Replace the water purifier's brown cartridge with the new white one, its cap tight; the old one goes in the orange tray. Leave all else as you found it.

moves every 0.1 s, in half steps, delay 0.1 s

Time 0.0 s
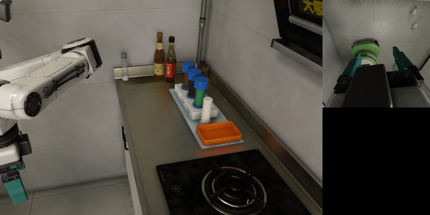C533 R417624359500600500544500410094e441576437

hold
B501500501
B505500503
B511501506
B516501508
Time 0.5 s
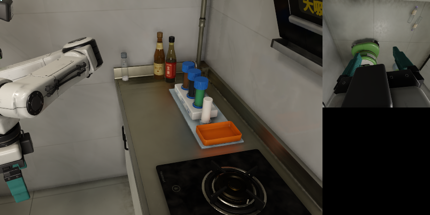C533 R418624361500600500544500410094e442576438

B520501511
B525501514
B529502516
B532502517
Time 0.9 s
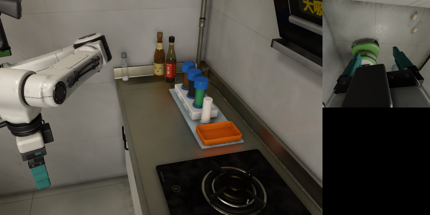C533 R429624372500600500548500412094e449576452

B535503519
B538503521
B539503522
B540503522
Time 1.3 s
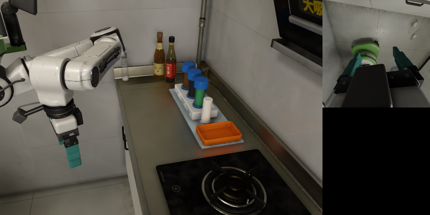C533 R442624390500600500554500416094e458576470

B541503522
B541502522
B539502522
B537503521
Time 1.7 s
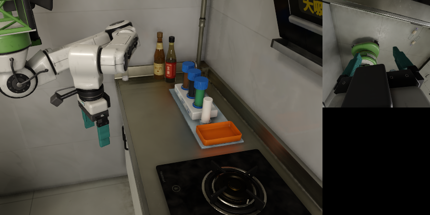C533 R456624410500600500559500419094e466576491

B535503520
B533502518
B529502516
B525502514
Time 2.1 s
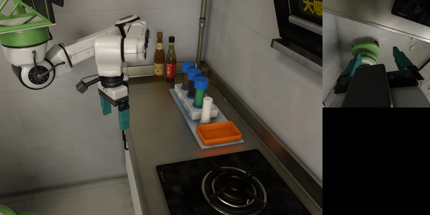C533 R466624427500600500564500423094e472576509

B520501511
B516500508
B511500506
hold
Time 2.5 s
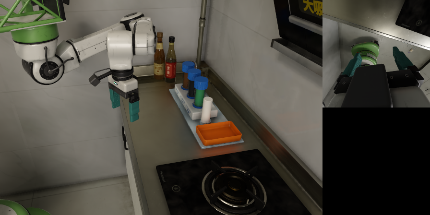C533 R471624435500600500566500425094e474576516

hold
hold
hold
R510494519500508500500
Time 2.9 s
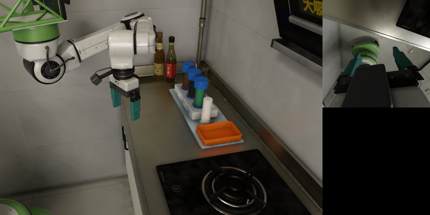C533 R471624436500600500566500425094e474576518

R523488541500518500500
R537482568500528500500e453500560
R546478583500534500500e436486570
R552476592500538500500e428480569
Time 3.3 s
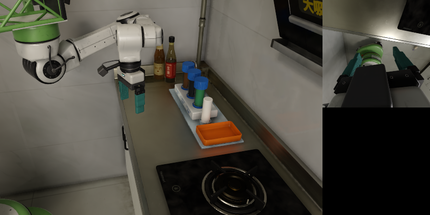C533 R478620449500600500551500414094e465576529

R554478594500540500500e431486561
R554480594502540500500e434482552
R554482594502540500479e441484542
R552484594502540500500e450494534
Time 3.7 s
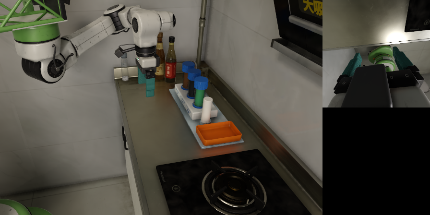C533 R488617466499600500528500404094e455573538

R552486594500540500500e451486528
R554486594500540498500e459490523
R554488594500540498500e472504518
R554492594502540500500e477498513
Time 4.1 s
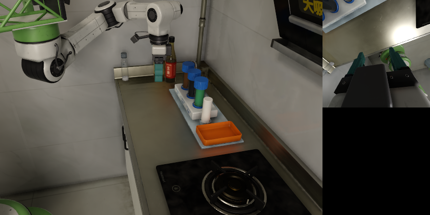C533 R499614486500600499499499400073e444571544

R554494594502540500500e481486506
R554494594502542498500e488492503
R554496596500540498500e498506502
R554498594500540500500e508512499
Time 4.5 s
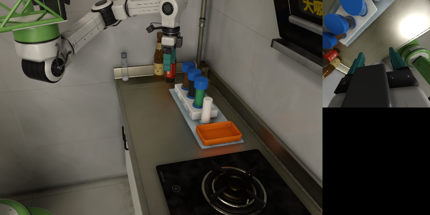C533 R512612509500600499467499406073e441571546

R556500594502540500500e517510494
R556500594502540498500e523508491
R556500594502540498500e527506487
R556500592502542500500e534504480
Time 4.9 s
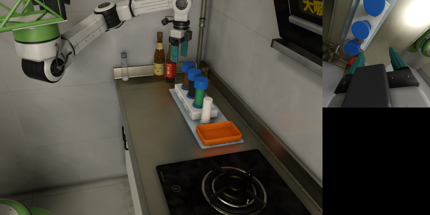C533 R522612527500600499444499417073e443573545

R553504588502540500500e539504475
R543522569502538498500e534512482
R530538549500534498500
R517540524500526500500
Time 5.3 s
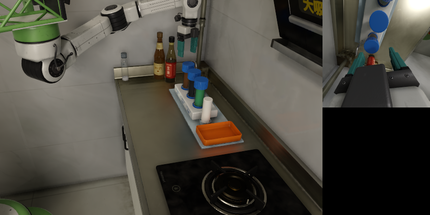C533 R531615544500600500423499436073e451574541

R507532507502516500500
R502520498502510498500
R502510498
hold
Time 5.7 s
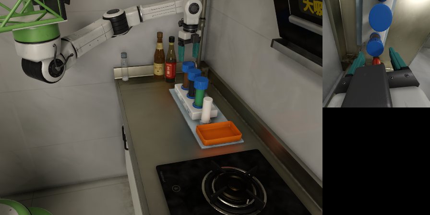C533 R533621546500600500417500445073e452578541

hold
hold
R504514500500506500500
R508530501500512502500
R506546499500518502500
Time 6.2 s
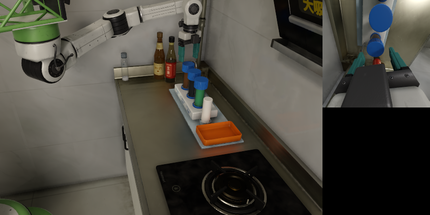C533 R533622546500600500416500446073e452579541

R502550498500524500500
R500544500500522498500
R500532500500516500460
R500518500500508500460
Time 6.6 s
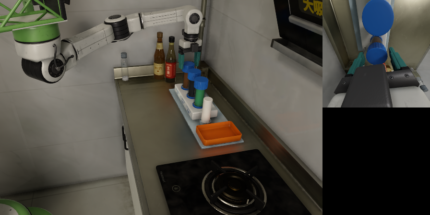C533 R534632546500600500409500459073e453585542

R500510500500504500460e498496500
Re500492500
R500498500500500500460
R502498500500500498460
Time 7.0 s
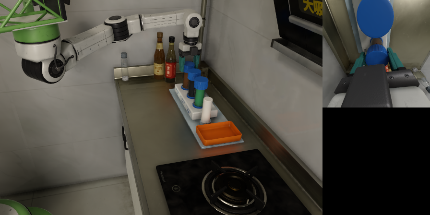C533 R534635546499600500407499463060e453585542

R502498500500500500490
R502498500500500500490
R502498500500500498490
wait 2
R502498500500454500500
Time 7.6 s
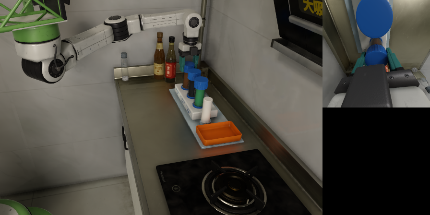C533 R534635546499600500407499463058e452585542

R502498500500408500500
R502498500500384498500
R502498500502382500500e502496498
R502498500502382500500
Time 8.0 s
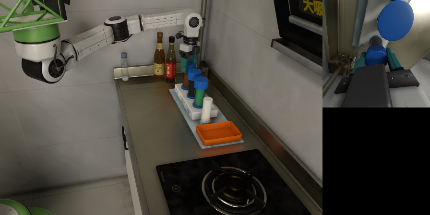C533 R534635546499600500447499415058e453586542

R502498500502384500500
R502498500502386500500e500496500
R500498500502386500500
R500498500502384500500e500494500
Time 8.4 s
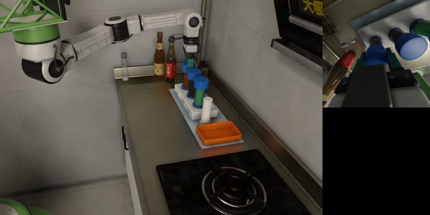C533 R534635546500600500527500404058e452586543

R500498500502384500500
R500498498502386500500e502496500
R500498498500386500500
R500498498500384500500e502496500
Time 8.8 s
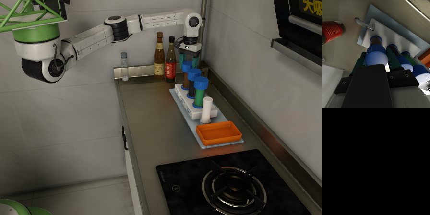C533 R534635546500600500590500455058e452585543

R500498498500384502500
R502498498500386502500e503496496
R502498498500386502500
R502500498500386502500e503496496
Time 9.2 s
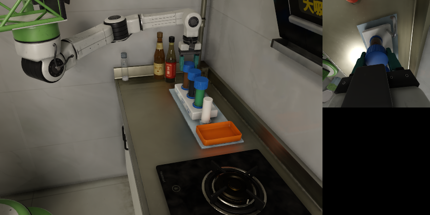C533 R534635546500600500596500527058e452585543

R502500498500384500500
R502500498500384500500e502494498
R502500498500392500510
R502500498500428500509
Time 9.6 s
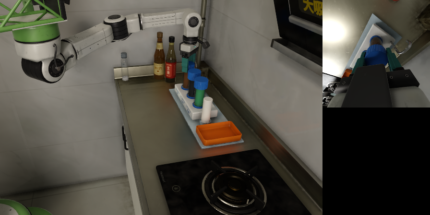C533 R534635546500600500535500594058e452584543

R502500498498468500500
R502500498498490500500
R502500498500506500500
R502500498500546500500
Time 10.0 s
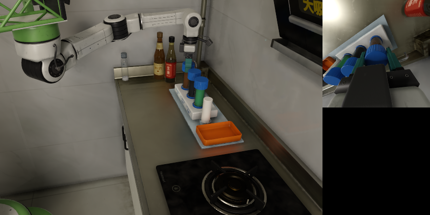C533 R534635546500600500512500599058e452584543

R502500498498588500500e504498498
R502500498500610500500
R500498502500614500500
R498500500500614502500
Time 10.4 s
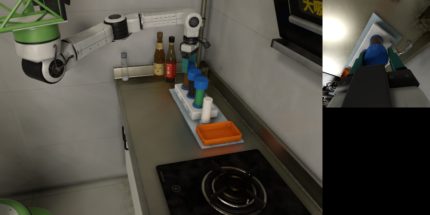C533 R534635546500600500568500573067e452585542

R500500500500614500500e502498500
R500498500500612500500
R498498502500612500500
R500500500500612500500e500500500
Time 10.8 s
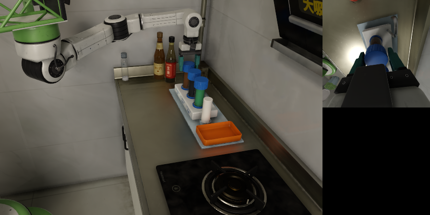C533 R534635546500600500600500500067e452585542

R500500500500614500500
R500498498500614500500
R500500500500612500500
R500498500500612500500e500500500
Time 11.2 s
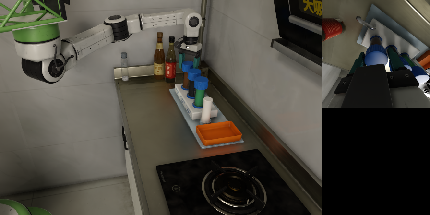C533 R534635546500600500568500427067e452586543

R498500500500614500500
R498500500500614500500e500496500
R500500500500612500500
R500498500500612500500
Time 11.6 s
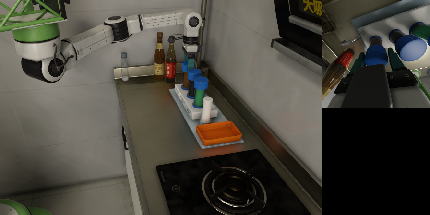C533 R534635546500600500492500400067e452586542

R500498498500612500500e500500500
R500500500500614500500
R500498500502614500500
R500500500500612500500e498500500
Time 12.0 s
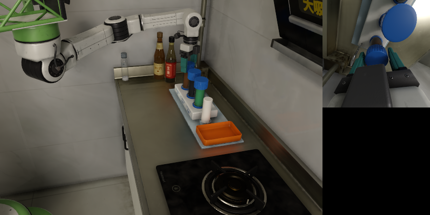C533 R534635546500600500422500438067e453586542

R500498498500612500500
R500498500500612500500
R500500500500614500500e498500500
R500500500500614500500
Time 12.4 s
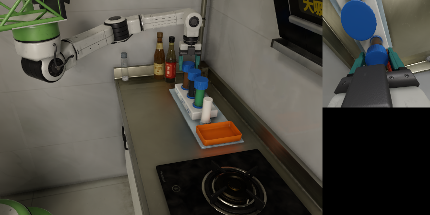C533 R534635546499600500401499515067e453586542

R500498500500612500500
R500500498500612500500e498498500
R500498500500606500460
R500498500500572500460
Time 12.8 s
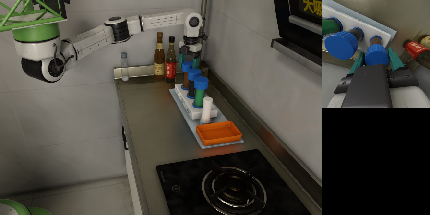C533 R534635546500600501443499582067e452586542

R500500500498532500460
R498500500500510500500
R500500500500502500500
R500498498500500500460
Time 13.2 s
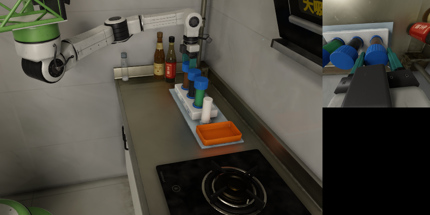C533 R534635546500600500464500593058e452586542

R500498498500500500490
R500498498500500500490
R500498498500500500490
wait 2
R500498498500454500500
R500498498500408500500e500498500
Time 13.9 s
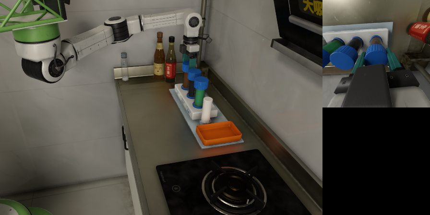C533 R534635546500600500454500589058e452586542

R500498498500388500500
R500498498500386500500e498496500
R500498498500386500500
R500498498500386500500e500496498
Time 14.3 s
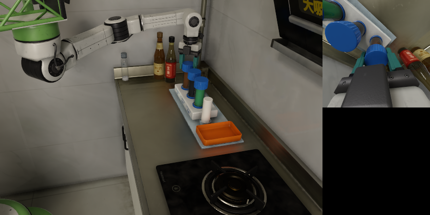C533 R534635546500600500407500537058e452586543

R500498498500386500500
R500498498500386500500
R502498498500386500500e500496500
R502498498500384500500
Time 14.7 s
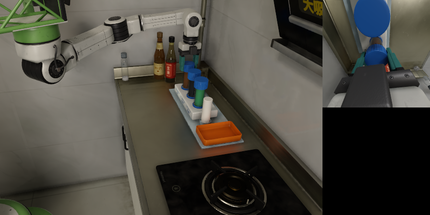C533 R534635546500600500414499448058e452586542

R502498498502384500500
R502498498502386500500e500494498
R502498498500386500500
R502498500500386500500
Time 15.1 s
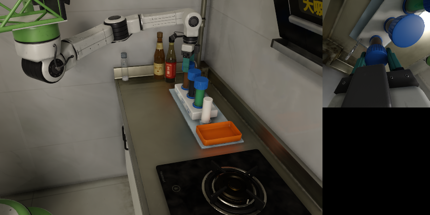C533 R534634546500600500470500405058e452585543

R502498500502386500500
R502498500500386500500e502496500
R502498500500386500500
R502498500500386500500e502490498
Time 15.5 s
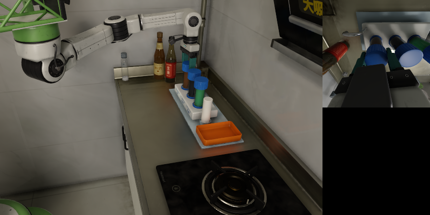C533 R534634546500600500549500413058e452586543

R502498500500384500500
R502498500500384500500
R502498500500386500500
R500498500500386500500e504498500
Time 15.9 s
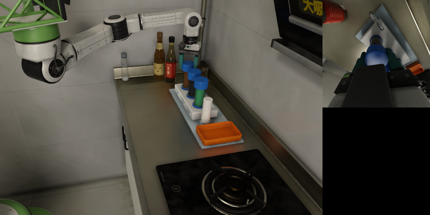C533 R534634546500600500599500487058e452585543

R500498500500386500500
R500498500500386500500e502492498
R500498500500386500500
R500498500500386500500
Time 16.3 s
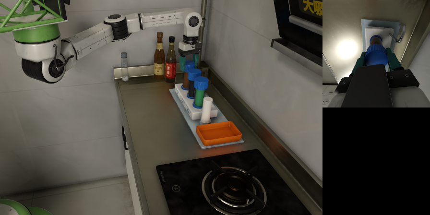C533 R534634546500600500576500564058e452584542

R500498500500386500500e502498500
R500498500500394500510
R500498498500430500509
R500498498498468500500
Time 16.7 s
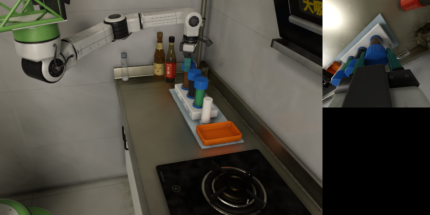C533 R534634546500600500520500598058e452584542

R500498498498490500500
R500498500500504500500
R500500500500546500500e500492498
R498500500500588500500
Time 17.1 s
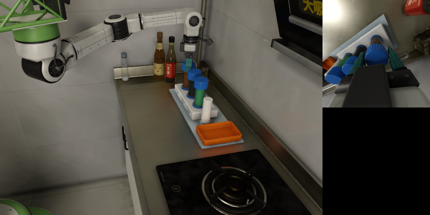C533 R534634546500600500517500598067e452584542

R498498500500608500500
R500498500500612500500
R500500500500614500500e500498500
R500500500500614500500
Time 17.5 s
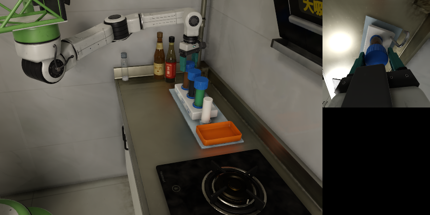C533 R534634546500600500587500549067e452584542

R500498500500612500500
R500500500500612500500
R500500500500614500500e500502500
R498500500500614500500
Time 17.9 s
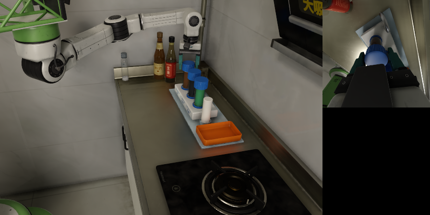C533 R534634546500600500598500480067e452585542

R500498498500612500500
R500498500500612500500e500500500
R500500500500612500500
R500500500500614500500e500494498
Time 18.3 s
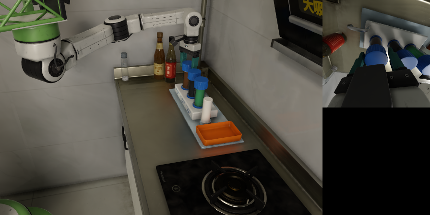C533 R534634546500600500552500414067e452585542

R500500500500614500500
R500496500500612500500
R500498500500612500500
R500500498500614500500e500496500
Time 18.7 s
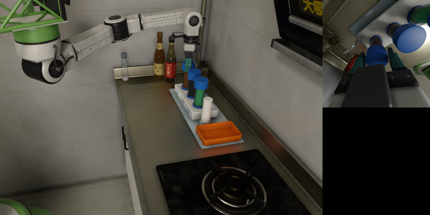C533 R534634546500600500473500404067e452585542

R500500498500614500500
R498498500500612500500
R500500500500612500500
R500498500500612498500e498500502
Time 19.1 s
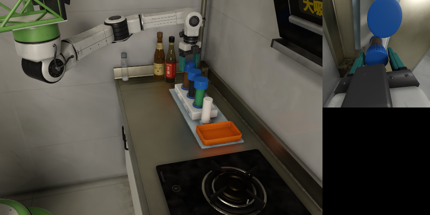C533 R534634546499600500411499455067e453585542

R500500500500614500500
R498500500500614500500
R500500498500612500500e498500500
R500498500500612500500
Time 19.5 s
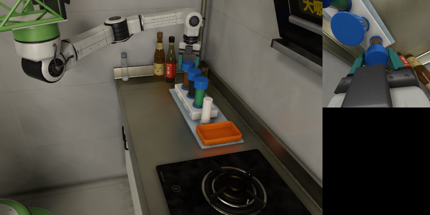C533 R534634546499600500406500535067e453586542

R500498500500614500500
R500500500500606500460e498498500
R500500500500570498460
R500498500500532500460
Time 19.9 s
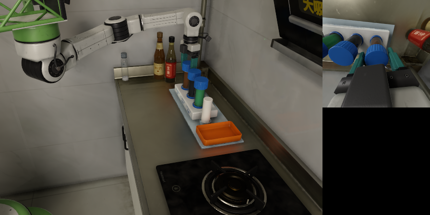C533 R534634546500600500457500590067e453586542

R500500500500510500500
R500498498500502500460
R500500498500500500490
R500500498500500500490
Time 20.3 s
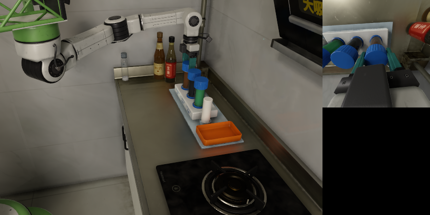C533 R534634546500600500464500593058e452586542

R500500498500500500490
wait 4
R500498498500454500500
R500498498500408500500
R500498498500388500500e500498500
R500498498500386500500
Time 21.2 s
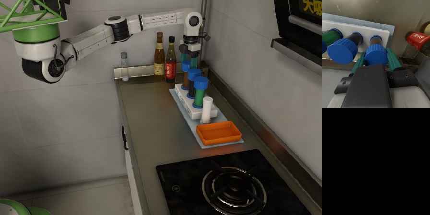C533 R534634546500600500437500578058e452586542

R500498498500386500500e498492498
R500498498500386500500
R500498498500386500500
R502498498500386500500
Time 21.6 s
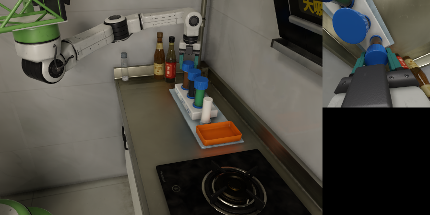C533 R534634546500600500400500507058e452585542

R502498498500386500500e500498500
R502498498500386500500
R502498498500386500500e500492498
R502498498500386500500
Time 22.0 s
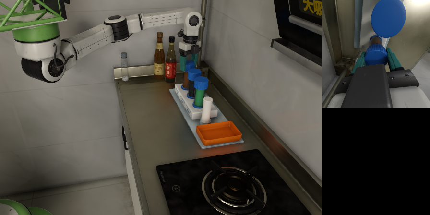C533 R534634546500600500427500431058e452585542

R502498500500388500500
R502498500502388500500
R502498500502386500500e500498500
R502498500500386500500
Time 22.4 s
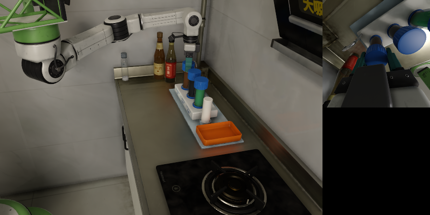C533 R534634546500600500500500400058e452585542

R502498500500386500500e502492498
R502498500500386500500
R502498500500386500500
R502498500500386500500
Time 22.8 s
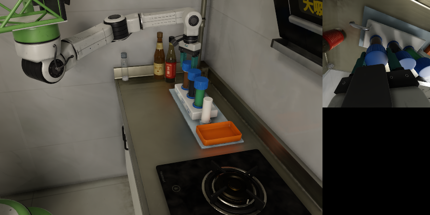C533 R534634546500600500574500432058e452584542

R500498500500386500500e502492500
R500498500500386500500
R500498500500386502500
R500498500500388502500
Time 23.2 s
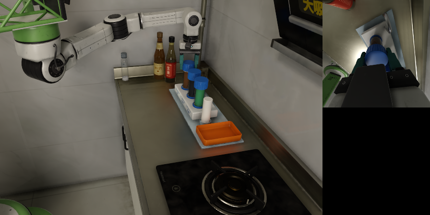C533 R534633546500600500600500508058e452584543

R500498500500388500500e502498500
R500498500500386500500
R500498500500386500500e502492498
R500498500500394500510
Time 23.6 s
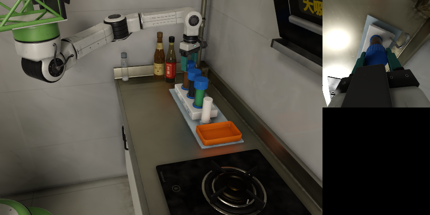C533 R534633546500600500553500585058e452584542

R500498500500428500508
R500498498500468500500
R500498498500490500500
R500498500500506500500
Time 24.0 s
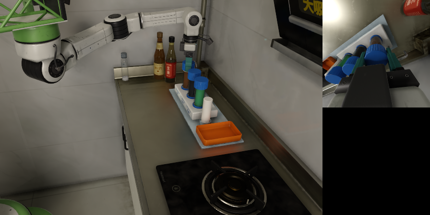C533 R534633546500600500513500599065e452584542

R500500500500546500500
R500500500500588500500e500498500
R498500500500608500500
R498498500500612500500
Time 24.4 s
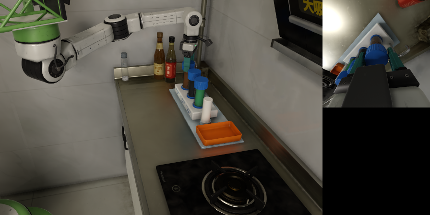C533 R534633546500600500543500590066e452584542

R500500500500612500500e502498500
R500500500500612502500
R500498500500612500500
R500500498500612500500
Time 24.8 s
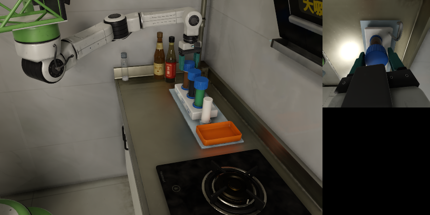C533 R534633546500600500598500521066e452584542

R498500500500612500500e500498500
R500498500500614500500
R500498500500612500500
R500500498500612500500
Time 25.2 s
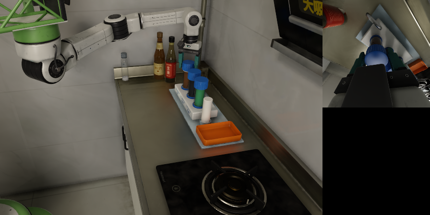C533 R534633546500600500587500451066e452584542

R500500500500612500500e500498500
R500498500500614500500
R500498500500612500500
R500500500500612500500e500502500
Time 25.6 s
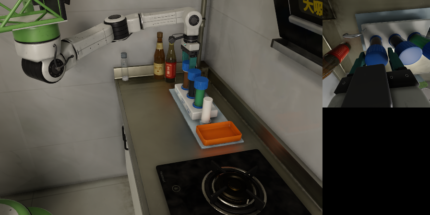C533 R534633546500600500524500403066e452584542

R500498500502612500500
R498500500502612500500
R498500500500612500500e500496500
R500500500500614500500
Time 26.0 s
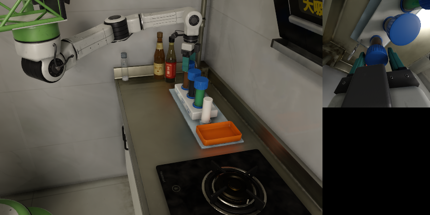C533 R534633546500600500446500416066e452585542

R500498500500614500500
R500498498500612500500
R500498500500612500500e500498500
R500500500500612500500
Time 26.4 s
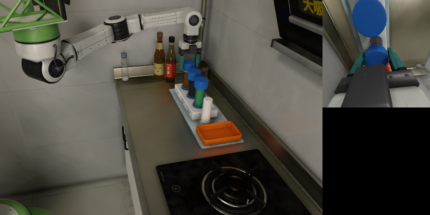C533 R534633546500600500400500493066e452585542

R500500500500612500500
R500500500500606500460e500502500
R500498498500572500460
R500498500500532500460
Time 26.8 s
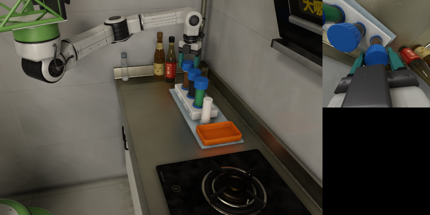C533 R534633546500600500423500564066e453585542

R500500500500510500500
R500500500500502500460
R500500498500500500490
R500500498500500500490
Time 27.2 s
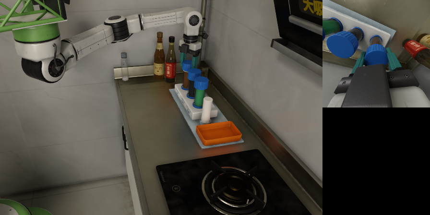C533 R534633546500600500429500570058e453585542

R500500498500500500490
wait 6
R500500498500458500500
R500498498500416500500e498498500
R500498498500398500500
R500498498500396500500e500494498
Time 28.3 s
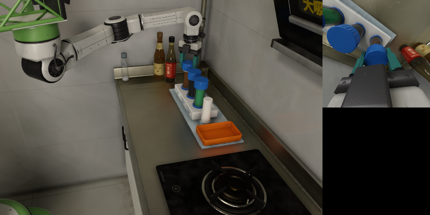C533 R534633546500600500412500547058e453585542

R500498498500396500500
R500498498500398500500
R500496498500398500500e500494500
R502496498500396500500
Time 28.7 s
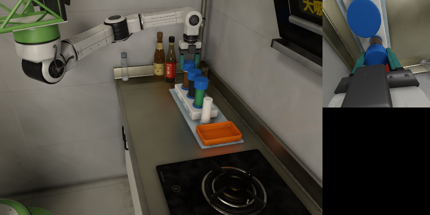C533 R534633546500600500406500466057e452585542

R502496498500396500500
R502496498500398500500
R502496498500398500500e500492498
R502496500500398500500
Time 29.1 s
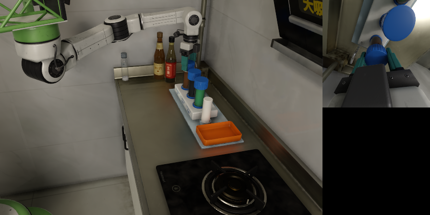C533 R534633546500600500455500411057e452585542

R502496500500398500500
R502494500502398500500
R502494500500396500500
R502494500500396500500e502490498
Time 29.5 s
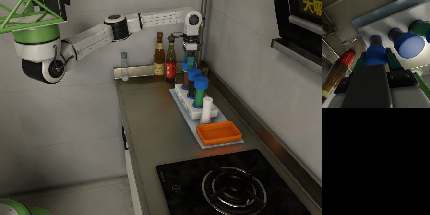C533 R534633546500600500527500404057e452585542

R502494500500398500500
R502494500500404500500
R500494500500438500500
hold
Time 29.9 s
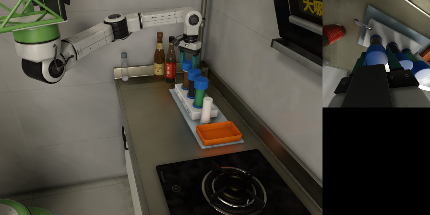C533 R534633546500600500579500439057e452584542

R500498500
hold
R500496500
R500480500500506500500
R498458498500512500500
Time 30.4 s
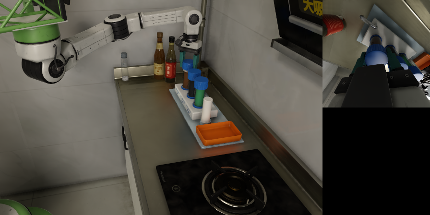C533 R534632546500600500585500447057e452583542

R487442496500520500500
R469438494500528500500
R440460487500532500500e445472531
R417486480500532502500
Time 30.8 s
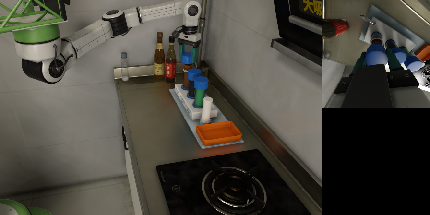C533 R531622545500600500577500436057e450579543

R411512479500530502500
R419530482500530500500
R438554485498530500500
R458572489498532502500e462540521
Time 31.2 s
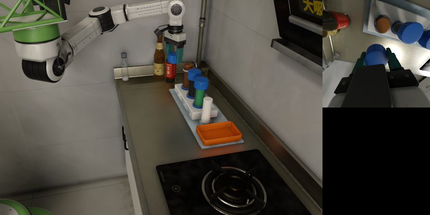C533 R514622541500600501560500420057e434579552

R475592493498532502500e476548515
R483600496500530500500e481556512
R490606497500530500500e489558507
R492606497500528500500
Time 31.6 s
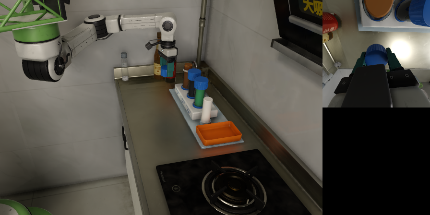C533 R508641540500600500541500409057e427589555

R492604499500522500500
R494594499500516498500
R498576498e496538499
R500554500500504500500
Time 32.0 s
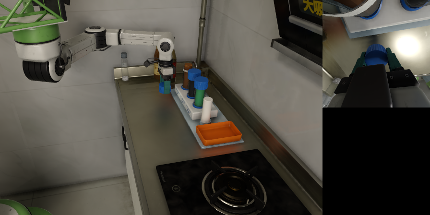C533 R506663539500600500525500403057e425602556

R500532500
R500520500500500500515
R500506500
hold
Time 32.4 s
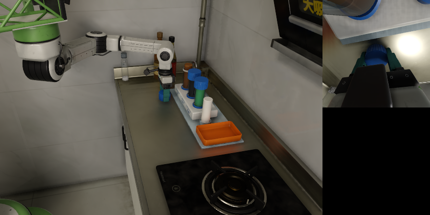C533 R506671539500600500523500403057e425606555

hold
hold
hold
hold
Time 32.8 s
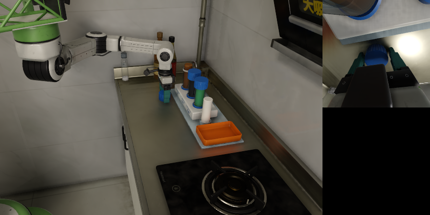C533 R506671539500600500523500403072e425606555

hold
R500476500
R500450500
R500420500
R500400500
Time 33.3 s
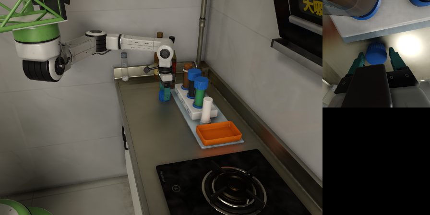C533 R506666539500600500523500403072e425604556

R500388500
R500386498e506426497
R500386498
R502386500
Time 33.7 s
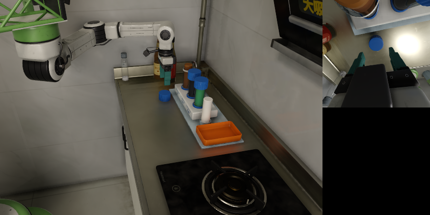C533 R506644539500600500523500403072e426592556

R513398504
R527412507500500500486e532446482
R550432510
R570452516
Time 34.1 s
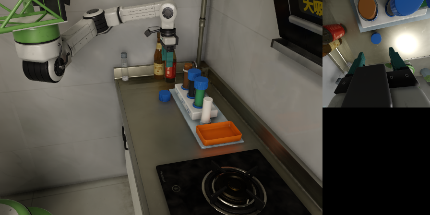C533 R509622540500600500523500403072e429580553

R589474521
R597490522
R581514518
R556534513
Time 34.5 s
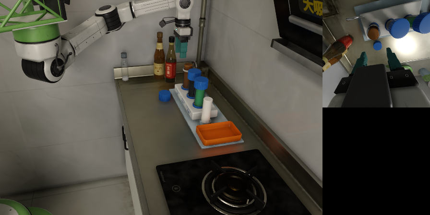C533 R529616544500600499523499403058e450576542

R529538510
R513532504
R502518502
R500510500
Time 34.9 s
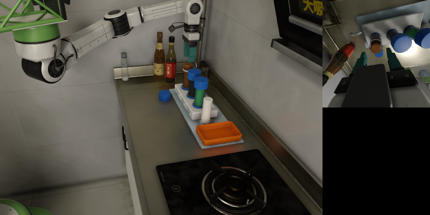C533 R534622546500600499523500403058e453579541

Re498492500
hold
hold
hold
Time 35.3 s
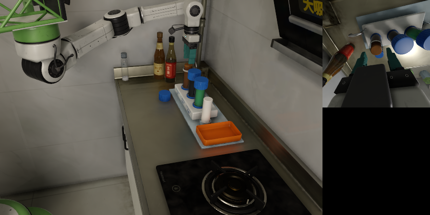C533 R534623546500600500523500403058e453579541

R500516500
R500532500
R498536500
R498530498500500500495
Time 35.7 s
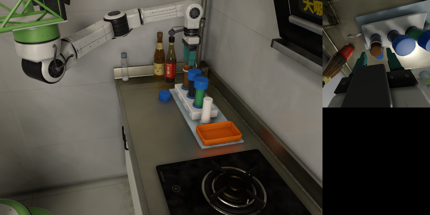C533 R534627546500600500523500403058e453581541

R500520500
R500510500
R500504500
hold
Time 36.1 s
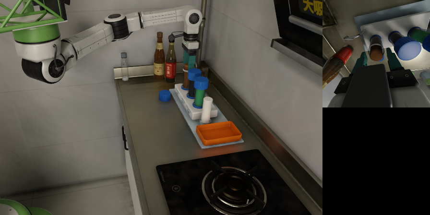C533 R534632546500600500523500403054e452584542

R500500500500500500495
hold
R500498500500500500495
hold
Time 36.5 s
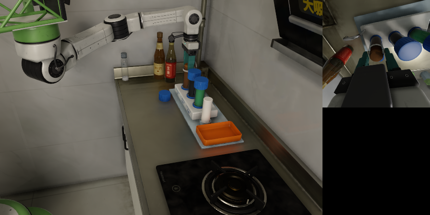C533 R534632546500600500523500403048e452584542

R500498500500500500495
hold
R498500498500500500495
hold
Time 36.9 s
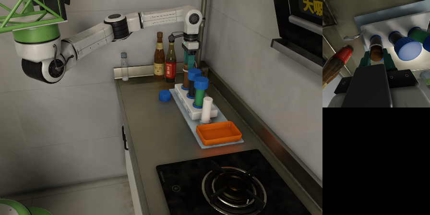C533 R534632546500600500523500403038e452584542

R500500500500500500495
hold
R500496500
R500478500
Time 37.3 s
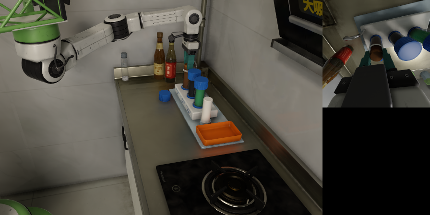C533 R534632546500600500523500403037e452584542

R500452500
R500422498
R500402500
R500390498e515436472
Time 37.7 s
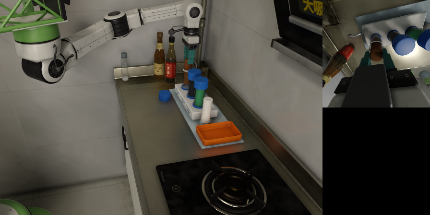C533 R534623546500600500523500403037e453579541

R498390496
R494400487
R490418471
R483450442
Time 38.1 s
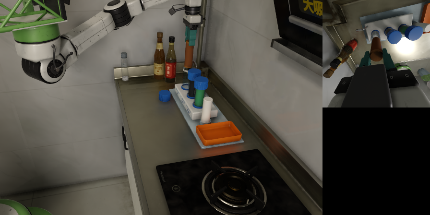C533 R534600545500600500523500403037e456567535

R474478417e476486515
R470498403e474494519
R469506395e484500514
R477516394e497508506
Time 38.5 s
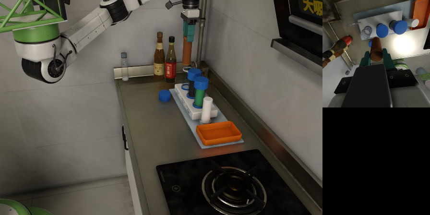C533 R529594529500600501523500403037e452563536

R485522395e510510497
R497528396e525510487
R505536397
R514542400
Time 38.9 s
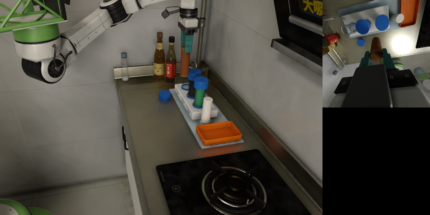C533 R526598507500600500523500403037e453565536

R518548401
R522548401
R525548404e551518455
R531550410e548516452
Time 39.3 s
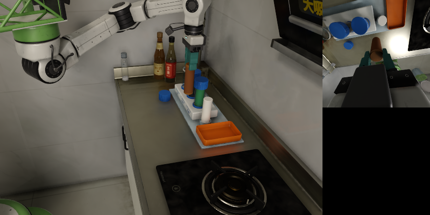C533 R530608486500600500523500403037e463570530

R540552418
R556554433
R568554447
R572552461
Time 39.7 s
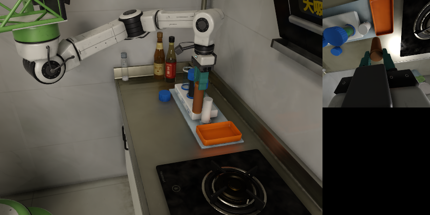C533 R538619469500600500523500403037e474575518

R569546469
R550532482
R531518488
R516508496
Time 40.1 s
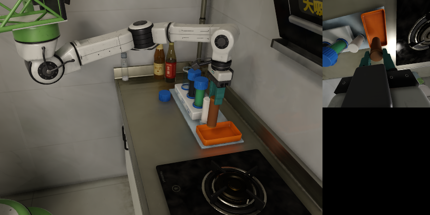C533 R552629462500600500523500403037e483582504

R508504499
hold
R502498500
hold
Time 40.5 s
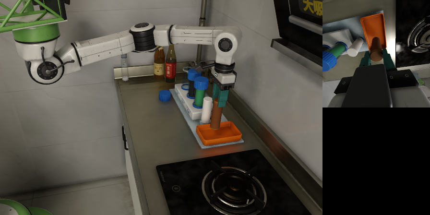C533 R554630462500600500523500403037e484582503

hold
R498498500
hold
R500508500e500498500
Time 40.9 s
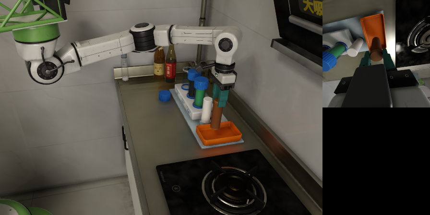C533 R554630462500600500523500403037e484582503

R500528500e502510502
R500542500e502518504
R500546500
R498538500
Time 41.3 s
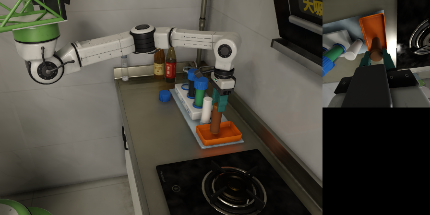C533 R554637461500600500523500403037e484584504

R498524500
R500510500500500500521
R500504500
hold
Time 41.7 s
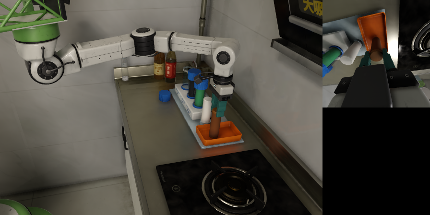C533 R554641462500600500523500403037e484587504

hold
hold
hold
hold
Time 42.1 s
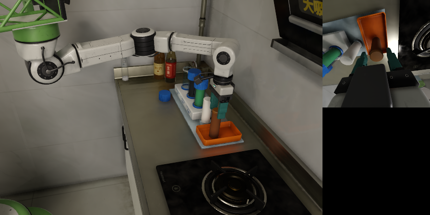C533 R554641462500600500523500403058e484587504

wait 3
R500476500
R498452502
R496436515
R492436535
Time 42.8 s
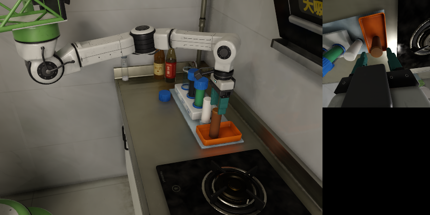C533 R554633463500600500523500403058e483583505

R484456566e471472546
R477482590
R478510585
R483526562
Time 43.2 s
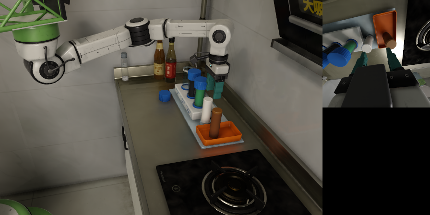C533 R550628477500600500523500403058e478580513

R490532535
R496526515
R500516502
R500510500
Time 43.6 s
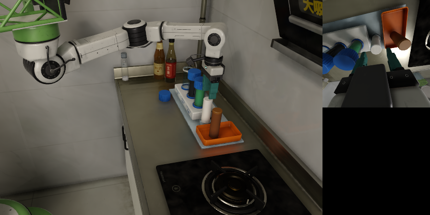C533 R549634483500600500523500403058e475584519

hold
hold
hold
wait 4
R498514500
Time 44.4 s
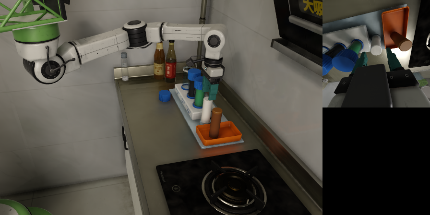C533 R549634483500600500523500403058e475584519

R498528500
R498534500e502512502
R500528500500500500495
R500518500
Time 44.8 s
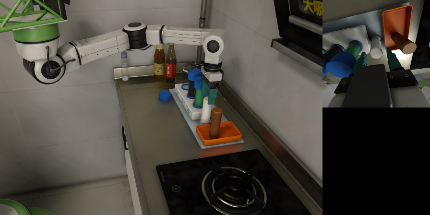C533 R549640483500600500523500403058e475586520

R500510500
hold
R500500500500500500495
hold
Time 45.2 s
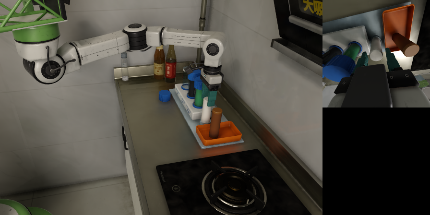C533 R549642483500600500523500403049e475588520

R498500500500500500495
hold
R500500500500500500495
hold
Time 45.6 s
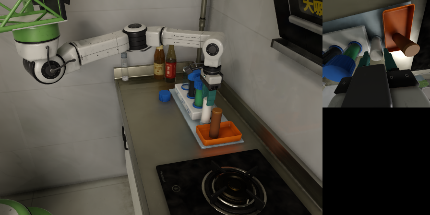C533 R548642483500600500523500403038e475588520

R500498500500500500495
hold
R500494500500500500495
R500478500
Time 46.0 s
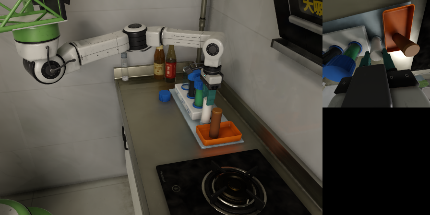C533 R548642483500600500523500403037e475588520

R500456498
R500426498
R500404500e499448488
R500390500e500440482
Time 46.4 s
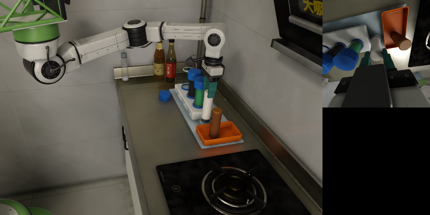C533 R549631483500600500523500403037e475584519

R500390500e499438478
R500390498e501440472
R498392502e500442470
R496406515
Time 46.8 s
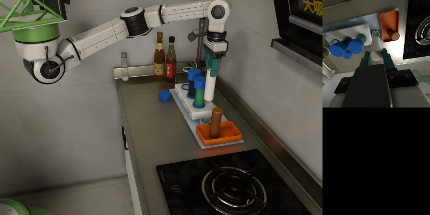C533 R549605483500600500523500403037e475568513

R492422531
R487450556
R481472579
R478492597
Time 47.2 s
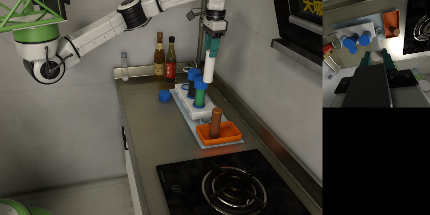C533 R547593492500600500523500403037e473563513

R474498604e462496549
R475502608e461496547
R475502608
R475502608
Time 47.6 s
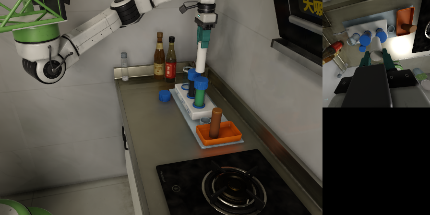C533 R541593517500600500523500403037e464562525

R475502606
R476502604
R478508599
R481522577
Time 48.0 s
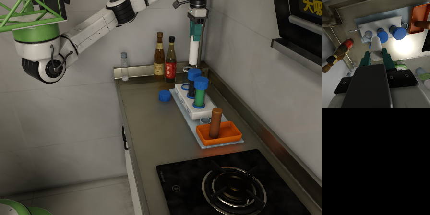C533 R536594536500600499523500403037e460563530

R488536550502500500500
R495536523e486510516
R499528508e491506509
R498514500e495506507
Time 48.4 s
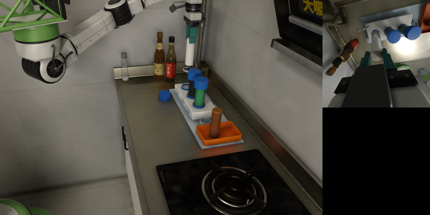C533 R534601546500600500523500403037e456566534

R500508500
R500502498
hold
hold
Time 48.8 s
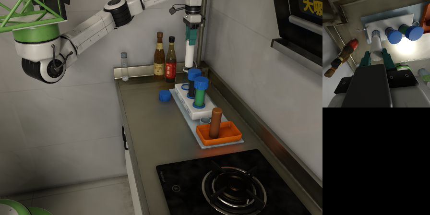C533 R534602546500600500523500403037e456567535

hold
R498512500
R498526498
R498534498
R500538500
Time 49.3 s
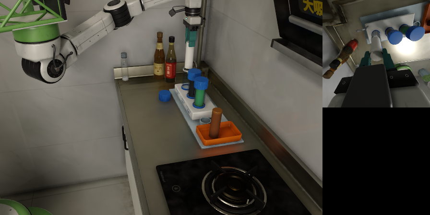C533 R534605546500600500523500403037e455569536

R500554502
R500570500
R500578500
R500576500e490536515
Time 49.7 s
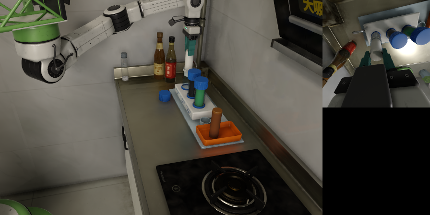C533 R534616546500600500523500403037e454575539

R500562498
R500542498
R498526500
R500514500500500500521
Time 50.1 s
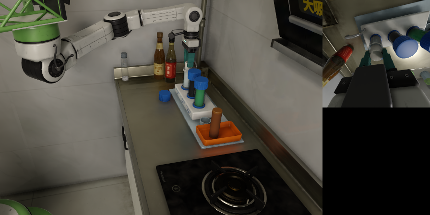C533 R534630546500600500523500403037e452582542

R500506500
hold
hold
hold
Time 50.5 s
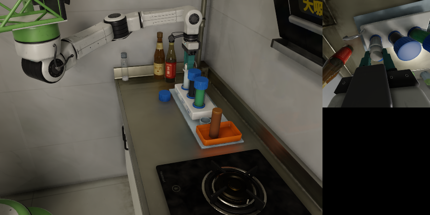C533 R534632546500600500523500403040e452583542

hold
hold
hold
R500478500
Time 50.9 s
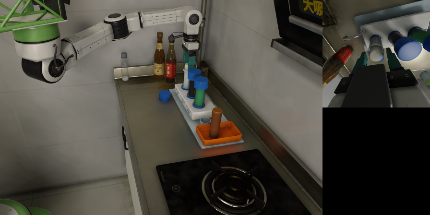C533 R534632546500600500523500403058e452583542

R496456500500500500520
R481442494
R461446491
R432468484e434478536
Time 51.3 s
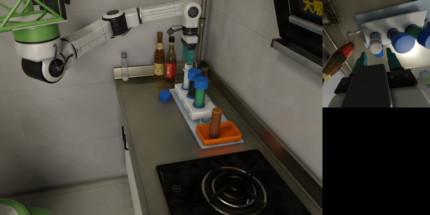C533 R530622545500600500523500403061e449578544

R411492481e411492547
R409518479e415510545
R423538481e428520535
R444562487e447532527
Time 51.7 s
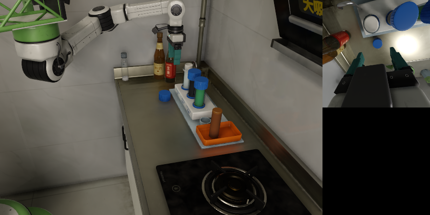C533 R513624541500600501523501403078e432579552

R463582490e462546521
R479598493e476556515
R485604496e485558510
R492598497e493552505
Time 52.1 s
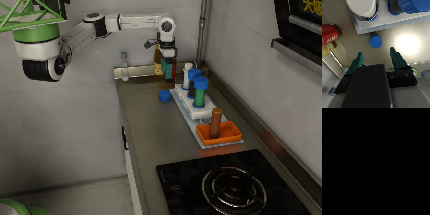C533 R507641539500600500523500403078e427586555

R496584499
R498560500
R498534500
R498518500
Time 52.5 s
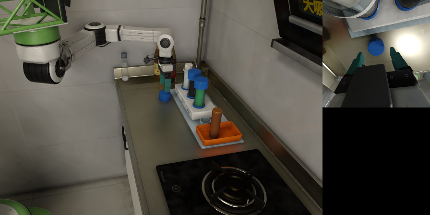C533 R506657539500600500523500403078e426596556

R500508500
hold
hold
hold
R500514500e500502498
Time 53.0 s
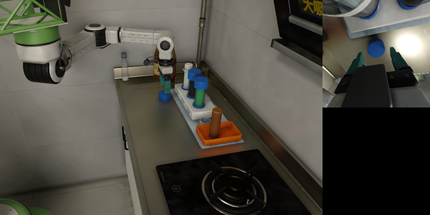C533 R506659539500600500523500403078e425598556

R500530500e498508500
R502544498
R500550500
R502538500
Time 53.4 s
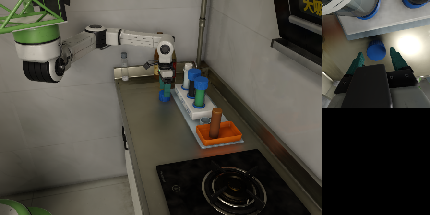C533 R506665539500600500523500403078e426600556

R500530500500500500460
R500516500500500500460
R500508500500500500460
hold
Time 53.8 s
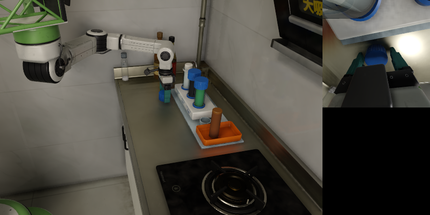C533 R506671539500600500523500403078e426604556

R500500500
R500498500500500500460
R500498500500500500460
R500498500500500500490
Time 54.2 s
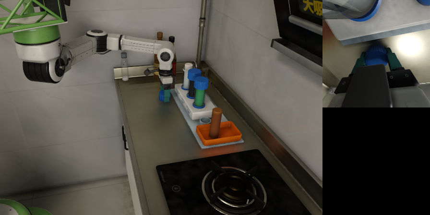C533 R506671539500600500523500403058e426605556

R500500500500500500490
R500500500500500500490
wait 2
R500478500
R500452500
R498424500
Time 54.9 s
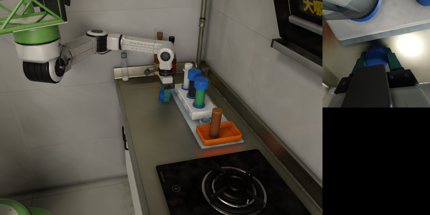C533 R507670539500600500523500403058e426604556

R498406498
R500392500e498438500
R500390500500500500500e500434498
R500388500e503434494
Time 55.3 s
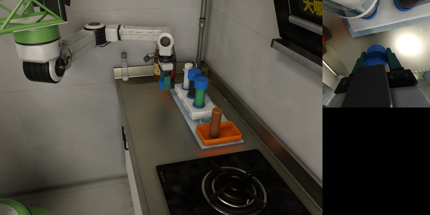C533 R506648539500600500523500403058e426591556

R502392500e505438491
R514402500
R529414505
R548436510
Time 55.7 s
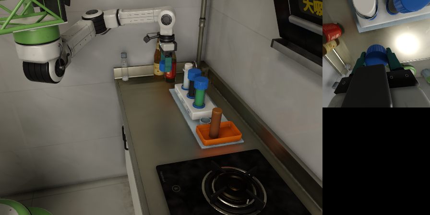C533 R508627540500600500523500403058e429579553

R566454516
R587474520
R595488523e590490449
R581508520e575500455
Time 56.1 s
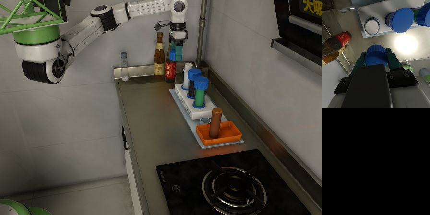C533 R521618543499600499523500403058e441577548

R558524515e552510467
R531532508
R512526503
R502516502
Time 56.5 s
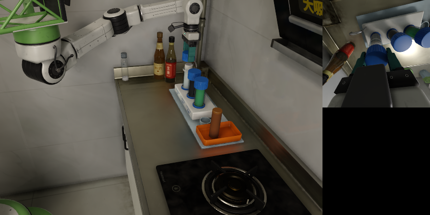C533 R534622546500600500523500403058e453578540

R500510500
hold
hold
hold
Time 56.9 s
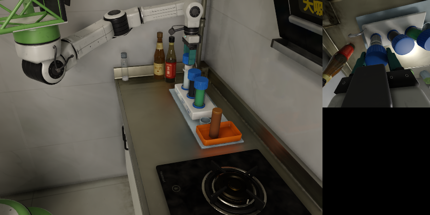C533 R534624546500600500523500403058e453579541

R500514500
R500528500
R500536500
R500532500
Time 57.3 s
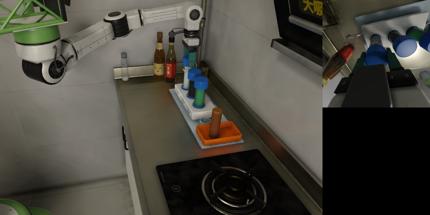C533 R534628546500600500523500403058e453581541

R500526500
R500514500500506500500
R498506500500540500500
R500502500500578500500e498498500
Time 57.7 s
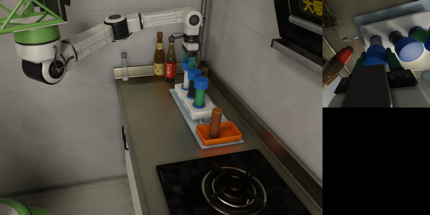C533 R534633546500600500512500401058e452584542

R500502500500598500500
R500500500500602500500
R500500500500600500500
R498500500500600500500e498500500
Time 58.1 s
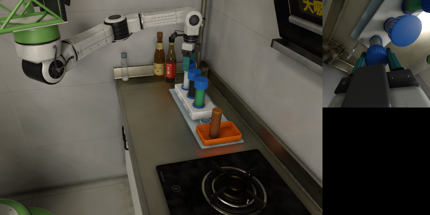C533 R534633546500600500451500413058e452585542

R498500500500602500500
R498500500500602500500
R500500500500602500500e498498500
R500500500500600500500
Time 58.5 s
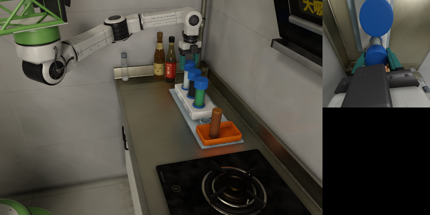C533 R534633546500600500405500469058e452585542

R500500500500600500500
R500500500500602500500
R500500500500602500500e500498500
R500500500500602500500
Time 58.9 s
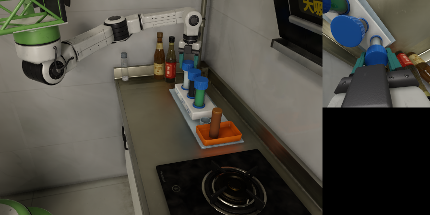C533 R534633546500600500409500541058e452586542

R500500500500602500500
R500500500500594500510
R500500500500564500508e498498500
R500500500500530500500
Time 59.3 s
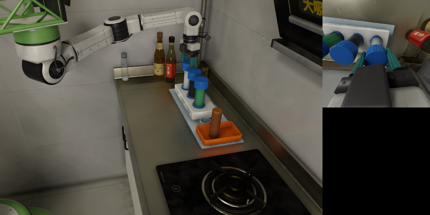C533 R534633546500600500455500589058e452586542

R500500500500510500500
R500500498500494500500
R500498498500456500500
R500498500500416500500
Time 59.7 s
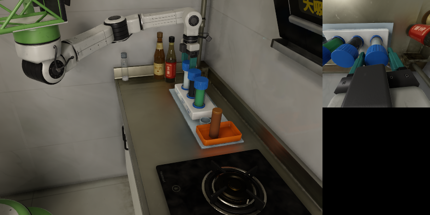C533 R534633546500600500457500590066e452585542

R500500500500396500500e498498500
R500500500500392500500
R500498500500390500500e498496500
R500500500500390500500
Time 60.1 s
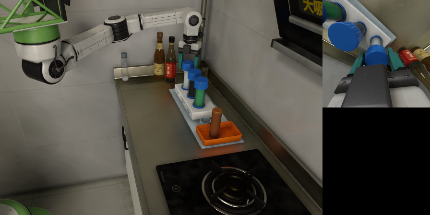C533 R534633546500600500407500538066e452585542

R498498500500392500500e500494500
R498500500500392500500
R500498500500392500500
R500500498500392500500e502500500
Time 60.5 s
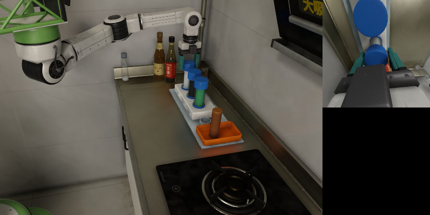C533 R534633546500600500408500460066e452585542

R500500498500392500500
R500498500500392500500e500492498
R500500500498390500500
R500498500500390500500
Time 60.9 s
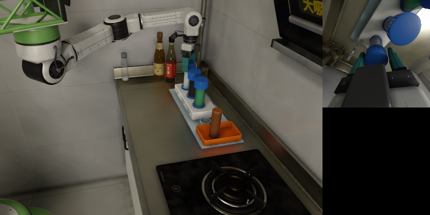C533 R534634546500600500463500407066e452585542

R500498500500392500500e500498500
R500498498500392500500
R498500500500392500500
R500500500500392500500e500498500
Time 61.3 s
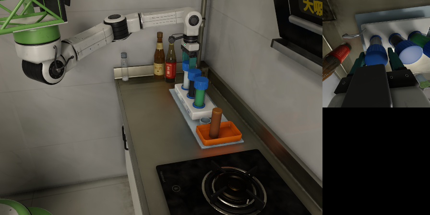C533 R534633546500600500550500413066e452585542

R500500500500392500500
R500498500500390500500e500492498
R500500500498390500500
R500498500500392500500
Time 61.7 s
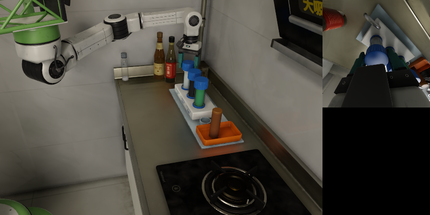C533 R534634546500600500594500465066e452584542

R500498498500392500500e498496500
R500500498500392500500
R500498500500392500500
R500500500500392500500e498496500
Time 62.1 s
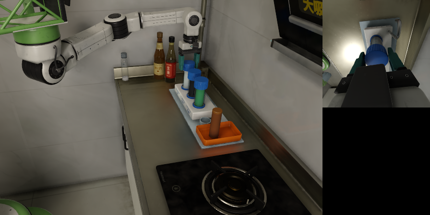C533 R534633546500600500591500542066e452583542

R500498500500392500500
R500498500500398500460
R500500500500430500460
R500500500500468500460
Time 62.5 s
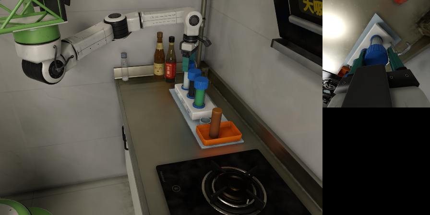C533 R534633546500600500539500592066e452583542

hold
R500500500500498500500
R500498500502500500460
R500498500500500500490
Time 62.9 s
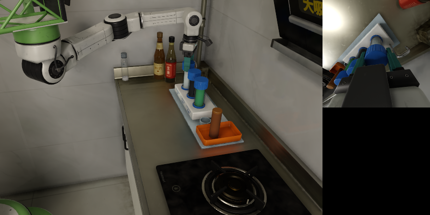C533 R534633546500600500531501595058e452583542

R500498500500500500490
R500498500500500500490
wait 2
R500498500500544498500e496492500
R500498500500588498500
R500500500500608500500
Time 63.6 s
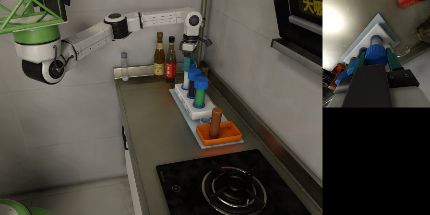C533 R534633546500600500542500591057e452583542

R500500500500608500500
R500500500500610498500e498498502
R500500500500610498500
R500500500500608500500
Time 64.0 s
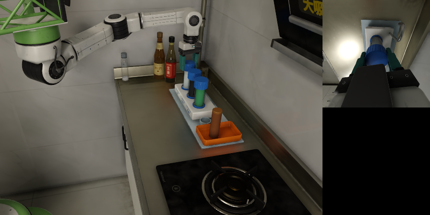C533 R534634546500600500594500534057e452583542

R500500500500608498500
R500500500500610498500e498500502
R500500500500610500500
R500500500500608500500
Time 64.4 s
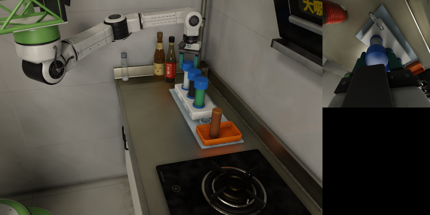C533 R534634546500600500590500457057e452584542

R500500500500608500500
R500500500500610500500e498498500
R500500500500610500500
R500500498498610500500
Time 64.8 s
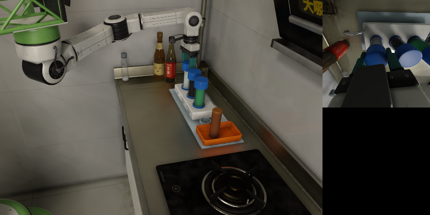C533 R534634546500600500523500403057e452584542

R500500498498608500500
R500500498500608500500e500498500
R500500498500610500500
R500500498498610500500
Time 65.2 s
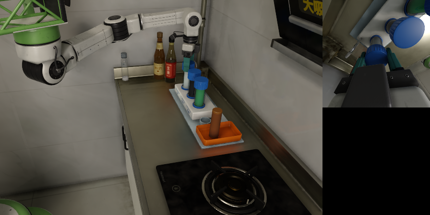C533 R534634546500600500447500415057e452585542

R500500498500610500500e502504502
R500500498500608500500
R500500498500608500500e502498500
R500500498500610500500
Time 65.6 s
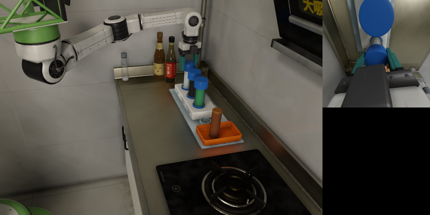C533 R534634546500600500405500469057e452585543

R500500498500610500500
R500500498500608500500e502500500
R500500498500608500500
R500500498500610500500
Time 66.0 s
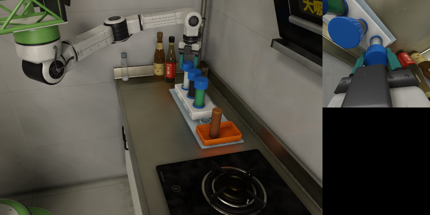C533 R534634546500600500411500545057e452586542

R500500498500604500510e500502500
R500500498500570500509
R500500498500532500500
hold
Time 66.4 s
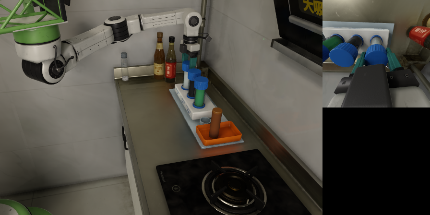C533 R534634546500600500460500592057e452586542

R500500498500494500500
R500498500500456500500
R498498502500416500500e498494500
R498500500500396500500
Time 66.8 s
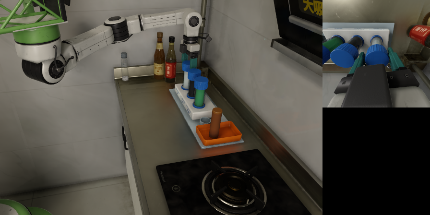C533 R534634546500600499452501588066e452586542

R500498500500392500500
R500498500500390500500
R500500500500390502500e502496498
R500500500500392502500
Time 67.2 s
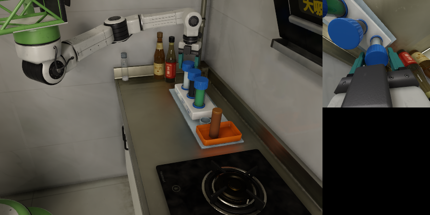C533 R534634546500600500402500520066e452586542

R500498500500392500500
R498500500500392500500e498494500
R500498500500392500500
R500498500500392500500
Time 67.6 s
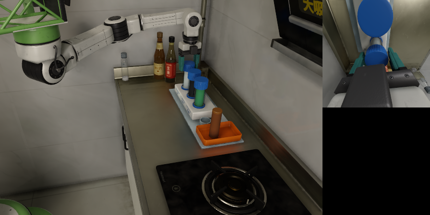C533 R534634546500600500417500444066e452585542

R500500498500392500500
R498500498500392500500e500500502
R500500500500392500500
R500500500500390500500e498496500
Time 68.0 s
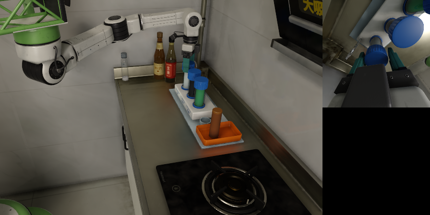C533 R534634546500600500471500404066e452585542

R500500500500390500500
R500498500500392500500e500492498
R500500500500392500500
R500498500500392500500
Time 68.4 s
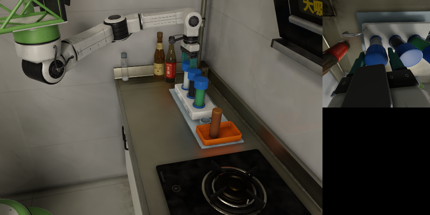C533 R534634546500600500548500412066e452584542

R500498500500392500500
R500500500498392500500e498498500
R500498498498392500500
R498498500500392500500
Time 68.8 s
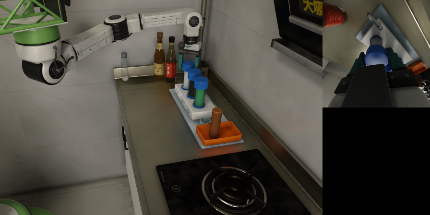C533 R534634546500600500596500472066e452584542

R500500500500392500500e498494500
R500500500500390500500
R500498500500390500500
R500500498500392500500
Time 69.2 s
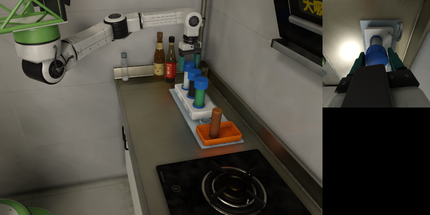C533 R534634546500600500587500549066e452583542

R498498498500398500460e498492500
R498500500500432500460
R500498500500468500460
hold
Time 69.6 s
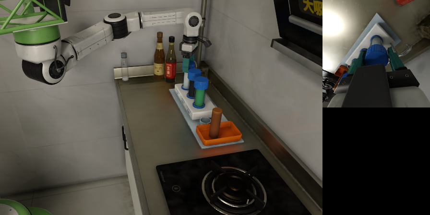C533 R534634546500600500535500594066e452583542

hold
R498500500500500500460
R498500500500500500490
R498500500500500500490
R500500500500500500490
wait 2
R498500500500544500500
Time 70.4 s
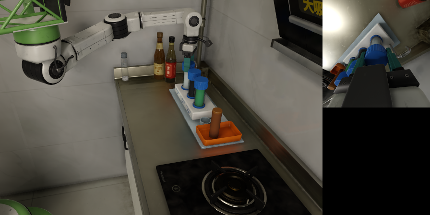C533 R534634546500600500533500594058e452583542

R498500500500588500500
R498500500500608500500e500500500
R500500500500608500500
R500500500500608500500
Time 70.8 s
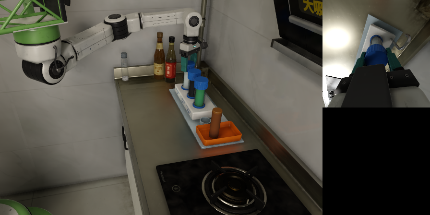C533 R534634546500600500575500566058e452583542

R500500500500608500500
R500500500500610498500e498498502
R500500500500610498500
R500500500500608500500
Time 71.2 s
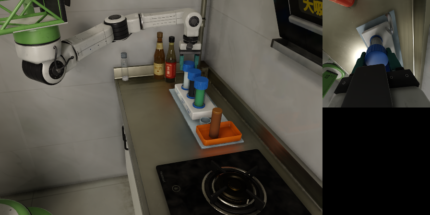C533 R534634546500600500600500494058e452584542

R500500500500608498500
R500500500500608498500e498498502
R500500500500608500500
R500500500500608500500
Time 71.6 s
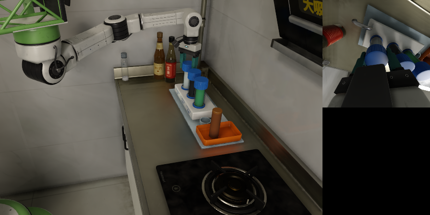C533 R534634546500600500558500419058e452584542

R500500500500610500500
R500500500500610500500e500498500
R500500500500608500500
R500500498500608500500
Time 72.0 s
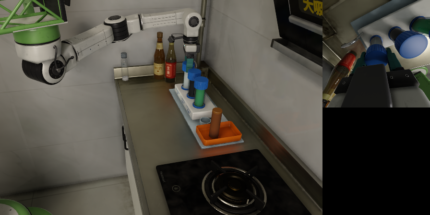C533 R534635546500600500483500401058e452585542

R500500498498608500500
R500500498498610500500e500500500
R500500498500610500500
R500500498500608500500
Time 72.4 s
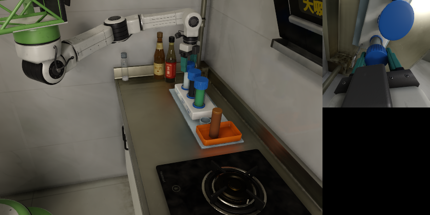C533 R534635546500600500424500435058e452586543

R500500498500608500500e502500500
R500500498500608500500
R500500498500608500500
R500500498500610500500
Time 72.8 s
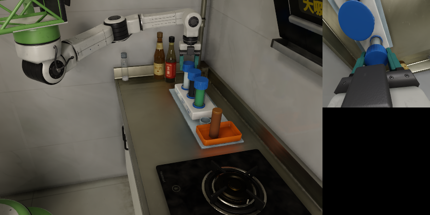C533 R534635546500600500400500508058e452586543

R500500498500610500500e502498500
R500500498500608500500
R500500498500602500510
R498500498500568500509
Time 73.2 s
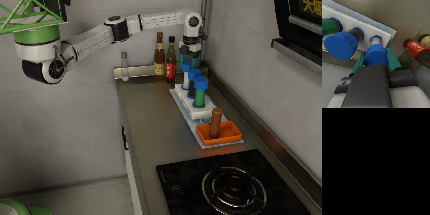C533 R534635546500600500436500576058e452586543

R498500498500532500500
hold
R500500500500494500500
R500500500500456500500e500496500
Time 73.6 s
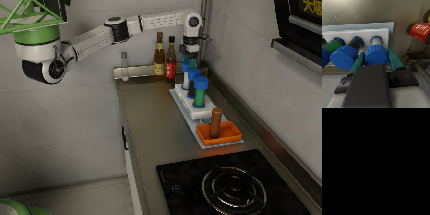C533 R534635546500600500464500593068e452587543

R500500500500416500500
R500498500500396500500e500496500
R500498500500392500500
R500498500500392500500e500496500
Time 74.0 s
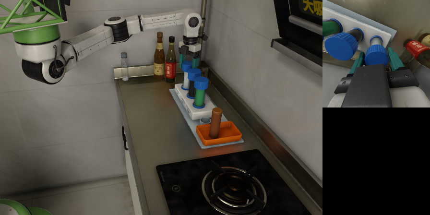C533 R534635546500600500423500564067e452586543

R500500500500392500500
R498500500500392500500
R500498498500392500500e500494498
R500498500500390500500
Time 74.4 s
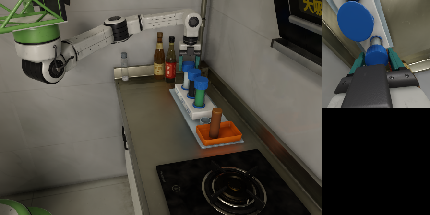C533 R534635546500600500402500481067e452586543

R500498500500390500500
R500500500498392500500e502498500
R500500500498392500500
R500498500500392500500
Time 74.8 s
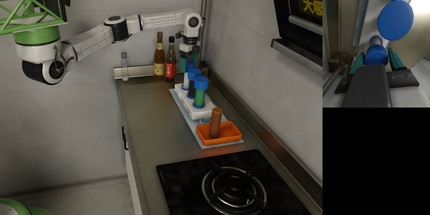C533 R534635546500600500437500423067e452586542

R498500500500392500500e500496500
R498500500500392500500
R500498500500392500500
R500498498500392500500e502496500
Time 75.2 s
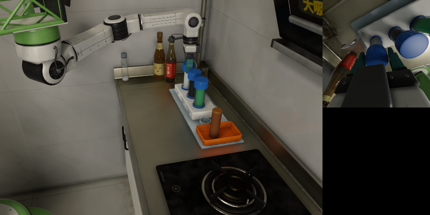C533 R534635546500600500510500401067e452585543

R500500498498392500500
R500500500498392500500
R500500500500392500500e500500500
R500498498500392500500
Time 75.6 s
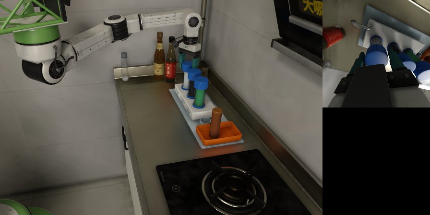C533 R534635546500600500578500437067e452585542

R500498500500390500500e500490498
R500500500500390500500
R500498500500392500500
R500498500500392500500
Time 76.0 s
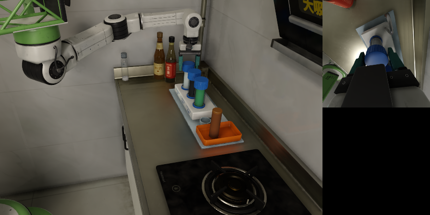C533 R534635546500600500599500512067e452584542

R498500500500392500500e500494500
R500500498500392500500
R500498500500398500460
R500500500500432500460
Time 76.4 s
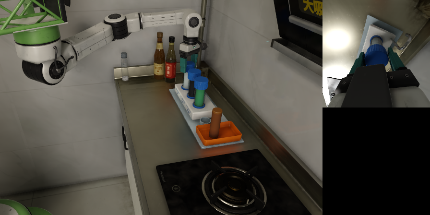C533 R534635546500600500562500578067e452584542

R498500500500468500460
R498500500500490500460
R500498498500498500490
R500498498500500500490
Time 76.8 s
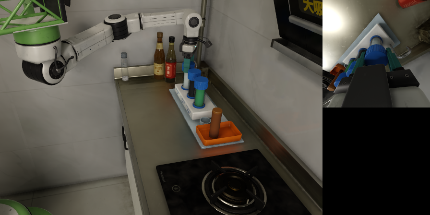C533 R534635546500600500533500594058e452584542

R500498498500502500490
hold
hold
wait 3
R500498500500542500500e498496500
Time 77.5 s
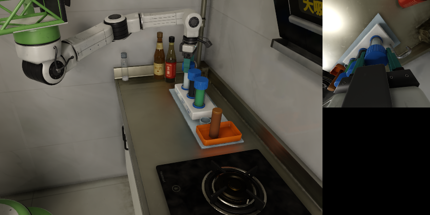C533 R534635546500600500534500594057e452584542

R500498500500586500500
R500498500500604500500
R500498500500606500500e498500500
R500498498500606500500
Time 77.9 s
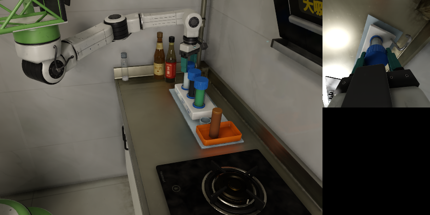C533 R534635546500600500574500567057e452584542

R500498500500606500500
R500498500500606500500e500502500
R500498500500606500500
R500498500500606500500
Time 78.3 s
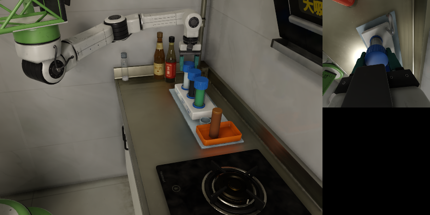C533 R534635546500600500600500496057e452585542

R500498500500606500500e498500500
R500498500500606500500
R500498500500606500500
R500498500500608500500e500500500
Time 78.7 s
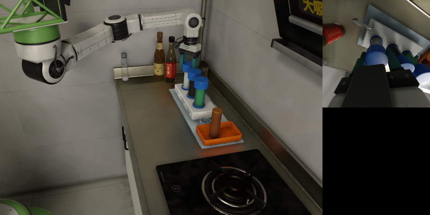C533 R534635546500600500569500428057e452585542

R500498500500608500500
R500498500500606500500
R500498500500606500500e500496498
R500498498500606500500
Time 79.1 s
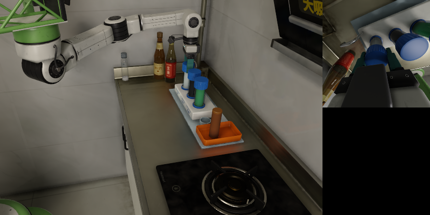C533 R534635546500600500489500401057e452586543

R500498500500606500500
R500498498500606500500
R500498498500606500500e500498500
R500496498500606500500
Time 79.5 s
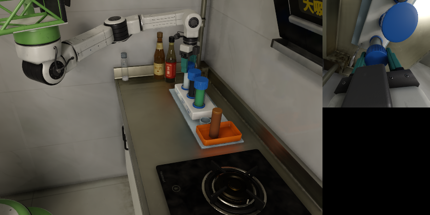C533 R534635546500600500429500429057e452586542

R500496500500606500500
R500496500500602500500e500500500
R500496498500594500500
R500496498500580500500
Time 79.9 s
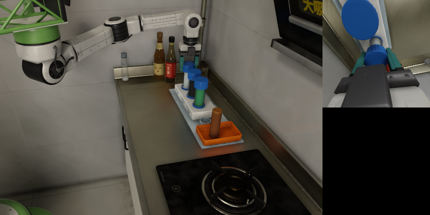C533 R534636546500600500400500498057e452586543

R500496498500568500500
R500496498500554500500e500492498
R500496498500542500500
R500496498500526500500
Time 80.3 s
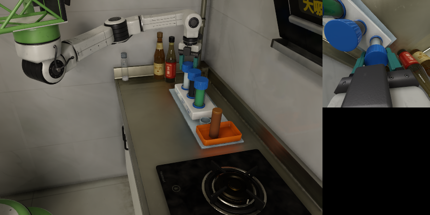C533 R534636546500600500411500545057e452586543

hold
hold
hold
hold
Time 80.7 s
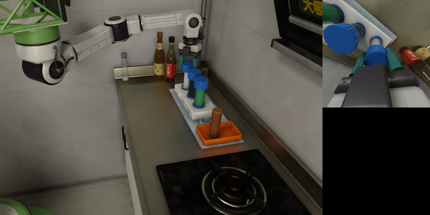C533 R534636546500600500414500551057e452586542

R500496500500512500515
hold
hold
hold
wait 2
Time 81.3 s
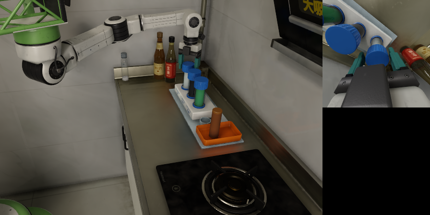C533 R534635546500600500416500554072e452586542

R498490500
R498468500500500500500
R496440499500494500500
R494418497500490500500
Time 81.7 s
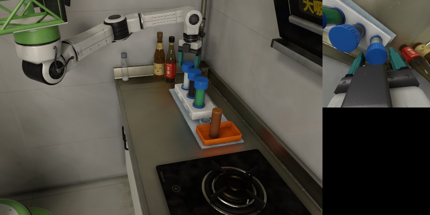C533 R534631546500600500416500554072e452584542

R477414495500484500522
R452426488500476500500
R428446485500470500500e434466534
R415462480500468500500e420474540
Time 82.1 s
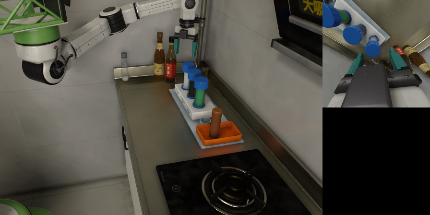C533 R525613544500600500408500539084e445575545

R421476481500472500500e429484533
R444486487500480500500e450490520
R469492492498488502500
R487496496498494502500
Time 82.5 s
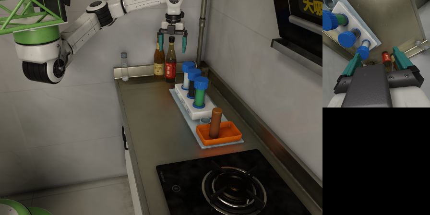C533 R513610541501600501403501525094e434572549

hold
hold
hold
hold
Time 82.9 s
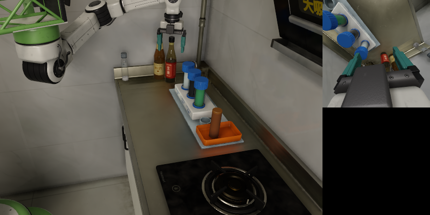C533 R512609541500600500403500523094e433572550

hold
hold
hold
hold
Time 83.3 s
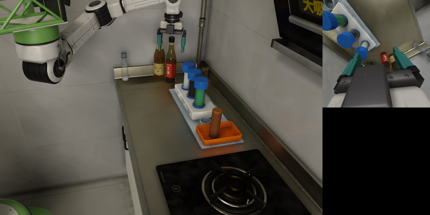C533 R512610541500600500403500523094e433572550

done
